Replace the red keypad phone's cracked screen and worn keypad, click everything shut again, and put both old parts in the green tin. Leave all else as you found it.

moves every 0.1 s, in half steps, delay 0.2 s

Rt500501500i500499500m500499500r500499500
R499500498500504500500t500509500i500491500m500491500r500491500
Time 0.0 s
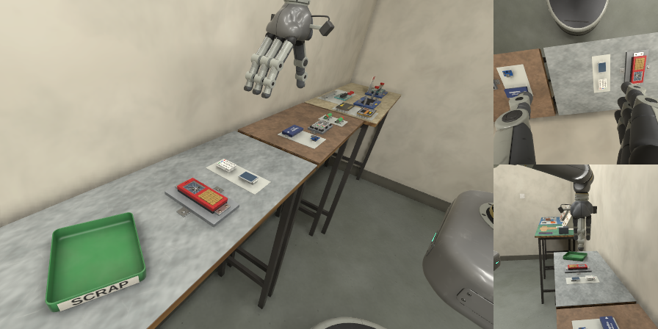C530 R527534417500600500429500430152t500408676i530590678m500590678r470590678e598445352

R496502495500510500500t500512500i500488500m500488500r500488500
R491506489500522500500t500511499i500489499m500489499r500489499
R486510482500534500500t500508499i500490499m500490499r500490499
R478514475500548500500t500507500i500489500m500489500r500489500
R473518468500560500500t500507500i500488500m500488500r500488500
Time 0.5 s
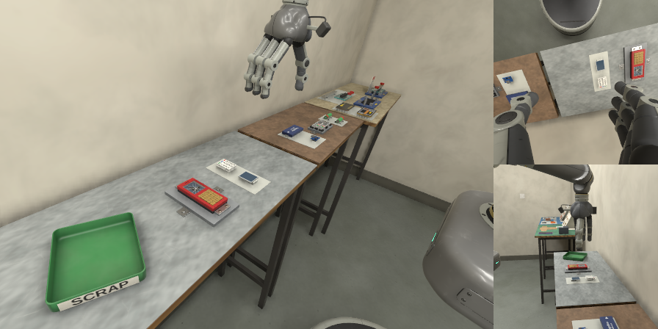C530 R526535416500600500420500440134t500420676i530577678m500577678r470577678e598445352

R467522460500568500500t500507500i500488500m500488500r500488500
R462526453500572500500t500507500i500488500m500488500r500488500
R459528450500574500500t500508499i500488500m500488500r500488500
R457528447500574500500t500508499i500488500m500488500r500488500
R457530445501574502500t500509499i500488500m500488500r500488500
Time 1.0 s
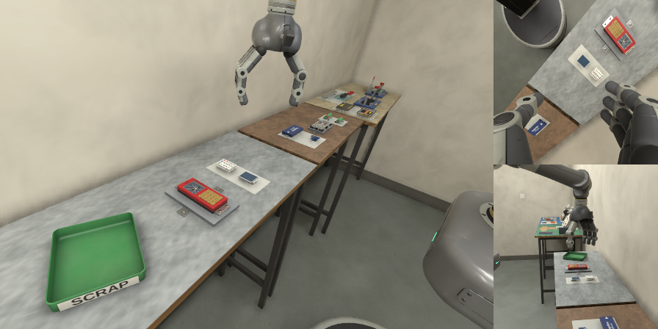C530 R517541405500600500400500497107t500429676i530559678m500559678r470559678e594446349

R455530446501574502500t500510500i500488500m500488500r500488500
R455530446500576500500t500511500i500495500m500495500r500495500
R455532447500574500500t500512500i500495500m500495500r500495500
R457534447501574502500t500511500i500497500m500497500r500497500
R458538448501574502500t500512500
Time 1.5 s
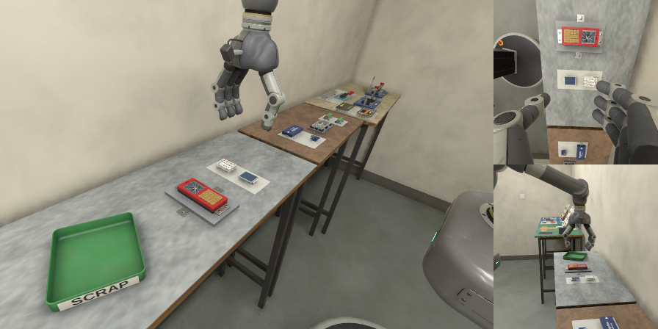C530 R504550390501600500423501564079t500442676i530545678m500545678r470545678e586447345

R459540450499574503500t500505500i500496500m500496500r500496500
R460542452499574503500t500516498i500490499m500490499r500490499
R465544454500574500500t500503500i500499500m500499500r500499500
R467546458500574500500t500514498i500495499m500495499r500495499
R470546467501574502500t500497500i500505500m500505500r500505500
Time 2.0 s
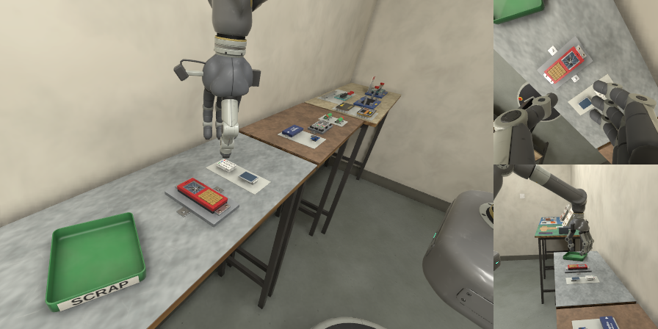C530 R493561376500600500484500599056t500458675i530537678m500537678r470537678e577451340

R477544473501570502500t500497500
R483540477501560502500t500494501
R486536482501548502500
R491530489500534500500
R492524492500520500500
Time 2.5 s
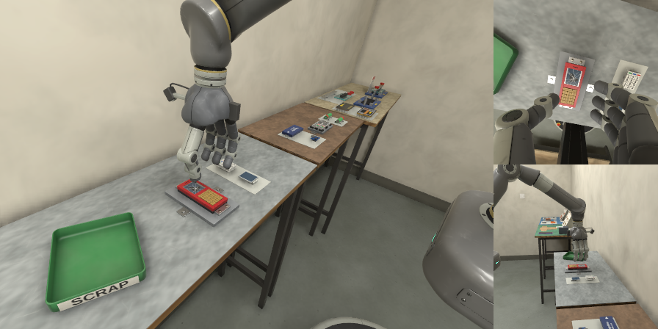C530 R486573368500600500547500588060t500458675i530541678m500541678r470541678e567456334

R495516493
R498510494500502500500
R499504498
hold
R500500500
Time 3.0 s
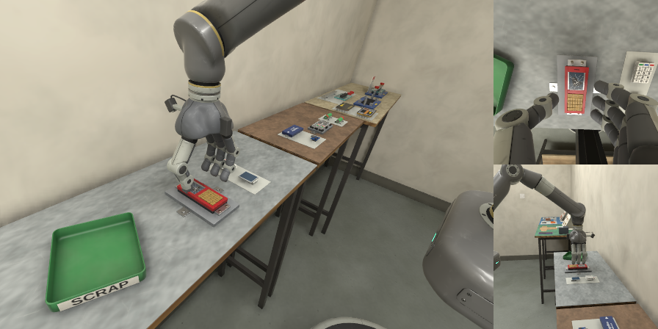C530 R485579365501600500558500581061t500457676i530541678m500541678r470541678e563459332

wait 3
R501506502
R503514501
R504524498
R504532498499500503500
R502532499
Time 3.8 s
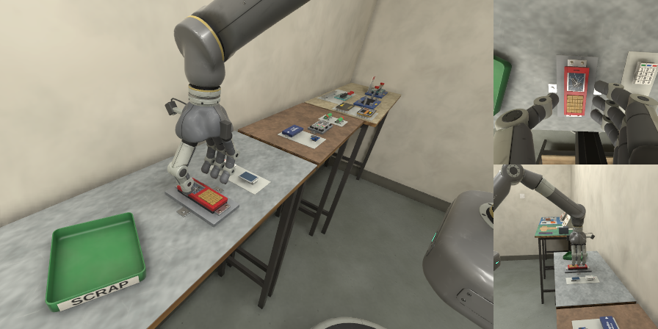C530 R485581366500600500558500581061t500457676i530541678m500541678r470541678e562460333

R501526502500500500500
R500518500
R500512500
R502506499
hold
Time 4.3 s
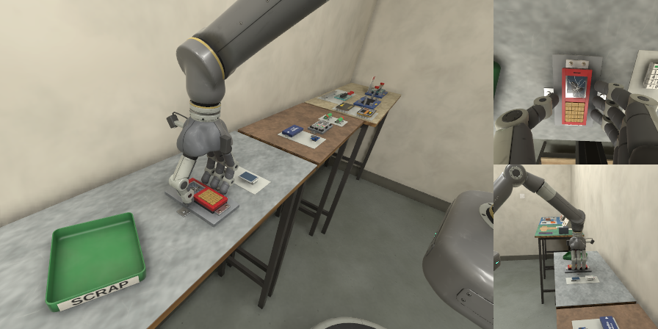C530 R485588365500600500558500581061t500457676i530541678m500541678r470541678e560462333

hold
Rt500504500i500496500m500496500r500496500
Rt500505500
Ri500496500m500496500r500496500
Rt500505500i500496500m500496500r500496500
Rt500505500i500496500m500496500r500496500
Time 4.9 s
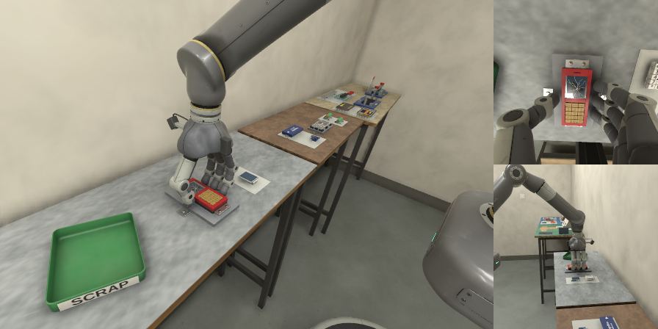C530 R485588365500600500558500581057t500459676i530539678m500539678r470539678e560462333

Rt500505500i500496500m500496500r500496500
Rt500499500i500496500m500496500r500496500
Rt500499500i500496500m500496500r500496500
Rt500506499i500498500m500498500r500498500
Rt500518496i500494499m500494499r500494499
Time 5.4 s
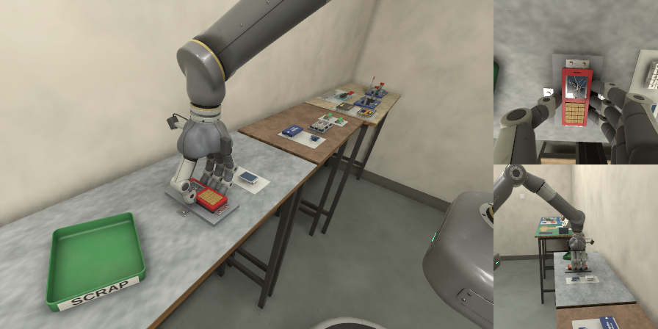C530 R485588365500600500558500581048t500463676i530534678m500534678r470534678e560462333

Rt500528491i500489497m500489497r500489497
Rt500530489i500486496m500486496r500486496
Rt500530489i500485496m500485496r500485496
Rt500529490
Ri500485496m500485496r500485496
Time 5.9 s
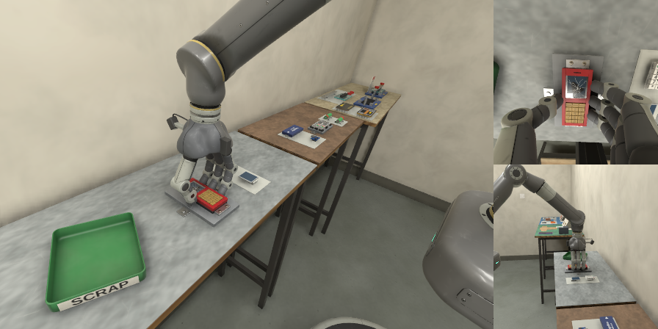C530 R485588365500600500558500581044t500466675i530533678m500533678r470533678e560462333

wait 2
R501496502
R501490502
R501486502
R501482502
R500478500
R499484498
R499486498
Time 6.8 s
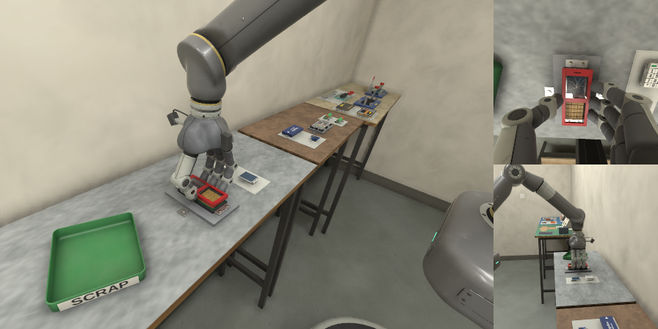C530 R485586366500600500558500581044t500466675i530533678m500533678r470533678e561462333

R502486499
R501490502
hold
hold
hold
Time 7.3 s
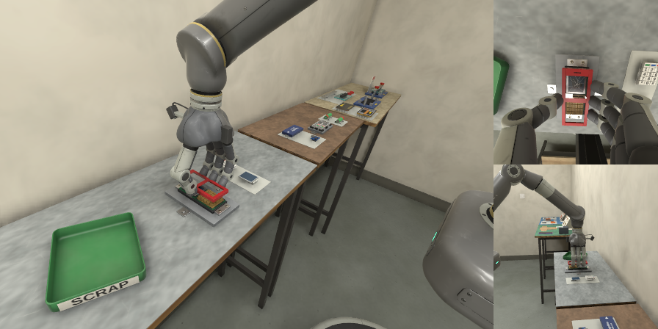C530 R485582365500600500558500581044t500466675i530533678m500533678r470533678e562460333

R503494501
R504488509
R511488526
R519494544
R528498564
R535498581
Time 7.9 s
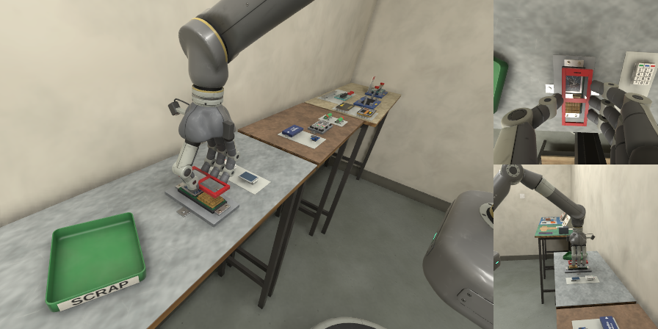C530 R486581368500600500558500581044t500466675i530533678m500533678r470533678e563459334

R539498590
R541500595
R542500597
R542500597
R542500597
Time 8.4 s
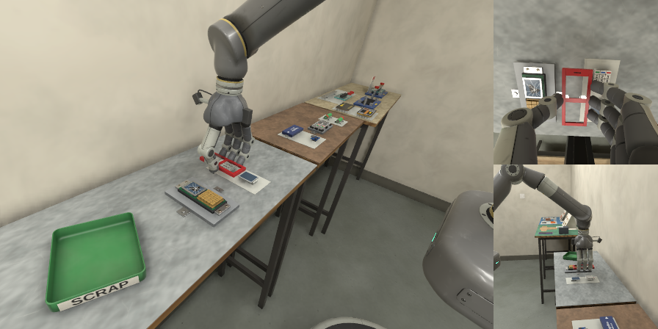C530 R496580390500600500558500581044t500466675i530533678m500533678r470533678e566459343

R544500597
R545500598
R542500597
R539504590
R534510579
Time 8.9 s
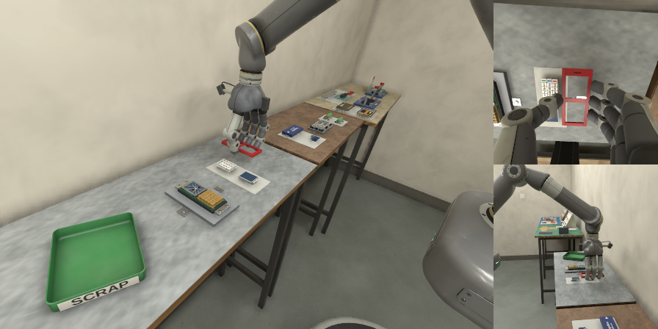C530 R507580417500600500558501581044t500466675i530533678m500533678r470533678e568463356

R526524561
R518536542
R510536522
R503532507
R500522500
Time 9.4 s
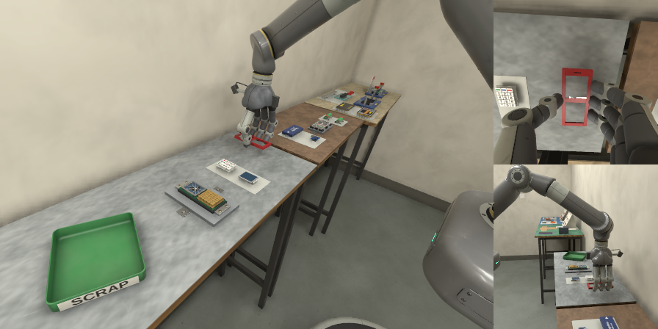C530 R516585437500600499558501581044t500466675i530533678m500533678r470533678e568469368

R500516500t500522493i500488497m500488497r500488497
R500508500t500507498i500496499m500496499r500496499
Rt500499500i500501500m500501500r500501500
R500502500t500498500i500502500m500502500r500502500
R500502500t500497500i500503500m500503500r500503500
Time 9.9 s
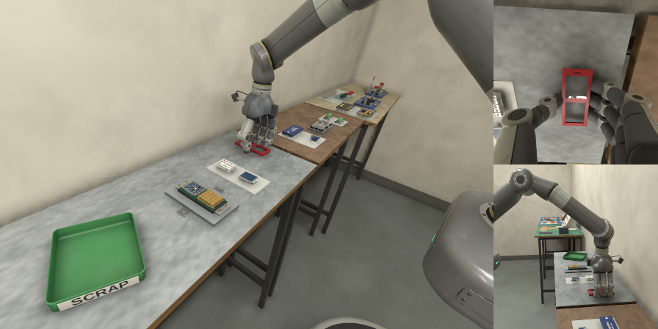C530 R516591438500600500558500581045t500465675i530533678m500533678r470533678e567472370

Rt500497500i500504500m500505500r500505500
Rt500489500i500512500m500513500r500513500
Ri500514500m500514500r500514500
Rt500492500i500513500m500513500r500513500
R500496500i500509500m500509500r500509500
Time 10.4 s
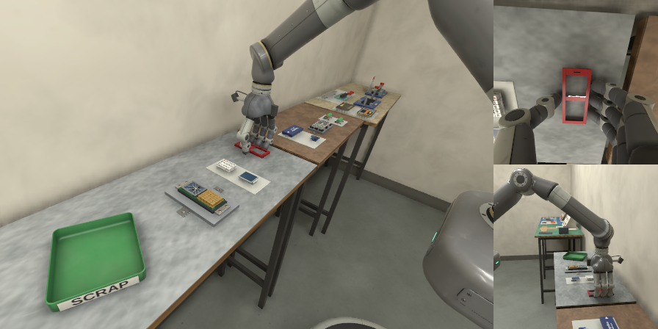C530 R516591438500600500558500581055t500460676i530538678m500538678r470538678e566472369

R500488500
R498474494i500498500m500498500r500498500
R494464487t500496500i500499500m500499500r500499500
R487462471t500490500i500505500m500504500r500504500
R479466452
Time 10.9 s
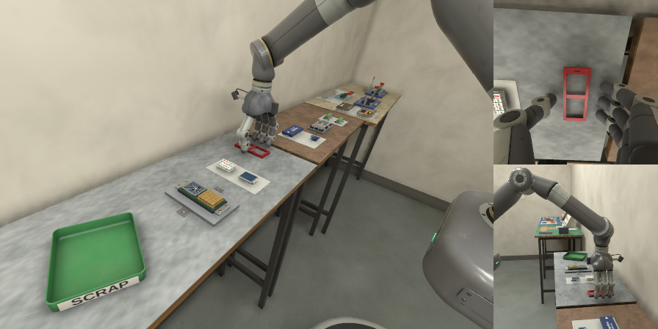C530 R516588438500600500558500581076t500452676i530551678m500551678r470551678e567470368

R478474449i500505500
R480482454
R486490467
R491494480
R495498489
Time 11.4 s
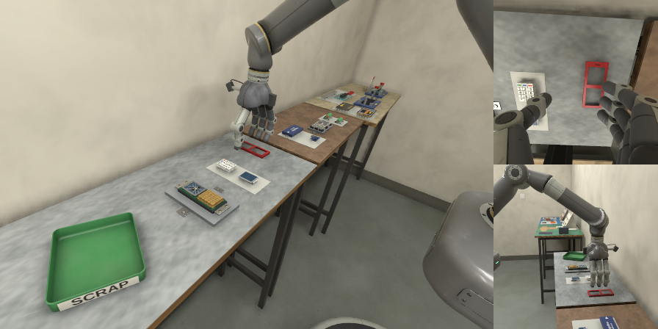C530 R511580426500600500558500581088t500443676i530555678m500555678r470555678e568464360

hold
hold
hold
Rt500496501i500506501m500503501r500507501
Rt500486504i500527500m500513503r500527500
Rt500478503i500544494m500525502r500545494
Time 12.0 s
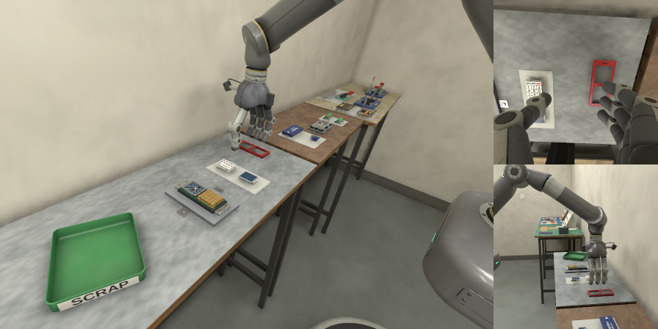C530 R510579423500600500558500581089t500443676i530555678m500555678r470555678e568464359

Rt500470500i500551486m500529500r500554484
Rt500479498i500540483m500522497r500543480
Rt500488498i500527484m500512498r500525484
Rt500493498i500514489r500512491
Ri500507494
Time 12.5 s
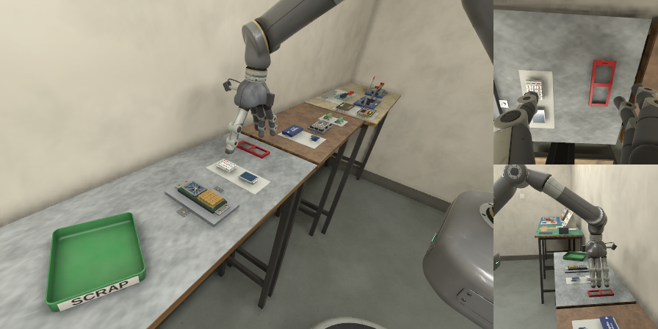C530 R510579423500600500558500581148t500414678i530610668m500586679r470613666e568464359

Rt500499499m500498500
R499500498t500509499m500490500
R498500496t500511500m500488500
R498500494t500510499m500489499
R494500492t500509499m500490499
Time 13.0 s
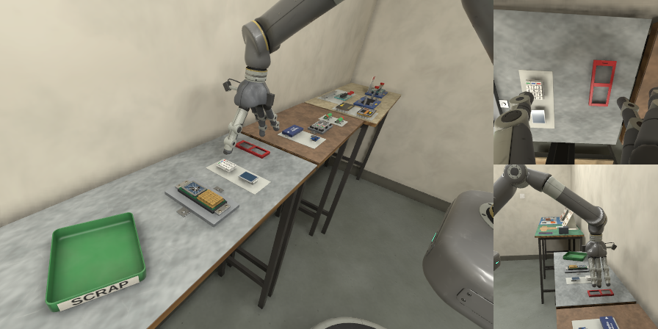C530 R510580423500600500558500581152t500411677i530625657m500587679r470625657e568464359

R490500487t500507499m500489499
R488498481t500506500m500488500
R486498478t500506500m500487500
R485500476502500499500t500507500m500487501
R482500473t500508499m500487500
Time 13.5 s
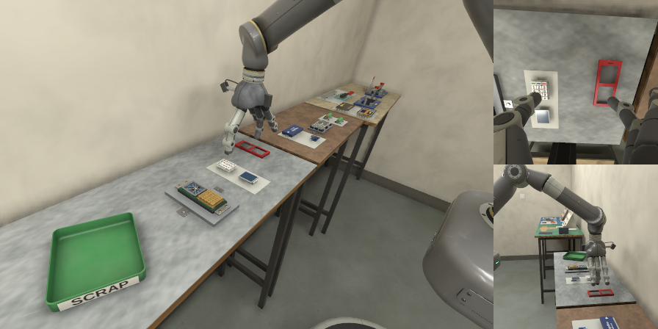C530 R508580420500600500558500581120t500425676i530625657m500568678r470625657e568463357

R478500468t500508500m500488500
R475500463t500509500m500488497
R474500461t500509500m500488491
R474500459t500510500m500487486
R473500457t500510500m500488485
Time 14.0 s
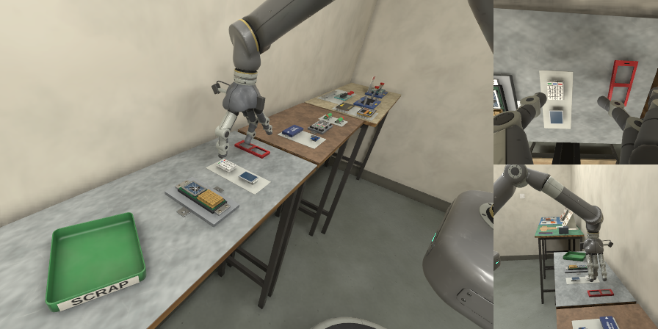C530 R502580412500600501558499581091t500435676i530625657m500549677r470625657e566463353

R473500457502500499500t500510500m500490490
R473500457t500510498m500497496
R472500455t500511491m500497499
R471500458t500512487
R471500458t500512484
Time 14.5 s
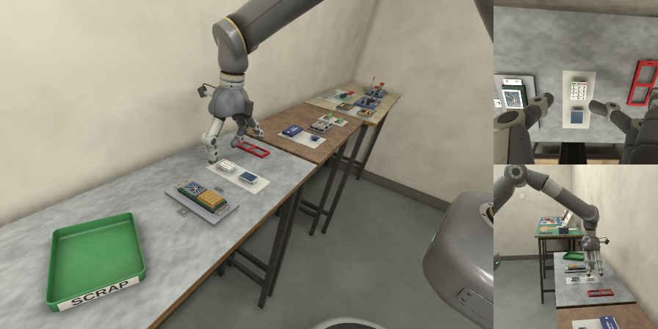C530 R495580400501600502558498581060t500449676i530625657m500532660r470625657e563463347

R473500457t500510491m500498499
R473498457t500505501i500496503m500490497r500498502
R472498460502500499500t500496503i500500501m500501500r500500499
R473500462t500499498i500501499m500502501
R475502463t500501495r500501499
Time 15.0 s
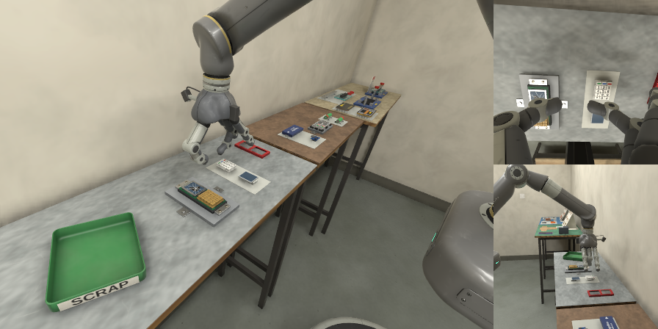C530 R487579388501600502558498581039t500466660i530624657m500528659r470624657e560463341

R479500466t500503496
R479500467t500503498
R481502471
R484504474t500502500
R486506478
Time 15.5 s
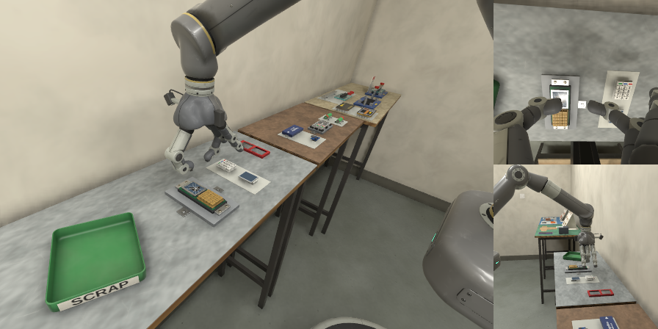C530 R480580378501600503558497581040t500466658i530625657m500529660r470623659e558465337

R488508481502500499500
R490512487
R494514492
R499514498
R500512500
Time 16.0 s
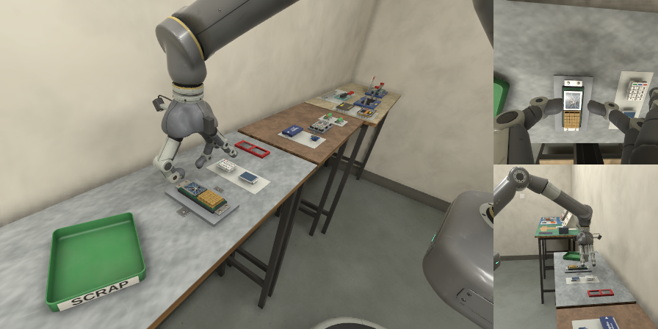C530 R476582372502600503558496581039t500468658i530625657m500529660r470623659e555467334

R500508500
R500504500
hold
hold
hold
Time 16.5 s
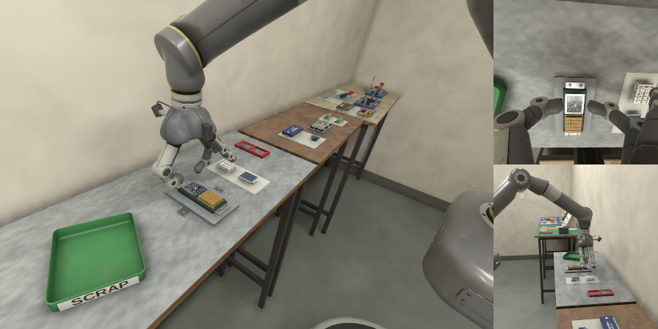C530 R476585372502600503558496581039t500468658i530625657m500530660r470623659e554468334

R500506500
R501514502
R501522502499500498500
R502524499
R499520498
R500512500
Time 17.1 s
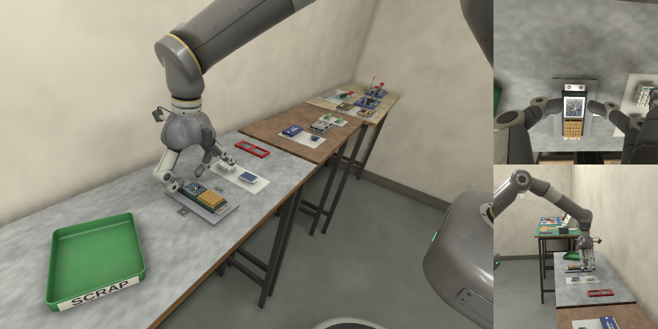C530 R476588372503600503558496581039t500468658i530625657m500530660r470623659e553469334

hold
R500502500
Rt500504500m500496500
Rt500505500m500495500
Rm500495500
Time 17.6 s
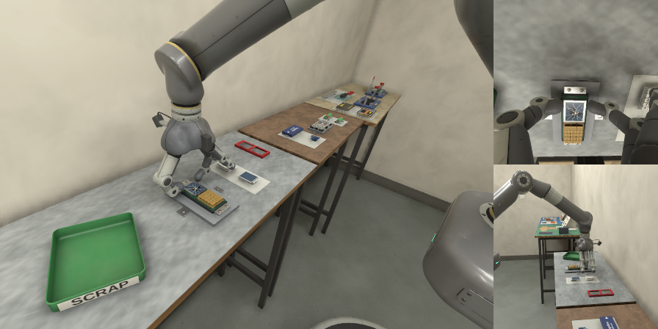C530 R476591372502600503558496581038t500468658i530625657m500529660r470623659e552471335

Rt500504500m500495500
Rt500500499m500498499
Rt500501498i500497503m500494497r500499500
Ri500495504r500499501
Rt500504498i500494505m500493497r500498501
Ri500493506r500499500
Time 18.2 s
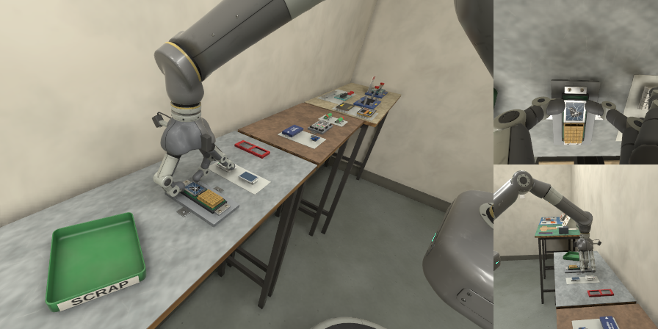C530 R476591372502600503558496581032t500470658i530624658m500525660r470621660e552471335

Rt500505499i500495504m500492497r500499501
Ri500494505m500491497r500494505
Rt500506498i500495503m500490496r500492506
Ri500495503m500489496r500496503
Rt500507497i500496502m500488495r500498501
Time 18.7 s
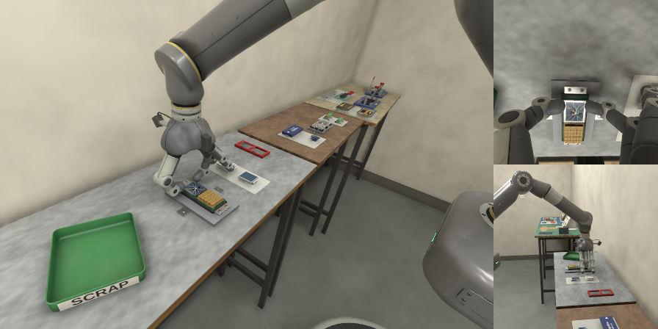C530 R476591372502600503558496581031t500471658i530615665m500525660r470617664e552471335

Rt500508497i500497502r500497502
Ri500497502m500487494
Ri500497502m500486494r500495503
hold
Rt500509496i500497502m500484492r500496502
Rt500510496i500496502r500496502
hold
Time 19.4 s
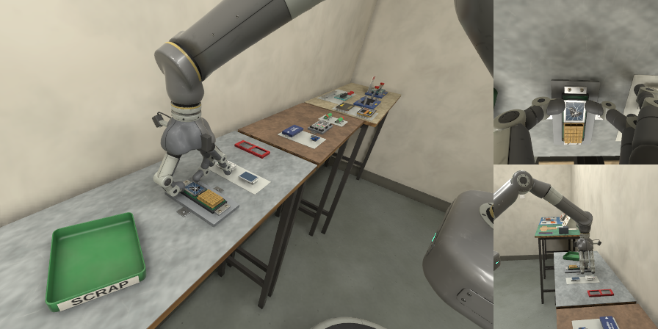C530 R476591372502600503558496581031t500471658i530608669m500525661r470608669e552471335

Rt500511495i500496502m500482491r500496502
hold
Rt500512495i500497502m500480490r500496502
hold
Ri500496502m500479489r500496502
R500496500t500513494r500496502
R500492500i500496502m500478488r500496502
R500488500
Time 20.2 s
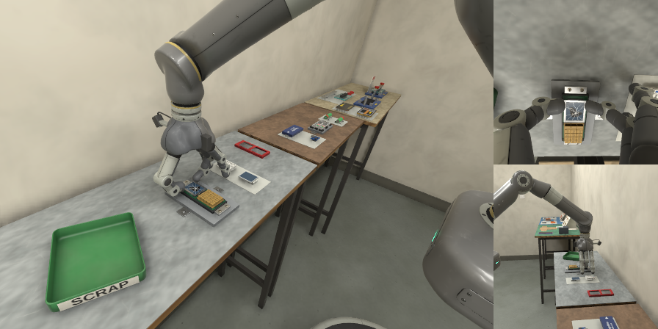C530 R476590372502600503558496581031t500471658i530601673m500525661r470601673e552471335

R500484500t500514493i500497502m500477487r500497502
R502486499
R501486502
R501484502
R500486500
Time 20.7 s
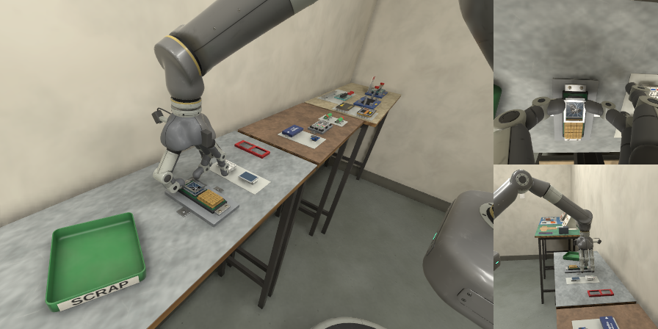C530 R476588372502600503558496581031t500471658i530596676m500525661r470596676e553470334

R500492500
hold
hold
hold
R503492501t500511495i500499500m500481490r500499500
R506484504t500510496m500483492
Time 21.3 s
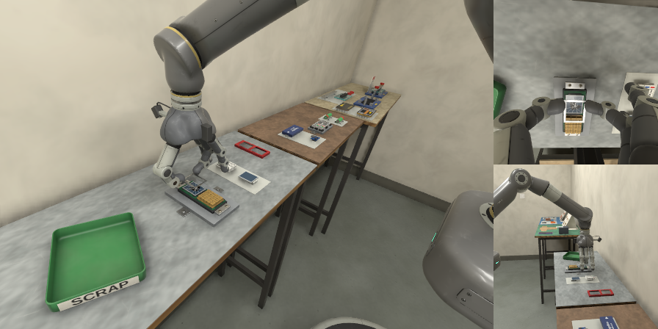C530 R476585372502600503558496581031t500471658i530596676m500525661r470595676e554469334

R522484515t500508496m500485493
R538490527m500487493
R557494541t500507497m500488494
R572498552502500499500m500489495
R582500558503500497500t500506497
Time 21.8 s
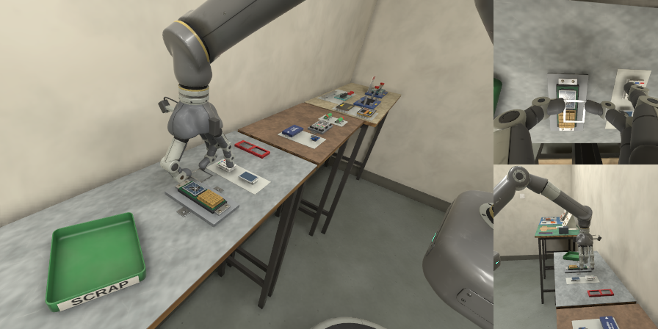C530 R481582375502600503558496581031t500471659i530594676m500525661r470594676e557465335

R585500561503500497500m500490495
R587498565504500498500
R589498564504500498500
R588500562503500497500
R586500563503500497500m500491495
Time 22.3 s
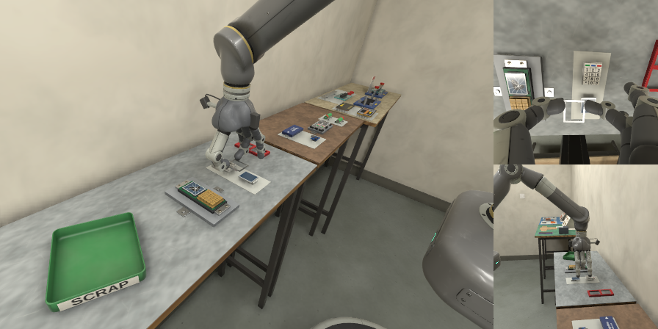C530 R503582392503600505558494581031t500470659i530594676m500525661r470594676e567458340

R586500563503500497500
R585500561503500497500m500491496
R579506557505500496500
R570514550
R551530537503500497500
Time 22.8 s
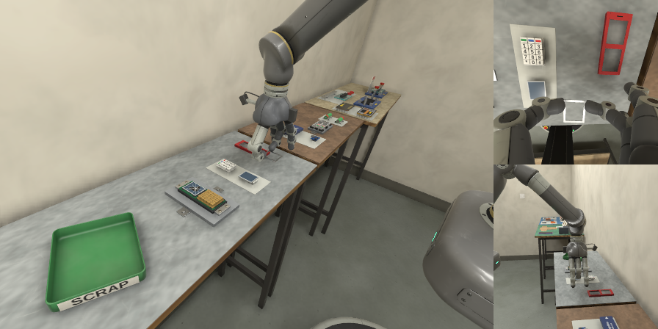C530 R527582409505600508558490581031t500471659i530594676m500525660r470594676e576453346

R533542525
R516544513
R506536504
R503524501
R500516500t500504498m500493497
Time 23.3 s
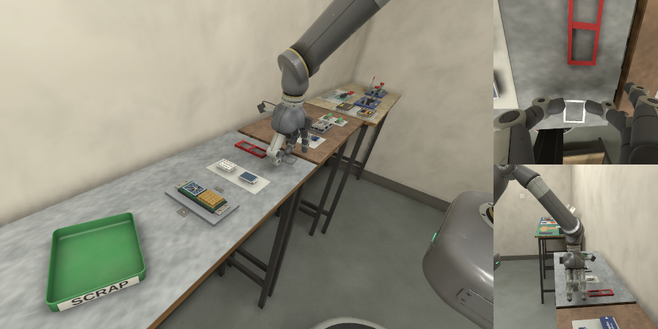C530 R539591418507599510557488581031t500471659i530594676m500525660r470594676e575455352

R499510498t500501499m500498499
Rt500499500m500501500
Rt500498500m500502500
R500500500t500496500m500504500
Rt500493500i500510495m500508500r500510495
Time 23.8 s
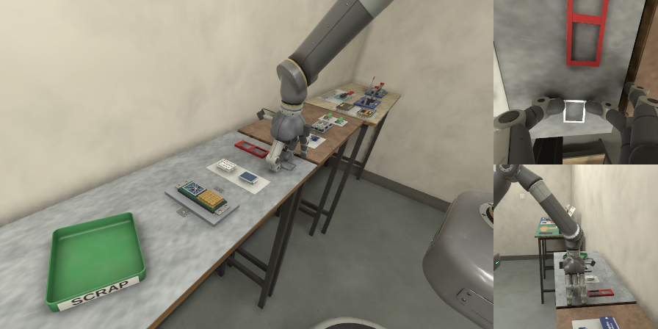C530 R540595419508599510557487581031t500470658i530594676m500525660r470594676e574457353

Rt500495500i500519489r500517491
Rt500495500i500520488r500517491
Ri500519487r500516490
R500494500i500513490r500514490
R500488500t500498500i500510493m500499500r500512490
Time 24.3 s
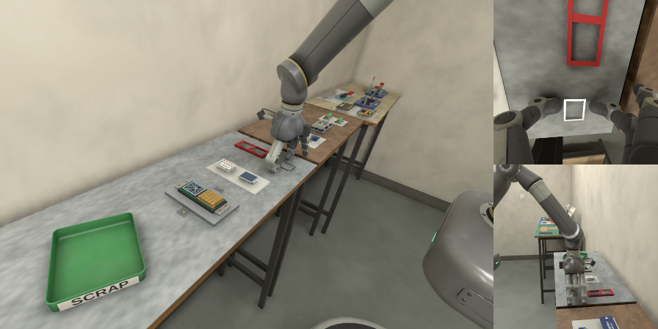C530 R540595419507599510557487581045t500465658i530610668m500533660r470608669e574457353

R499474498t500504500m500495500
R497458497
R486452488
R473454479498502501500t500504500
R454466463i500499501m500497499r500499501
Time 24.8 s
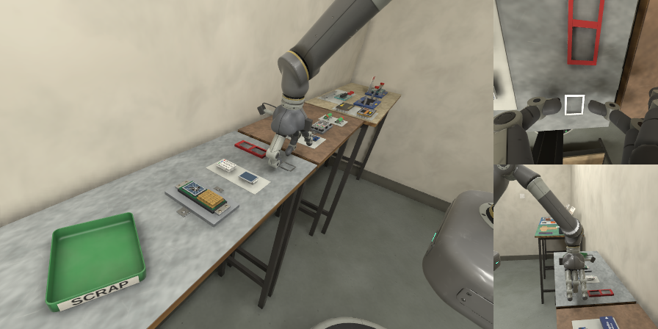C530 R539589418507599510557487581042t500465658i530625657m500530660r470624657e576454351

R437480449496500502500i500500501m500500499r500501500
R426492439494498502500
R422498436494500502500m500501500
R419500435495500504500
R419500435495500504500i500501499
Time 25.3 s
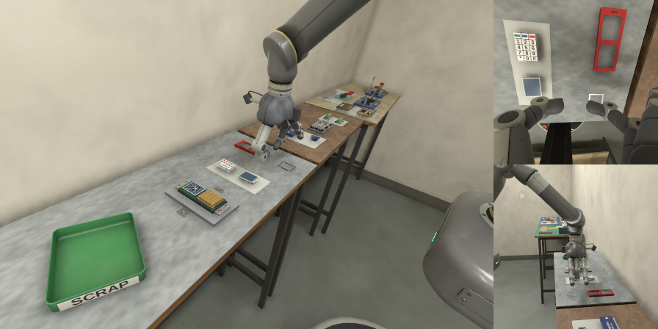C530 R525581407506600508558490581036t500469658i530625657m500528660r470625656e576453344

R419500435495500504500
R419500435495500504500
R419500435495500504500
R420500436495500504500
R424502439495500504500
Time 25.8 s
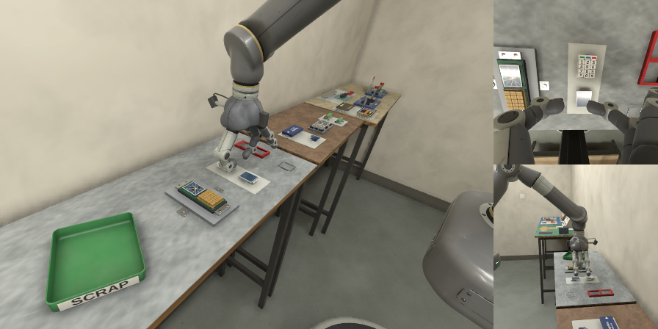C530 R503581388503600504558495581036t500469658i530623658m500528660r470625657e568457339

R432506444
R446516456497498503500
R460526467e477522501
R476532480e480520504
R490530491
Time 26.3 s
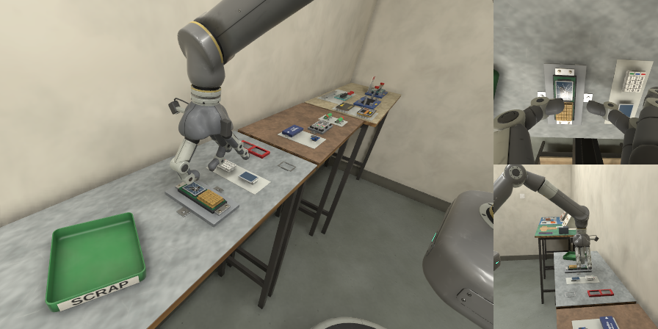C530 R483583372501600500558499581036t500469658i530623658m500528660r470625657e559463334

R497524497
R500518500t500501500
R501510502t500505500m500495501
R501504502
Rt500505500m500495500
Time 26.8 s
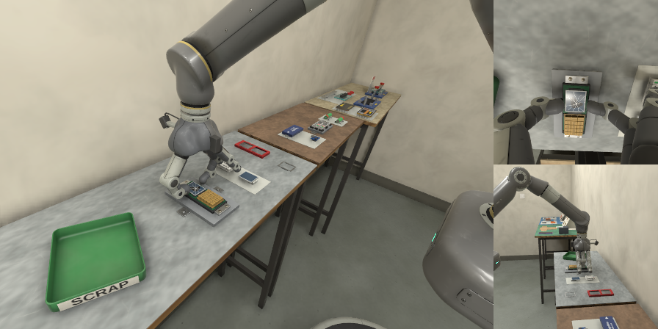C530 R480590369500600500558500582036t500469658i530623658m500528660r470625657e555467335

R500502500m500494500
Rt500500499i500501499m500497499r500499501
Rt500501498i500498501m500495498r500496503
Ri500496503r500494505
Rt500504498i500495504m500495498r500493506
Rr500492506
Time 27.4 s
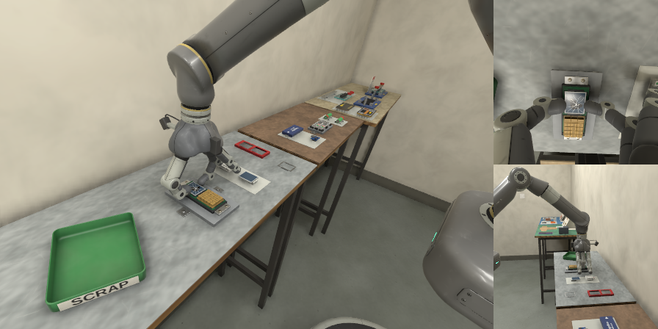C530 R480591369500600500558500582028t500472658i530622659m500523660r470624658e555467335

R500496500i500501500r500492506
R500488500
R498476496500502500500i500501499m500494498r500493504
R494462492t500505498i500496503m500493497r500493505
R483462477502506499500i500492505m500492497r500492505
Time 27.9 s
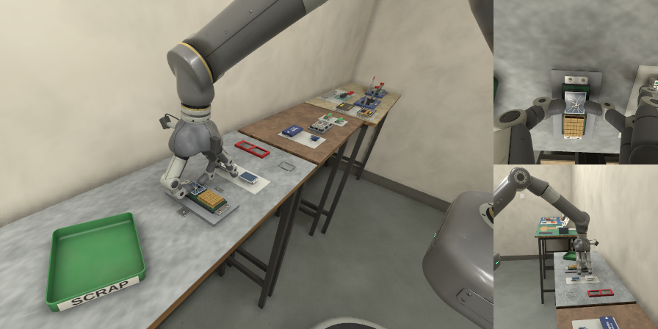C530 R480590369500600500558500582028t500472658i530615665m500523660r470613666e555467335

R470468456502510499500t500506498i500492505r500492505
R456480438501512497500i500494504
R448492425501514497500i500493504r500494503
R442500416502516499500
R439500413502516499500m500491496r500496502
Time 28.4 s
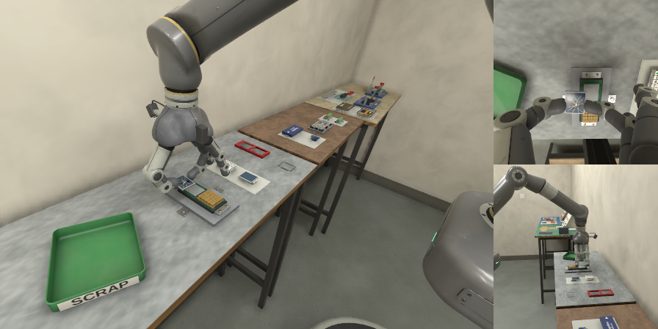C530 R473581360501600501564499577028t500472658i530607670m500523660r470602673e555466329

R439500415501514497500i500496502r500496502
R444500420501514497500i500496502r500496502
R449500426502514499500
R454500435502514499500t500505497i500496501
R464504446500510500500
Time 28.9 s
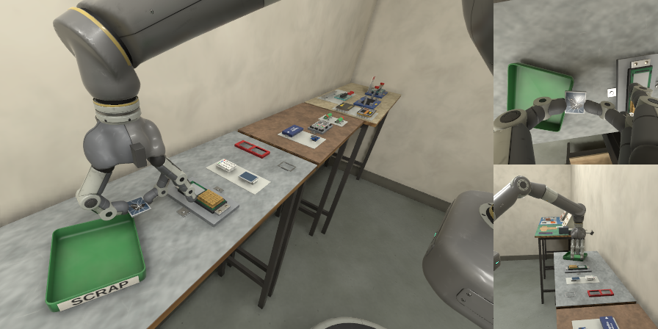C530 R457581337503600502574496567028t500473658i530600674m500523660r470596676e546477318

R472508460i500497501
R483508475501502502500
R492510491
R497510499
R501504502498500501500
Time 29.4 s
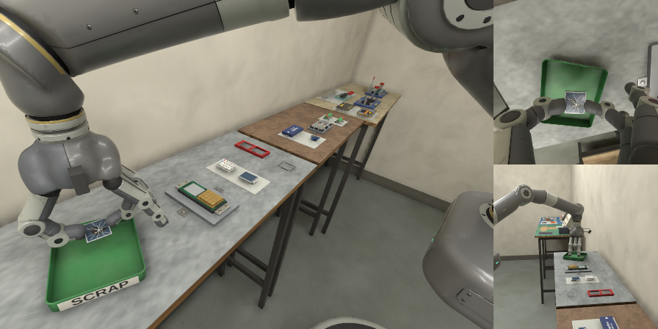C530 R448582323504600503579495560028t500472658i530595676m500523660r470595676e540487312

hold
hold
hold
R497504503
R495508509
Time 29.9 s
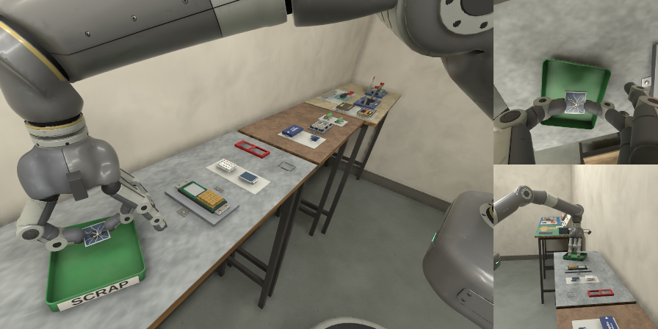C530 R448584323504600503580495560028t500472658i530595676m500523660r470595676e540487312

R493518514
R491526515
R493528509
R497524503
R500516500
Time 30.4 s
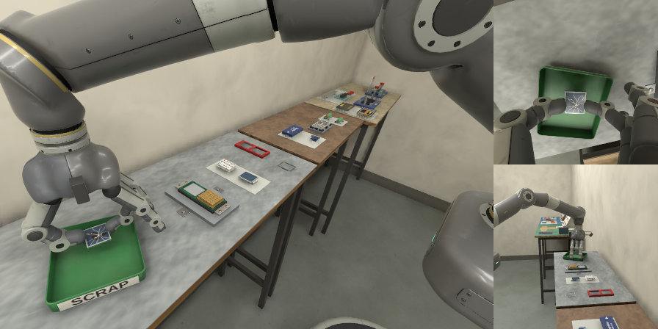C530 R446588326504600503580495560028t500472658i530595676m500523660r470595676e538491313

R500510500t500504498m500493497
R500506500t500501499m500498499
R500504500t500499500m500501500
Rt500498500m500502500
Rt500496500m500504500
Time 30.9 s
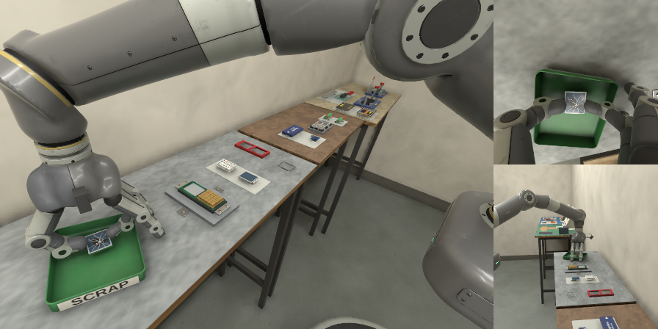C530 R446592326504600503580495560028t500472658i530595676m500523660r470595676e537493313

Ri500511494m500505500r500511494
Ri500517491r500517491
Ri500516491r500517490
Ri500512493r500512492
R500494500t500499500i500507496
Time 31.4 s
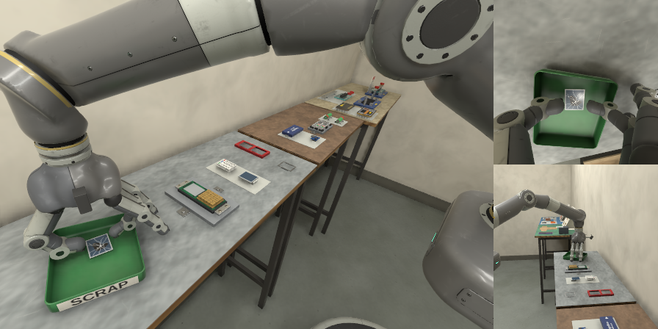C530 R446592326504600503580495560036t500469658i530607670m500528661r470608670e537493313

R501486502
R503474503i500504497r500504497
R507462506500498500500i500505495r500506495
R520458515500496500500r500507494
R539464529500492500500i500505496r500506495
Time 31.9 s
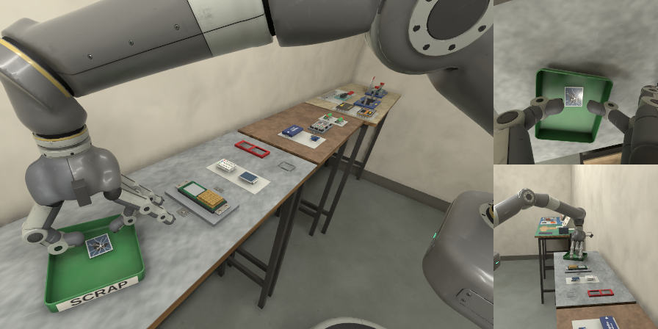C530 R446588326503600503579496561037t500468658i530617664m500529661r470617663e538492314

R557474545498488501500i500504497
R572488556498486501500r500502498
R582496563498486501500i500505496r500501499
R583498562498486501500i500505496
R582498565498486501500
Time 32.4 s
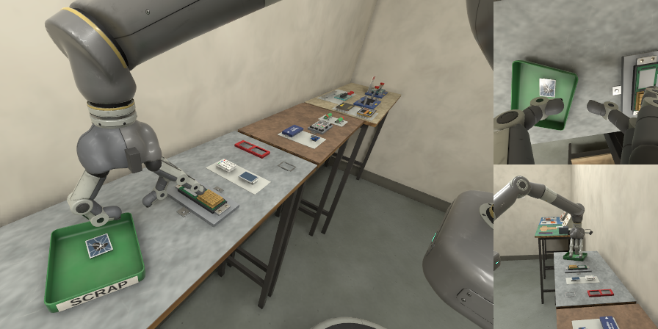C530 R460581338502600502573497568037t500468658i530620661m500529661r470624658e547476317

R582500565498486501500
R576502561500486500500
R569504555500486500500
R556512543499488498500
R543522534499492498500
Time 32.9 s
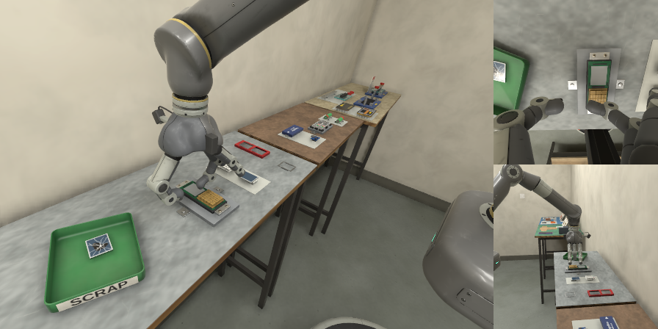C530 R482582355500600501563500578037t500468658i530625657m500529661r470625657e560461325

R527528521500496500500
R513528510500498500500
R505524502
R500518500t500501500m500499499
R498510501t500505500m500494499
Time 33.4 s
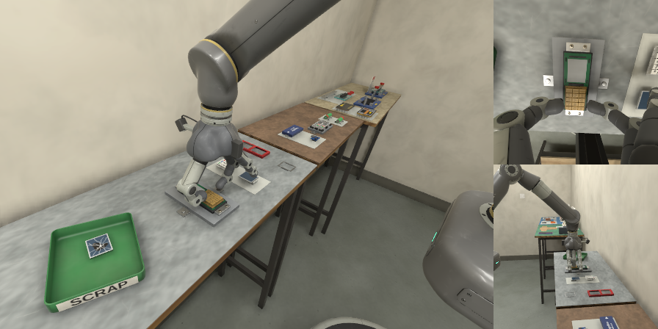C530 R491588361500600500558500582037t500468658i530625657m500529661r470625657e563459330

R500504500m500495500
R500502500t500505500m500495500
R500502500m500495500
Rt500499500m500499500
Rt500500499i500497503m500496498r500497503
Rt500501498i500493506m500496498r500493506
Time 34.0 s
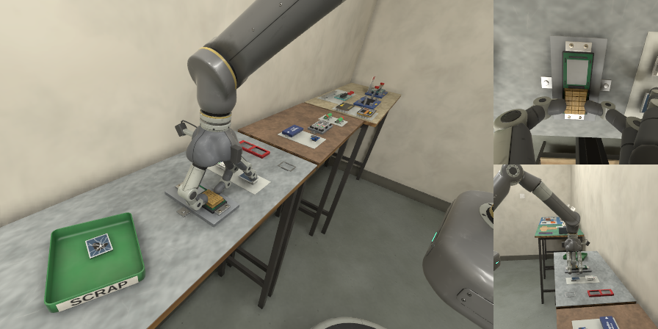C530 R491590361500600500558500581028t500472658i530625657m500524660r470625657e562460330

Ri500493506r500493506
Rt500503499i500494505m500495499r500493506
R500496500t500504499i500494504m500494498r500493506
R500488500i500494505r500493505
R497476497t500505498i500493505m500492497r500496503
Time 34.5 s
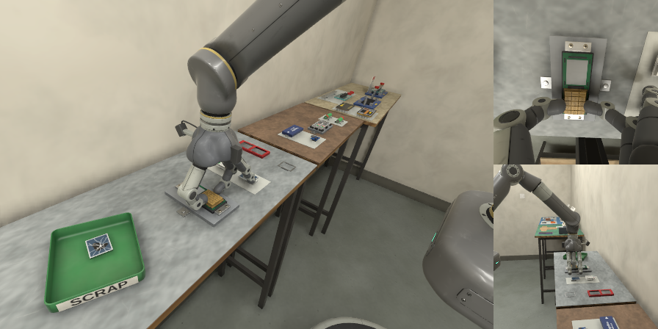C530 R491590362500600500558500581028t500472658i530617663m500523660r470618663e562460330

R492464491500502500500i500492505r500496503
R478464475500506500500t500506498i500494504r500494504
R459472457502510499500i500494504r500495503
R444484441501512497500i500493504r500498501
R435494430501514497500i500496502r500497501
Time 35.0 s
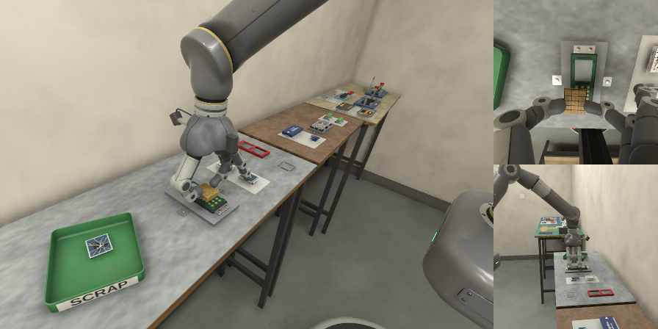C530 R487583358500600500561500579028t500472658i530607670m500523660r470609670e564458328

R430498424502516499500i500498501r500495503
R427500422502516499500i500497501m500491496r500494503
R428500424502514499500r500494503
R432502427502514499500
R438500431502514499500i500496502r500496502
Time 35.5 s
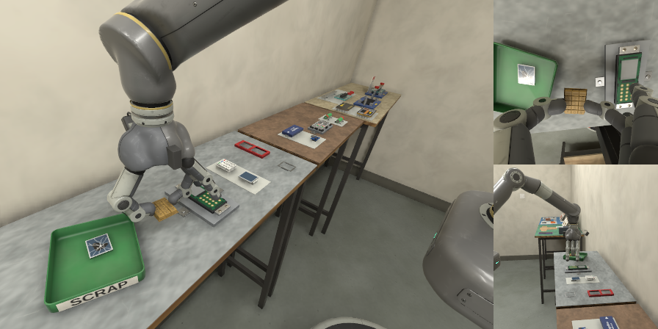C530 R468581338502600502572497570028t500472658i530601674m500523660r470602673e555467318

R444500441502514499500i500496502r500496502
R456502454500510500500
R467506464500506500500
R477510477
R489512490
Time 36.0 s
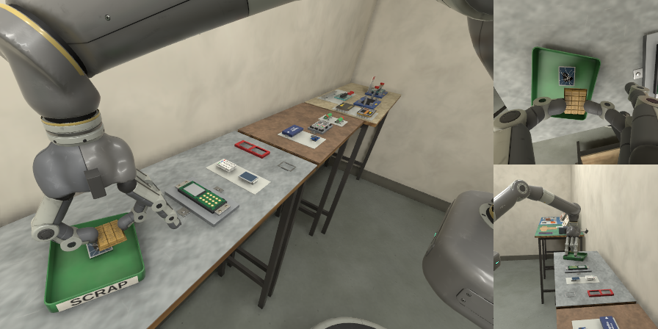C530 R453581321504600503579495561028t500472658i530596676m500523660r470596676e545480310

R497510499
hold
hold
R502500499
R503504497
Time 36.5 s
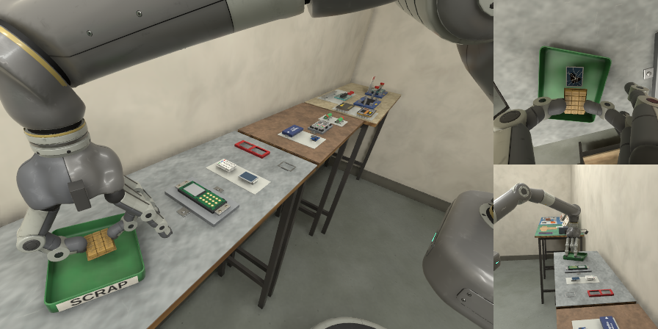C530 R451584319504600503580495560028t500472658i530595676m500523660r470596676e542485309

R505508491
R507518486498500501500
R509524485
R507526491
R502522495
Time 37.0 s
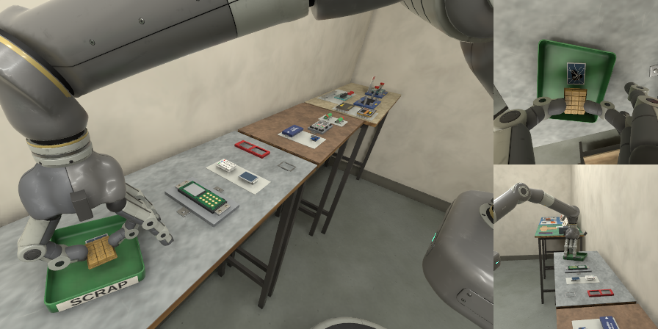C530 R452587317504600503580495560028t500472658i530595676m500523660r470596676e542484308

R502518499
R501512502t500504498m500493497r500499500
R501506502t500501499m500498499
R500504500t500499500m500501500r500501500
Rt500498500m500502500r500501500
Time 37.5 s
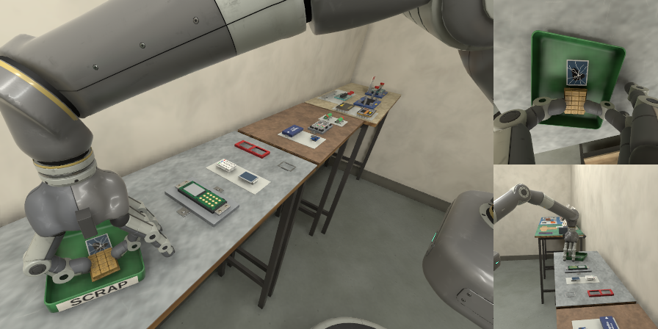C530 R453592316504600503580495560028t500472658i530595676m500523660r470595676e542485307

Rt500496500m500504500
Ri500511494m500505500r500510494
Ri500517491r500516490
Rt500499500i500520487r500520487
R501496502i500515489r500516489
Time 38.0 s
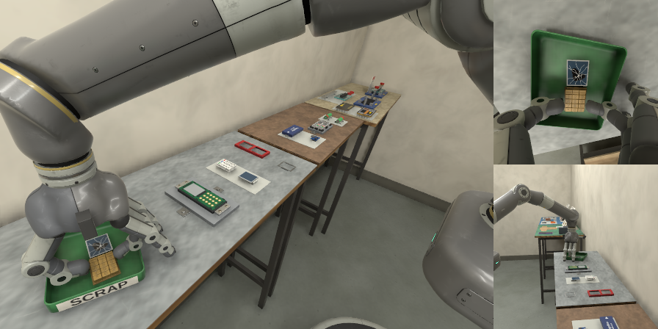C530 R453592316504600503580495560035t500469658i530600674m500527660r470601674e542486307

R501490502i500511492r500511492
R503480501t500501500i500509493r500508494
R504466505i500506495r500506495
R511458515e516472513
R524460531500498500500i500502498e523460518
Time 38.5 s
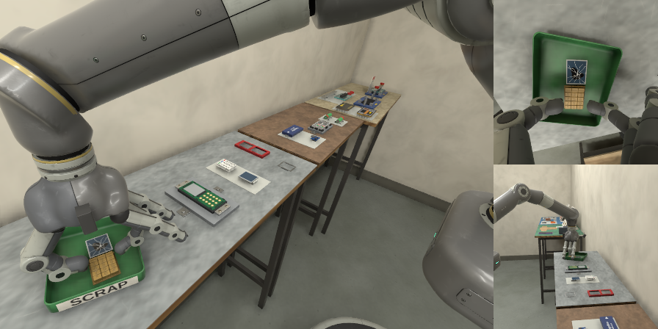C530 R453589316504600503580495560037t500469658i530622659m500529660r470622659e542485307

R538470549500496500500
R553484562500492500500
R560494574500490500500
R563498580498490501500
R565498581498490501500
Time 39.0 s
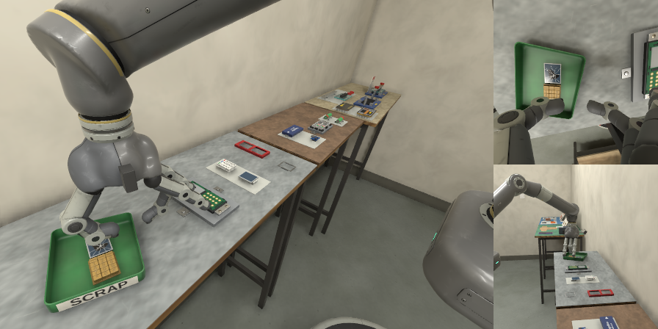C530 R463581328503600503577496564036t500469658i530624657m500529660r470624657e549473312

R565498581500488500500
R565498581500488500500
R565500581500488500500
R564500581500490500500
R563500580498490501500
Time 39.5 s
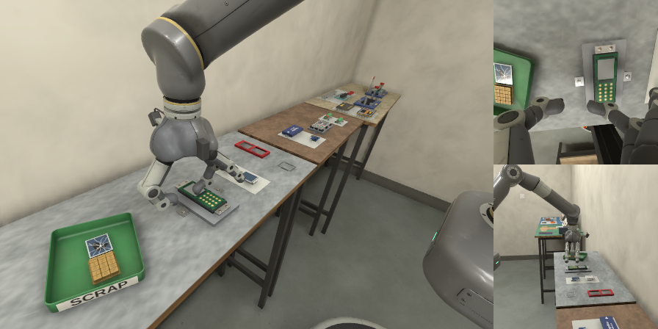C530 R481581351501600502569498572036t500469658i530624657m500529660r470624657e560462322

R565500579497490499500
R565500581499488498500
R564498581500488500500
R562500578500490500500
R557500571500492500500
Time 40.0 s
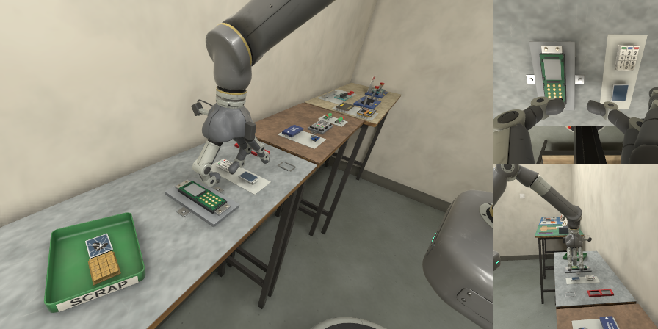C530 R499581373500600500561499579036t500469658i530624657m500529660r470624657e568455333

R549504562500494500500
R540512548
R527522532
R514526518500500500500
R505522507
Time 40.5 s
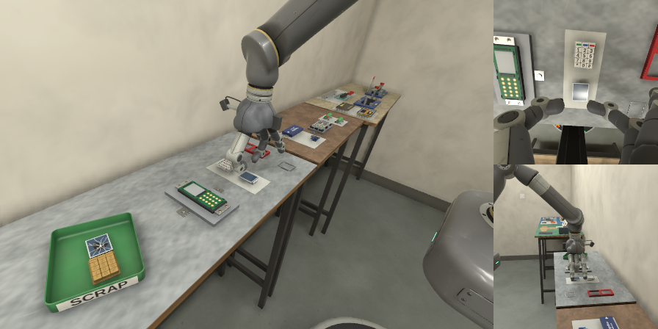C530 R512583390500600500556500583036t500469658i530624657m500529660r470624657e573453341

R501514502
hold
hold
hold
R499506498
R499514498
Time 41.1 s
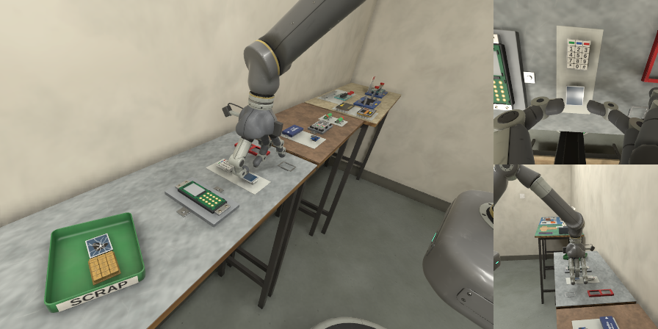C530 R513587392500600500556500583036t500469658i530624657m500529660r470624657e572455343

R500520500
R498522501
R500520500
R500514500t500504500m500495500
R500506500t500505500
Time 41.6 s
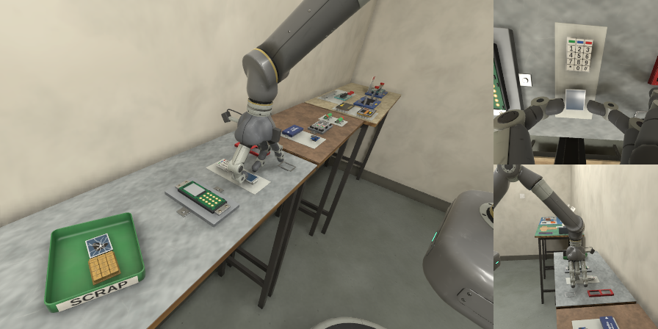C530 R513592392500600500556500583036t500469658i530624657m500529660r470624657e570457344

R500502500m500495500
R500502500t500503500m500495500
R500502500t500498500m500499500
Rt500500499i500498502m500496498r500498502
Rt500502498i500494505m500494497r500494505
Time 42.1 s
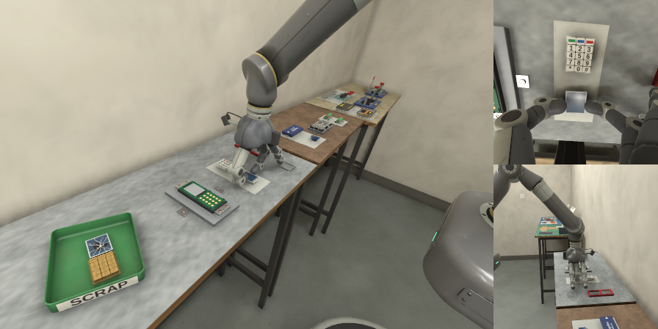C530 R513593392500600500556500583028t500473658i530624657m500524661r470624657e569457345

R500502500t500502499i500493506m500496498r500493506
Rt500504498i500492506m500494498r500492506
R500500500i500492506r500492506
R500492500t500505498i500492506m500493498r500492506
R500482500i500492505m500492497r500492505
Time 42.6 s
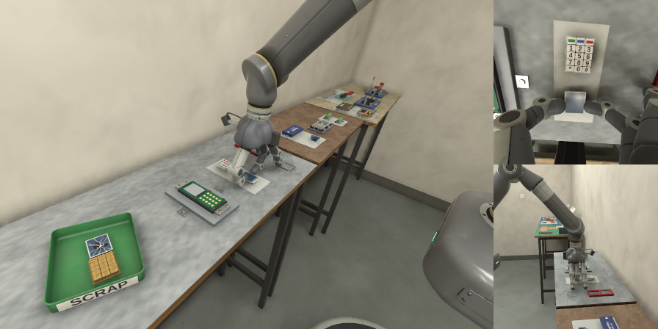C530 R513594392500600500556500583028t500472658i530617663m500523660r470617663e569458345

R497466497i500492505r500492505
R491454493t500506498i500492505r500492505
R474454481i500492505r500492505
R454462470500502500500i500492505r500492505
R433478457i500493504m500491497r500493504
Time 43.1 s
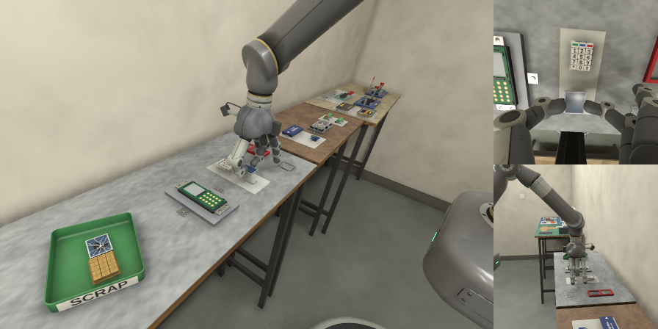C530 R511585391499600500556500583028t500472658i530605671m500523660r470605671e572455343

R420492445499502498500
R414500443
R417502444
R429508452
R444518461501502502500
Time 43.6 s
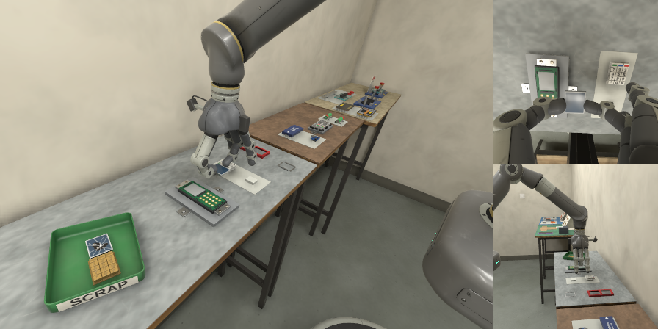C530 R491581377501600500557500582028t500472658i530597676m500523661r470597676e565458337

R463528475
R481530486
R494526496
R500518500
hold
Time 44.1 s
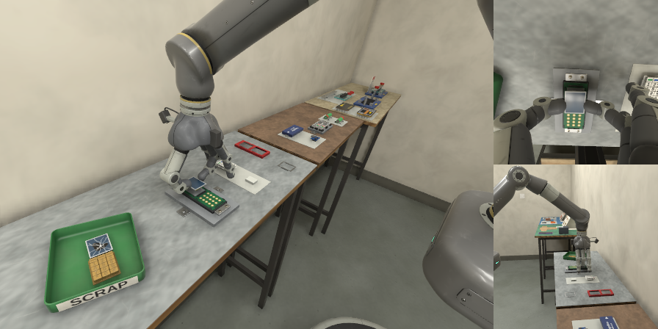C530 R480587369500600500558500581028t500472658i530597676m500523661r470597676e556466334

hold
hold
hold
R498502501502500499500
R500504500506500498500
R500506500
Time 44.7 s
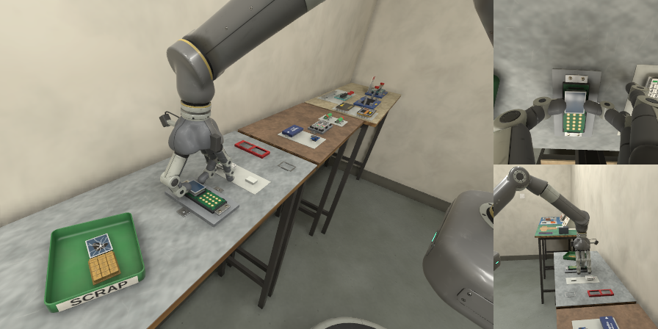C530 R480589369500600500558500581028t500472658i530597676m500523661r470597676e555467334

R500508500
R500506500
R500504500
hold
R500502500
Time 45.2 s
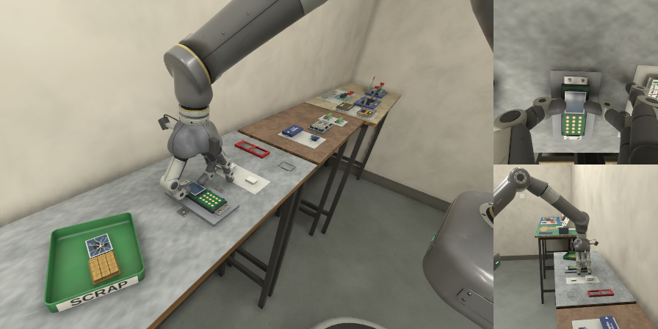C530 R480591369501600503558497581028t500472658i530597676m500523661r470597676e554468333

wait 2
Rt500503499m500495498
R500500500t500499500m500499500
Rt500498500m500502500
Rt500497500m500503500
Rt500496500m500505500
Rt500491500i500510494m500510500r500510494
Rt500491500i500516490r500516490
Ri500520487m500506500r500520487
R502494499t500499500i500516489r500516489
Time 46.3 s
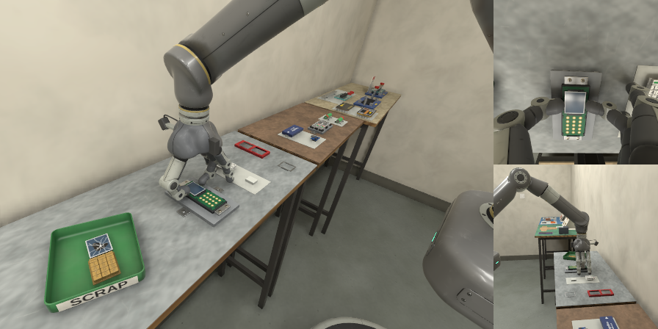C530 R480591369501600503558497581037t500468658i530599675m500528661r470598675e554468333

R502488499t500501500i500514489m500498499r500514489
R502478504t500505500m500496499
R503466507i500505496r500505496
R512464523t500504500
R523468542t500502500m500499500
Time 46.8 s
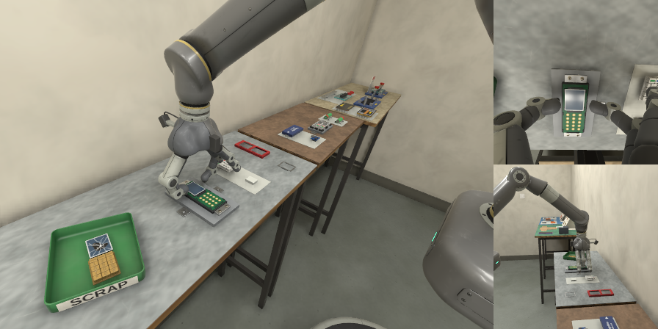C530 R480588369501600503558497581045t500464658i530623658m500532660r470623658e555466332

R531480563497500499500t500503499i500498501m500497499r500498502
R538490577t500501500i500499500m500499500r500499500
R541496585498500501500
R542498582i500502499r500501499
R538502573498500501500r500505496
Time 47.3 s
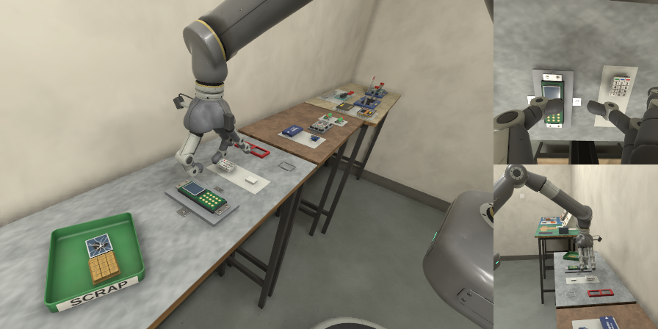C530 R487581383501600502558498581037t500468658i530623658m500529659r470624658e560463338

R531506563498500501500r500505496
R523512549
R515520530
R509522516
R504518505500500500500
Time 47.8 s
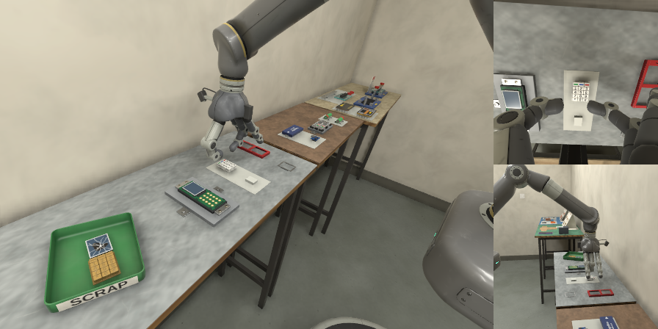C530 R496583401500600500558500582038t500468658i530625657m500529660r470625657e562464348

R500508500
R500502500
hold
hold
R500500500
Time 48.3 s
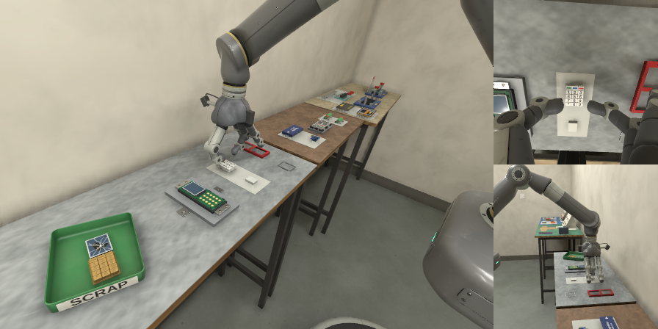C530 R497586404500600500558500581038t500468658i530625657m500529660r470623658e561465350

R499506498
R499514498
R499520498
R500524500
R500520500
R500514500t500505500m500496500
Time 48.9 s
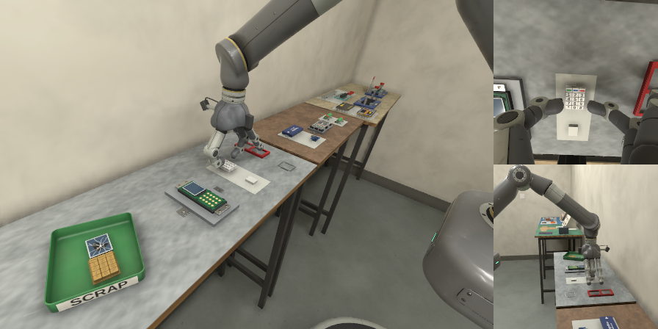C530 R497590403500600500558500581038t500468658i530625657m500529660r470623658e560466350

R500506500m500495500
R500504500t500505500
Rt500504500m500495500
R500502500m500495500
Rt500499499m500498499r500501499
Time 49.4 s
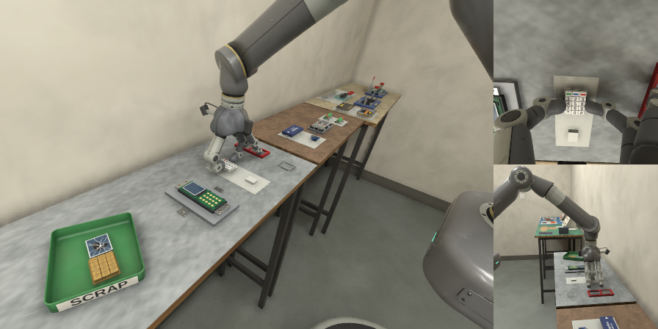C530 R497593403500600500558500581029t500472658i530625657m500525660r470623658e559468351

Rt500501498i500497503m500496498r500499501
Ri500494505r500496503
Rt500504499i500493506m500495499r500495504
R502500499t500504499i500493506r500494505
R502492499t500505498i500492506m500494498r500492506
R500482500t500505498i500492506m500492497r500492506
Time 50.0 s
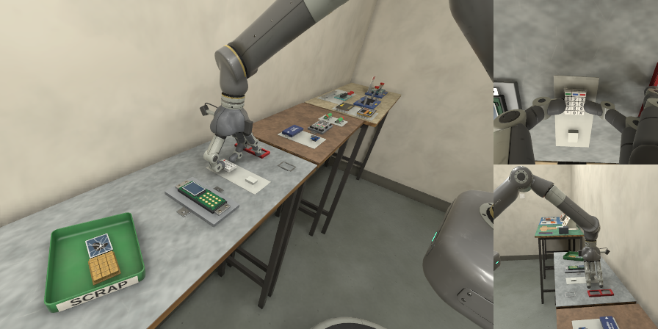C530 R497593403500600500558500581028t500472658i530619662m500523660r470619662e559468351

R498466496t500506498r500493505
R498454486i500493505r500492505
R495456463
R491466439r500494504
R486482417i500499501m500491496r500494503
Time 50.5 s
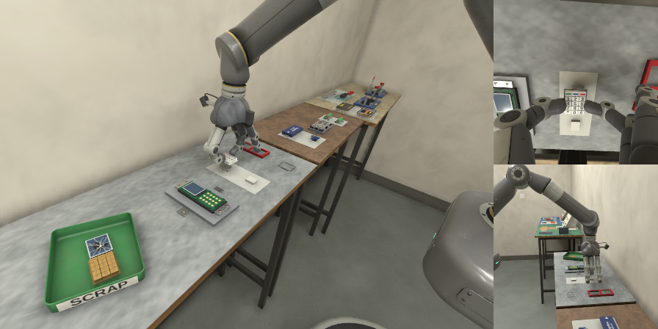C530 R496585401500600500558500581028t500472658i530609669m500523660r470608670e562465349

R484494402
R484498398
R486500402i500501499r500496502
R486506412
R489514429r500496502
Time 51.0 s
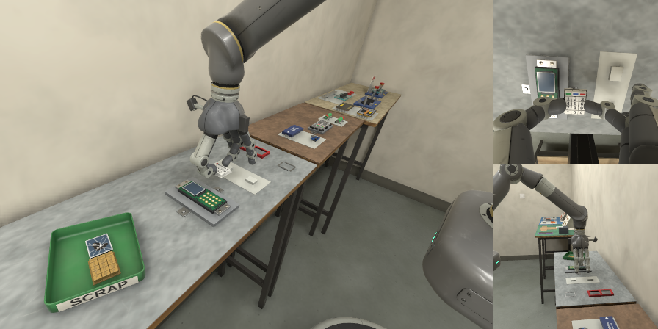C530 R493581376500600500558500581028t500472658i530606672m500523660r470600674e565459336

R493524453
R496528476
R500526489498500501500
R500518496r500498500
hold
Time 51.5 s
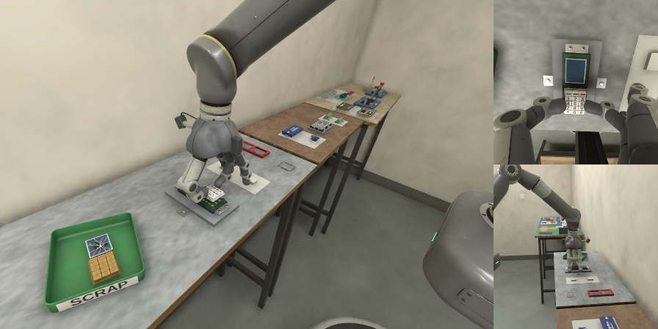C530 R491587362500600500558500581028t500472658i530603673m500523660r470597676e563459330

hold
R500500500
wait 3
R500502500504500498500
R500504500505500496500
R500506500
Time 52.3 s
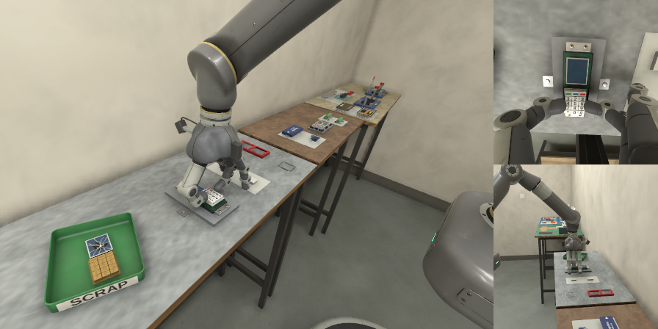C530 R491588361500600500558500581028t500472658i530603673m500523660r470594676e563459330

R501508502
R501506502
R500504500
hold
hold
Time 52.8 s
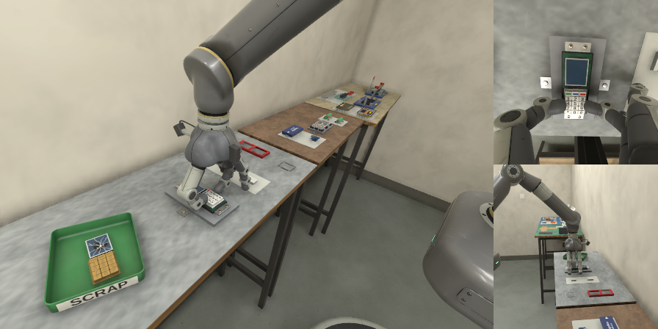C530 R491590362502600502558498581028t500472658i530603673m500523660r470594676e561461329

Rt500503499i500502499m500495498
R500500500t500501500i500501500m500499500
Rt500498500m500502500
Rt500497500m500503500
Rt500495500i500499501m500505500
Rt500492500i500508495m500509500r500511495
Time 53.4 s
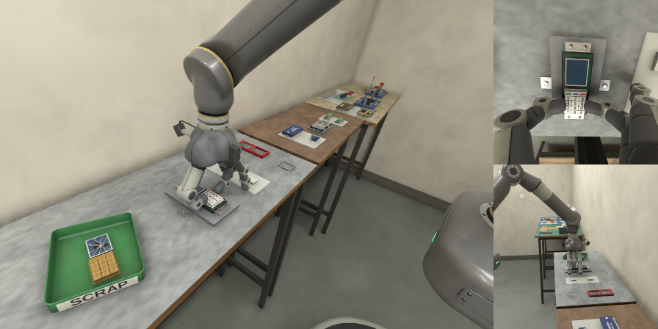C530 R490590362502600502558498581028t500472658i530603673m500524660r470594676e561461329

Rt500494500i500513491r500517491
Ri500514490r500521488
R500494500i500507494r500518488
R500488500t500499500i500505496r500513490
R503478503t500503500i500509492m500497500r500509492
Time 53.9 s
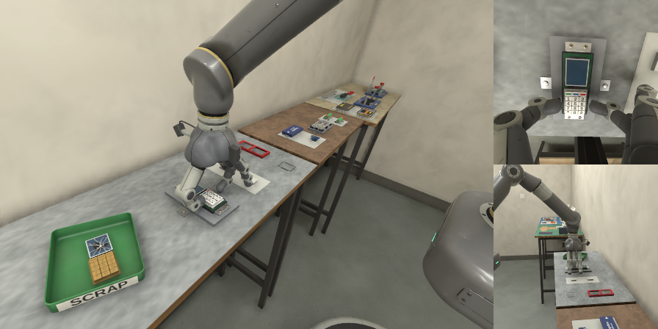C530 R490590362502600502558498581045t500465658i530614666m500533660r470610668e561461329

R510468509t500500501i500508493m500498499r500505496
R523466523t500501500i500502498m500495498r500499501
R540472542t500502500i500502498m500499500r500501499
R555482557t500504499i500500501m500497500r500499501
R566492567t500502499i500502498m500500501r500502498
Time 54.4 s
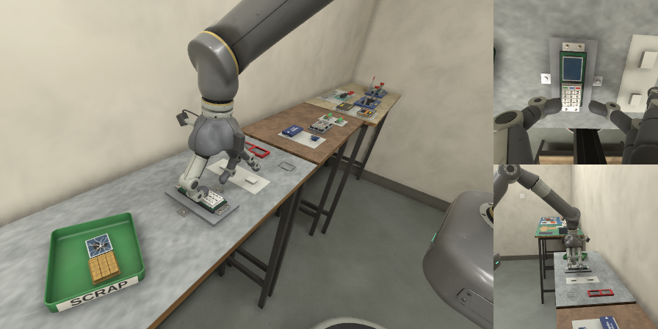C530 R493583364502600502558498581043t500465658i530623658m500531659r470624657e565457329

R570498572498500501500
R574500575i500501499
R574500575i500505496
R573500573i500505496
R573500573500500500500i500502498
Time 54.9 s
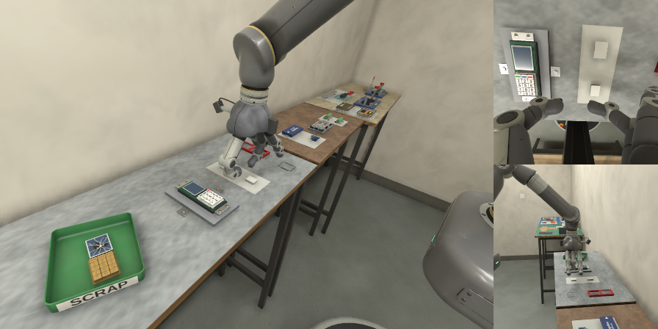C530 R511581382501600501558499582039t500468658i530621661m500530660r470624657e574452337

R574500575
R571500574i500501499
R568500571500502500500
R562506563
R553516553500500500500
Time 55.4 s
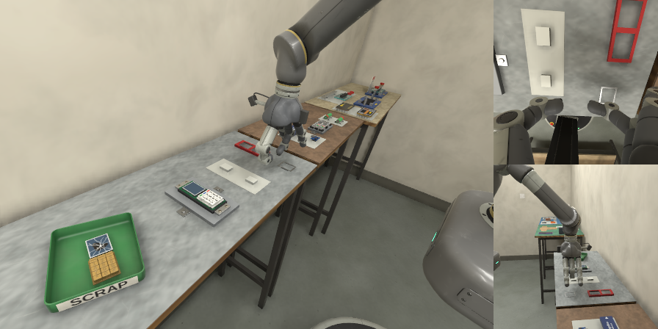C530 R531581403500600501558499582039t500468657i530622659m500530660r470624657e581450345

R538528538
R519534520500500500500
R508532508
R503522501
R501512502
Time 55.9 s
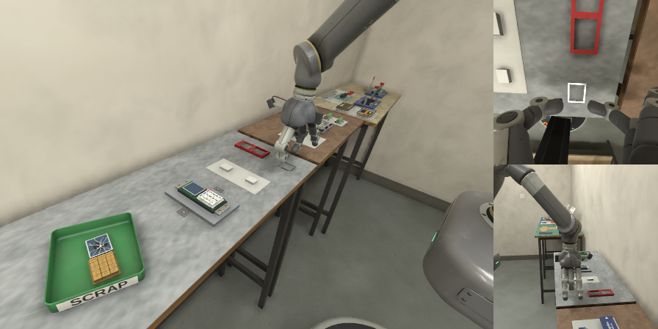C530 R543587416500600500558500581039t500468657i530624658m500530660r470624657e582452353

R500504500
hold
hold
hold
hold
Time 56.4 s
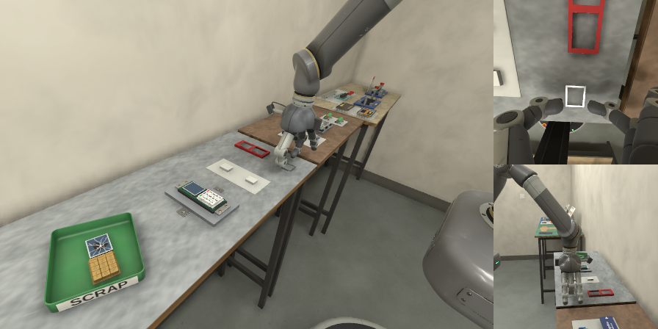C530 R543590416500600500558500581039t500468657i530624658m500530660r470624657e581453354

R500506500
R500514500
R500520500
R500522500
R502518499
R500512500t500504500i500501499m500496500
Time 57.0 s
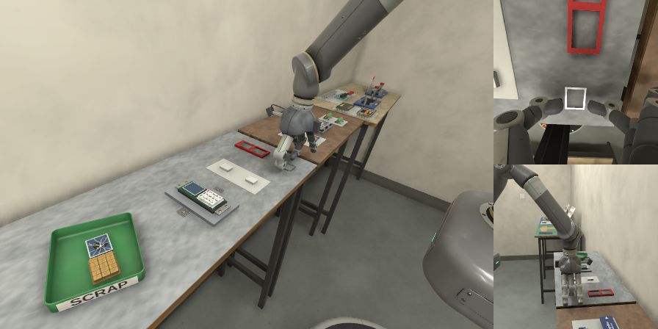C530 R543593416500600500558500581039t500468657i530624658m500530660r470624657e580454355

R500506500t500505500m500495500
Rm500495500
R500502500t500504500m500495500
R500502500t500499500m500498499
Rt500501499i500499500m500495498r500497503
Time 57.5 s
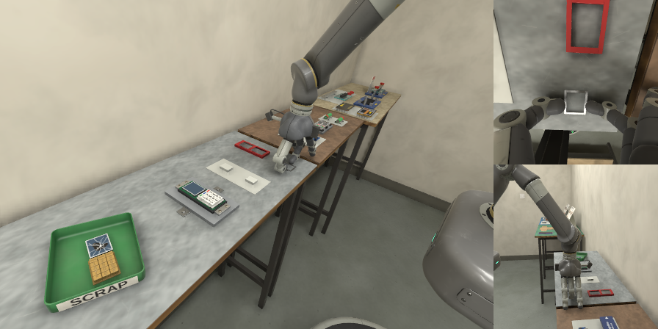C530 R543596416500600500558500581032t500471658i530623659m500526660r470624657e578455357

Rt500504497i500496504m500491496r500493506
Rt500505497i500492506m500491496r500493506
Rt500507497i500492506m500490496r500492506
Ri500492506r500492506
R499494498i500492506r500492506
R499486498i500492506r500492505
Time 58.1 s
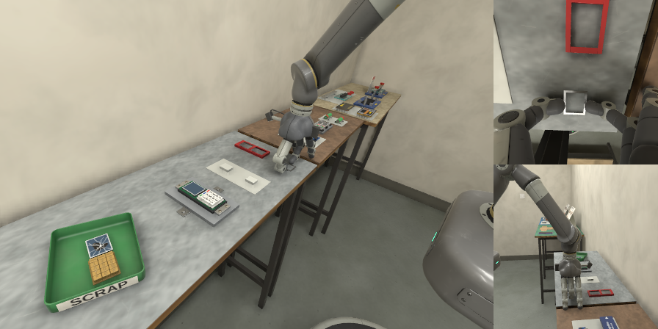C530 R544596416500600500558500581032t500470658i530617663m500525660r470618662e578456357

R498470496i500492505r500492505
R495456498i500494504r500492505
R484448489i500495503r500492505
R472450480i500495503r500492505
R452464464r500492504
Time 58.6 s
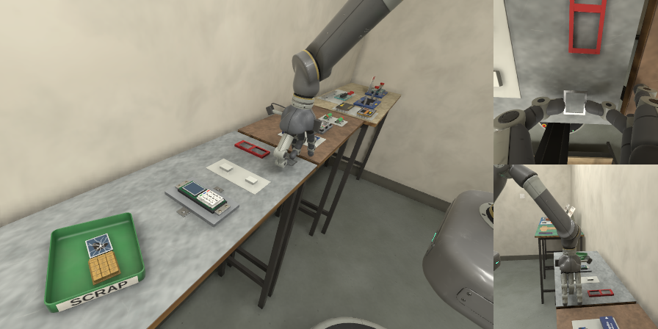C530 R543590415500600500558500581032t500470658i530607671m500525660r470607670e581453354

R434480452
R422492445
R418498442i500498501r500497501
R419502439
R417500440
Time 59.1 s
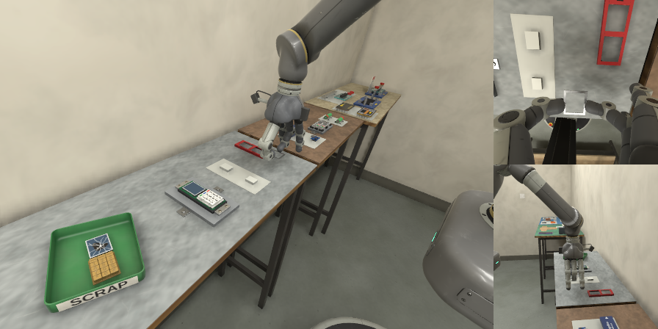C530 R528581405500600500558500581032t500470658i530602673m500525660r470597675e579451346

R416500441
R417500440
R417500440e468520486
R417500440
R421502443
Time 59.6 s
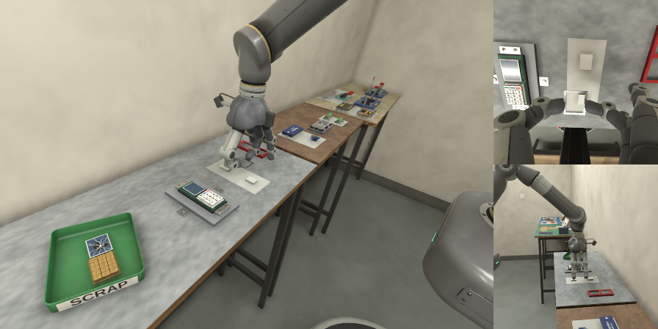C530 R505581388500600500558500581032t500470658i530601674m500525660r470595676e570455339

R424502446
R436510453
R452518464
R471524478
R484528489
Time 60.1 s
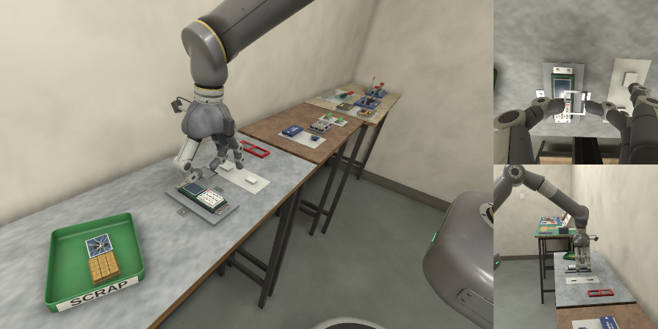C530 R484582372501600500558499581032t500470658i530601674m500525660r470595676e560462335

R494524496
R498516501
hold
R503502501
hold
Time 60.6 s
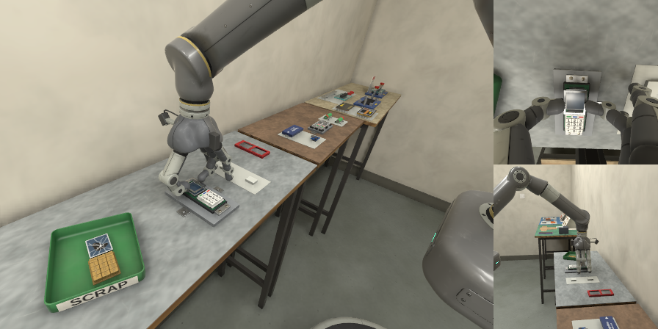C530 R480588369500600500558500581032t500470658i530601674m500525660r470595676e555467334

hold
hold
R500504500t500508496i500498500m500489496
R500510500
R500512500i500498501m500488496
R500512500i500496502
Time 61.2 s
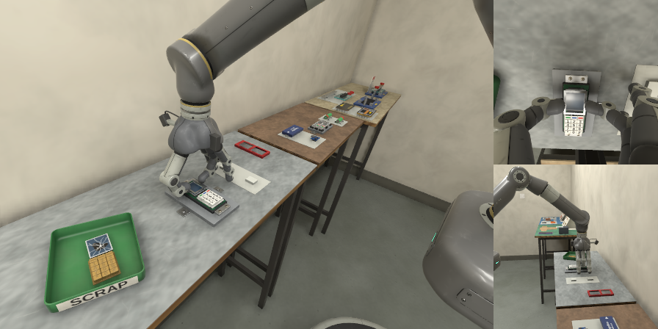C530 R480589369500600500558500581032t500471658i530600674m500525660r470595676e555467334

R500514500
R500520500
R500522500
R500524500
R500524500
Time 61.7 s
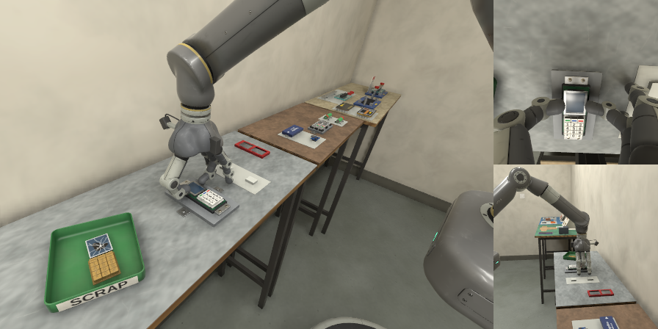C530 R480591369499600500558500581032t500470657i530595676m500526659r470595676e555467334

hold
hold
R500514500
R500508500t500506499m500490498
R500504500t500502499m500496499
R500500500t500499500m500501500
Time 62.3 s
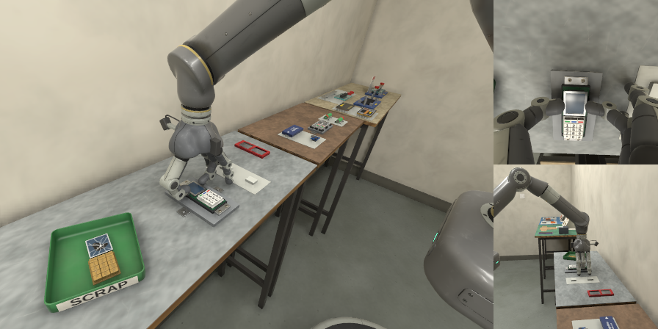C530 R480591369499600500558500581032t500470656i530595676m500526658r470595676e554468334

Rt500498500m500502500
Rt500496500m500504500
Rt500495499m500505500
Rt500496500i500508496m500505500r500509496
Ri500517491m500504501r500517491
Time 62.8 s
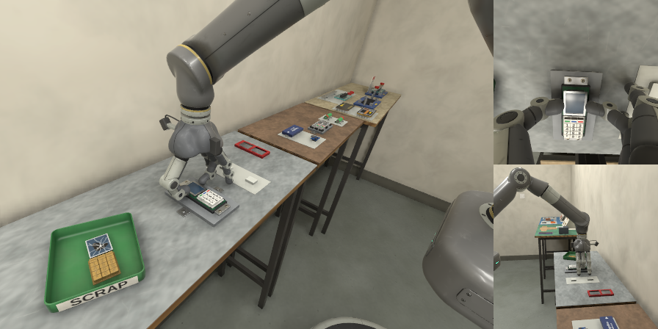C530 R480591369500600500558500581035t500469657i530595676m500527658r470595676e555468334

Rt500499501i500517490m500503501r500517490
R500494500i500516489m500502501r500516489
R500486500t500498501i500512491m500502501r500515489
R503474503i500511491m500502501
R506464508i500508494r500507494
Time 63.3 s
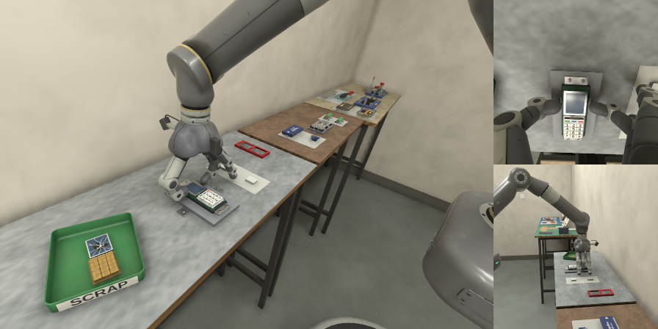C530 R480591369500600500558500581045t500465657i530612667m500532659r470612666e555467334

R516464526
R526470550
R536480569
R545492583
R549498592
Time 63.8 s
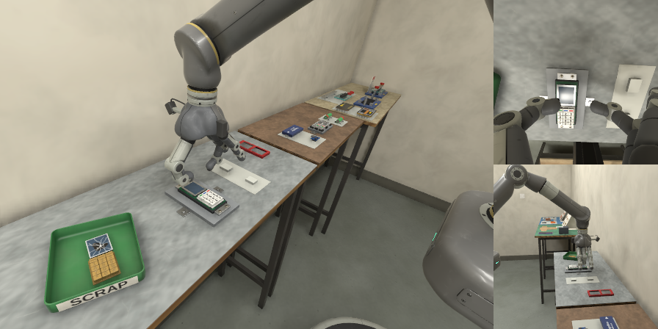C530 R483582375500600500558500581048t500463658i530625657m500534660r470624657e559463336

R549500594
R551500593
R551502593
R549500594
R549500594
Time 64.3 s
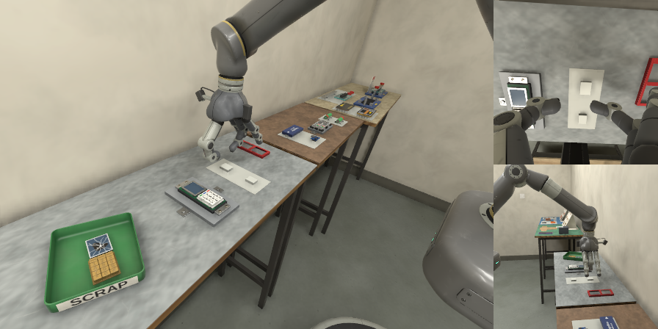C530 R496581400500600500558500581048t500463658i530625657m500534660r470624657e563463347

R550500592
R549500588
R541504580
R536512569
R528522549
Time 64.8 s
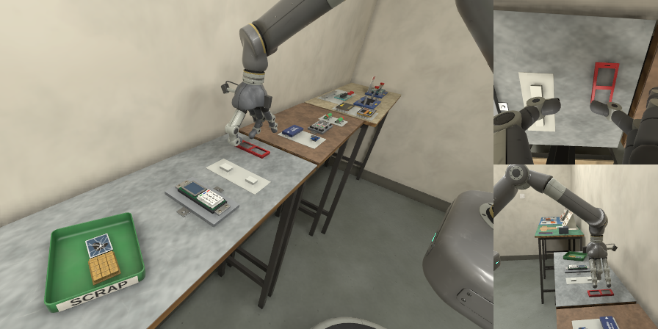C530 R510581426500600500558500581048t500463658i530625657m500534660r470624657e567466360

R515528530
R506528513
R502522504
R500512500
R500504500
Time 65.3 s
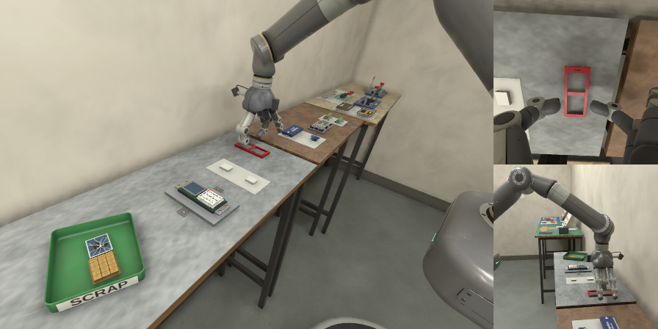C530 R516587438500600500558500581048t500463658i530625657m500534660r470624657e567471368

hold
hold
R502506499
R500512500
R501518502
R501520502
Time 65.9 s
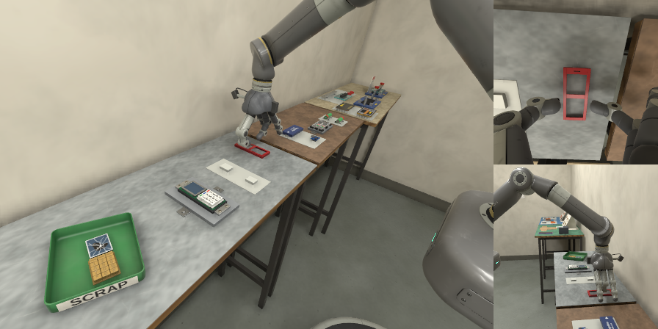C530 R516589438500600500558500581048t500463658i530625657m500534660r470624657e566471368

R500518500
R500514500t500504500m500496500
R500508500t500505500m500495500
Rm500495500
R500502500t500505500m500495500
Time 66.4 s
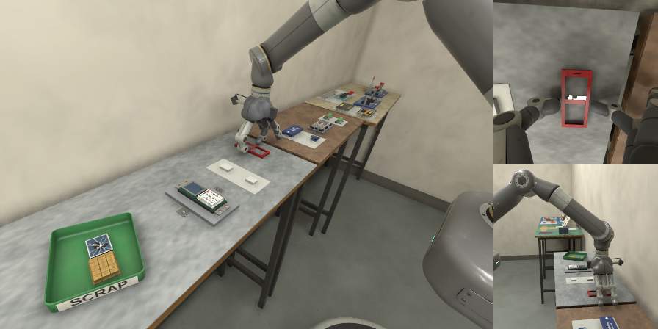C530 R516594438500600500558500581047t500464658i530625657m500534660r470624657e565473369

Rt500503500m500497499
Rt500505498i500496503m500493497r500496504
Rt500507497i500493506m500489495r500493506
Rt500508497i500493506m500488495r500493506
Ri500492506r500492506
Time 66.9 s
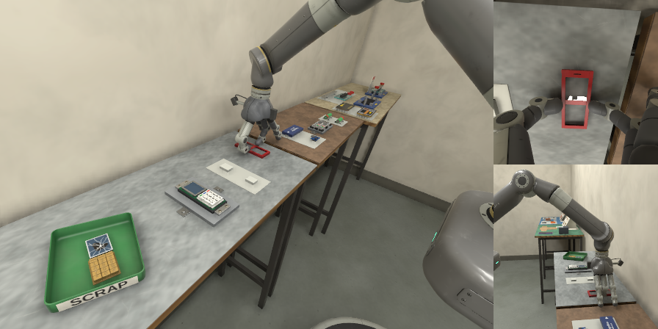C530 R516594438500600500558500581041t500467658i530622659m500531660r470623658e565474369

Ri500492506r500492506
R500496500i500492506r500492506
R500486500i500492505r500492505
R499470498i500492505r500492505
R499456494i500493504r500492505
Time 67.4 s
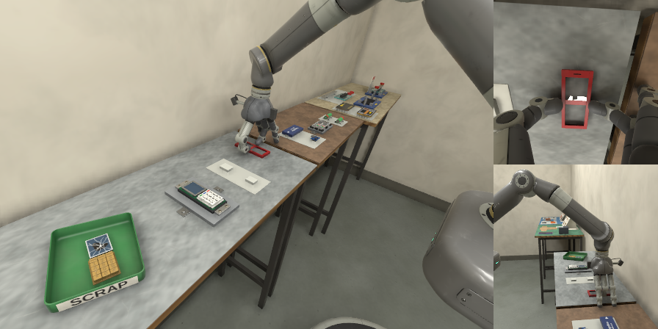C530 R516594438500600500558500581041t500467658i530611668m500531660r470611668e565473369

R491452480i500493504r500492505
R484456463i500494503r500493504
R475468441
R467482425i500496502
R463494414i500496502r500498501
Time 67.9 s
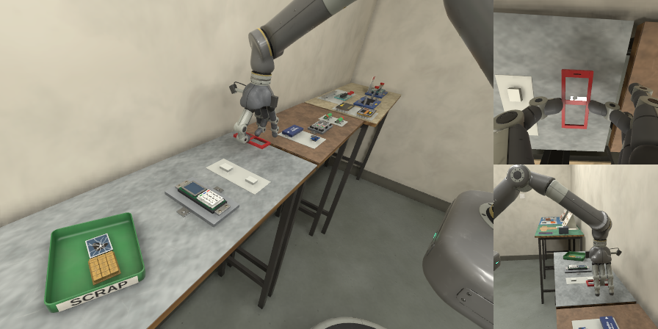C530 R513583432500600500558500581041t500467658i530600674m500531660r470600675e567468364

R461498410
R460500408
R460500408
R460500406
R460500406
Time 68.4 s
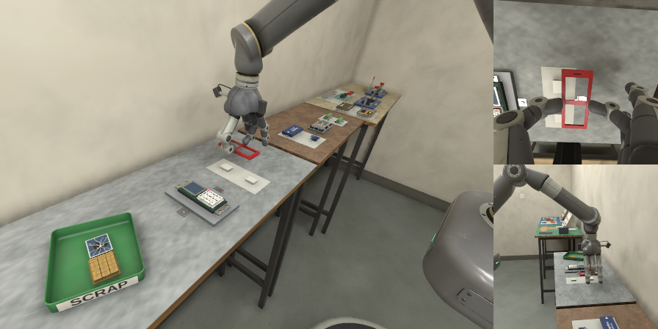C530 R503581408500600500558500581041t500467658i530596676m500531660r470598676e566462351

R460500408
R461500410
R465500413
R467500418
R470504430
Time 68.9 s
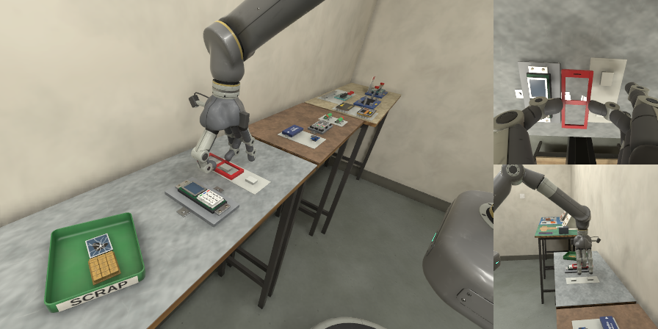C530 R492581382500600500558500581041t500467658i530596676m500531660r470598676e564460339

R475508443
R483516461
R490522478498500501500
R496522491
R499514498
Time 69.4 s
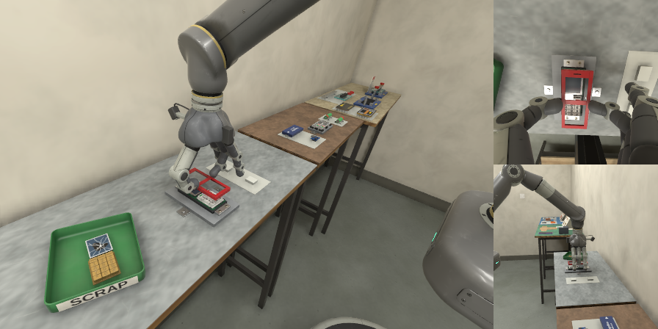C530 R486584366500600500558500581041t500467658i530596676m500531660r470597676e561461331

R500506500
R500502500
hold
hold
R500504500
R499508498
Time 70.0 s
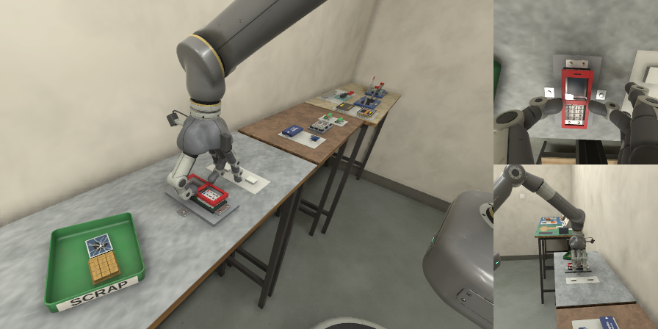C530 R485587366500600500558500581041t500467658i530596676m500531660r470597676e560462332

R499512498
R500512500
R500512500
R500512500
R500512500
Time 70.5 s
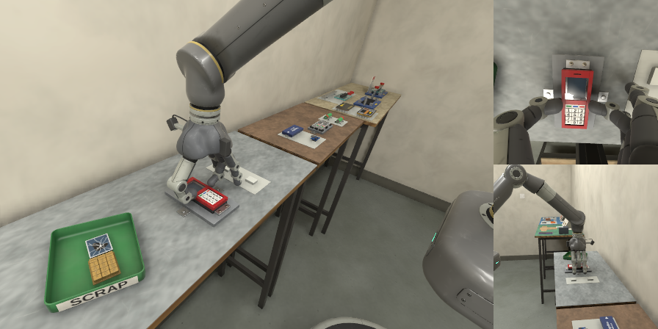C530 R485589365500600500558500581041t500467658i530596676m500531660r470597676e559463332

R500518500
R500522500
R500522500500500500500
R500520500
R500520500
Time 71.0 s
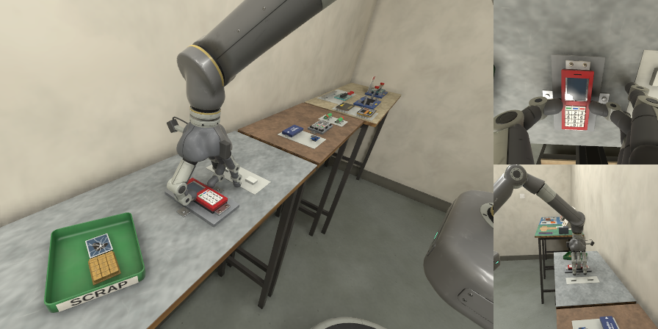C530 R485590365499600500558501581042t500467657i530596676m500532658r470597676e558464332

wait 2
R500512500
R500506500t500506498i500499500m500490498
R500504500t500502499m500496499
R500500500t500499500i500501500m500501500
R500498500t500498500i500501500m500502502
Rt500500499m500501500
R500492500t500498500m500501501
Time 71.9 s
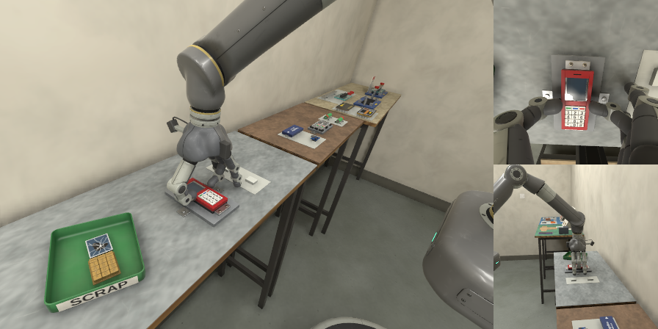C530 R485590365499600500558500581042t500466657i530596676m500532658r470597676e558464332

R500484500t500496503i500505497m500506509r500505497
R502470499t500492512i500515491m500509516r500515491
R504458498t500489516i500517490r500516490
R508444494i500516490m500507509r500516489
R515432489i500515489r500514489
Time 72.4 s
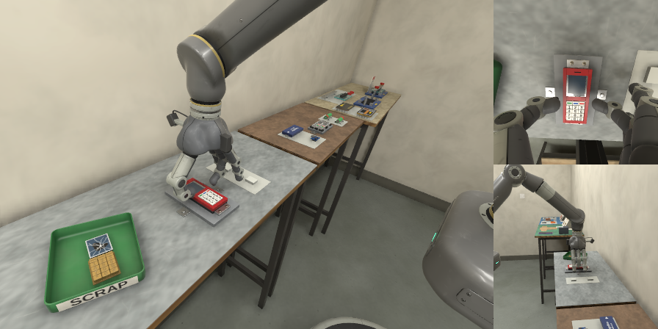C530 R485585365499600500558501581057t500460664i530605671m500540671r470606671e560462331

R524430485i500511491r500511492
R527438482r500507494
R525452483501500497500i500504497
R520464485i500502498r500501499
R513478490t500499500
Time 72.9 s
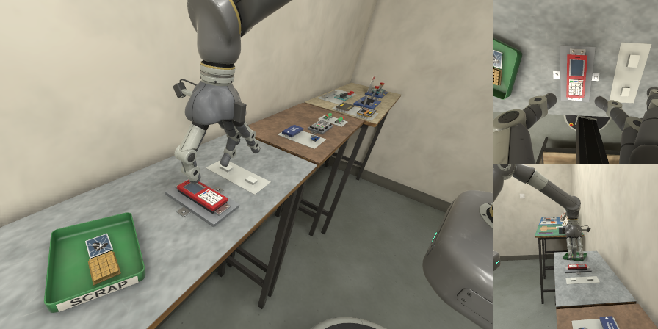C530 R490568361499600500558501581070t500453675i530623658m500546677r470623658e571453328

R508486494t500499500
hold
R500498500
hold
hold
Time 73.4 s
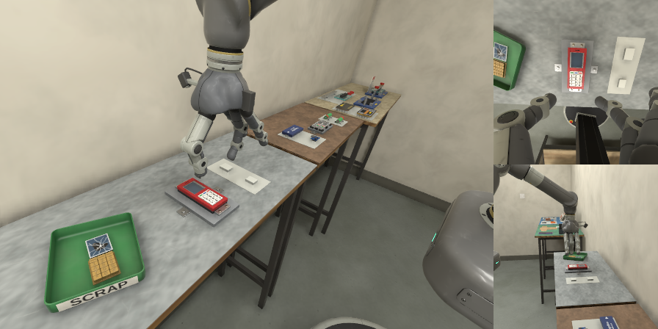C530 R493563359500600500558500581070t500452674i530624657m500546677r470624657e576450327

hold
hold
hold
hold
hold
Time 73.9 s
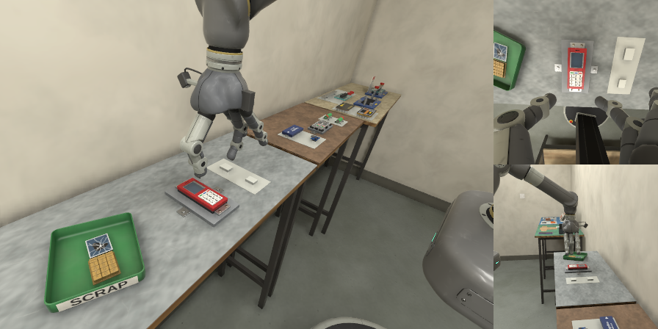C530 R493563359500600500558500581070t500452674i530624657m500546677r470624657e575450327

hold
hold
hold
hold
hold
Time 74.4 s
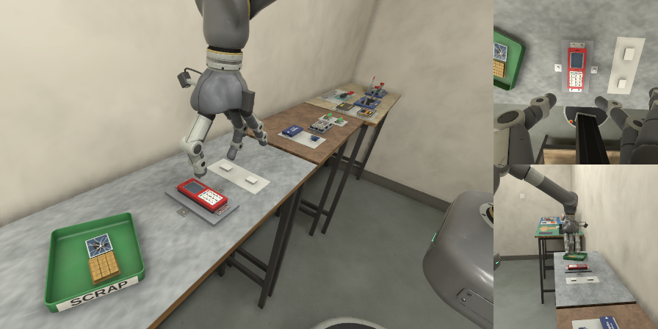C530 R493563359500600500558500581070t500452674i530624657m500546677r470624657e575450327

done
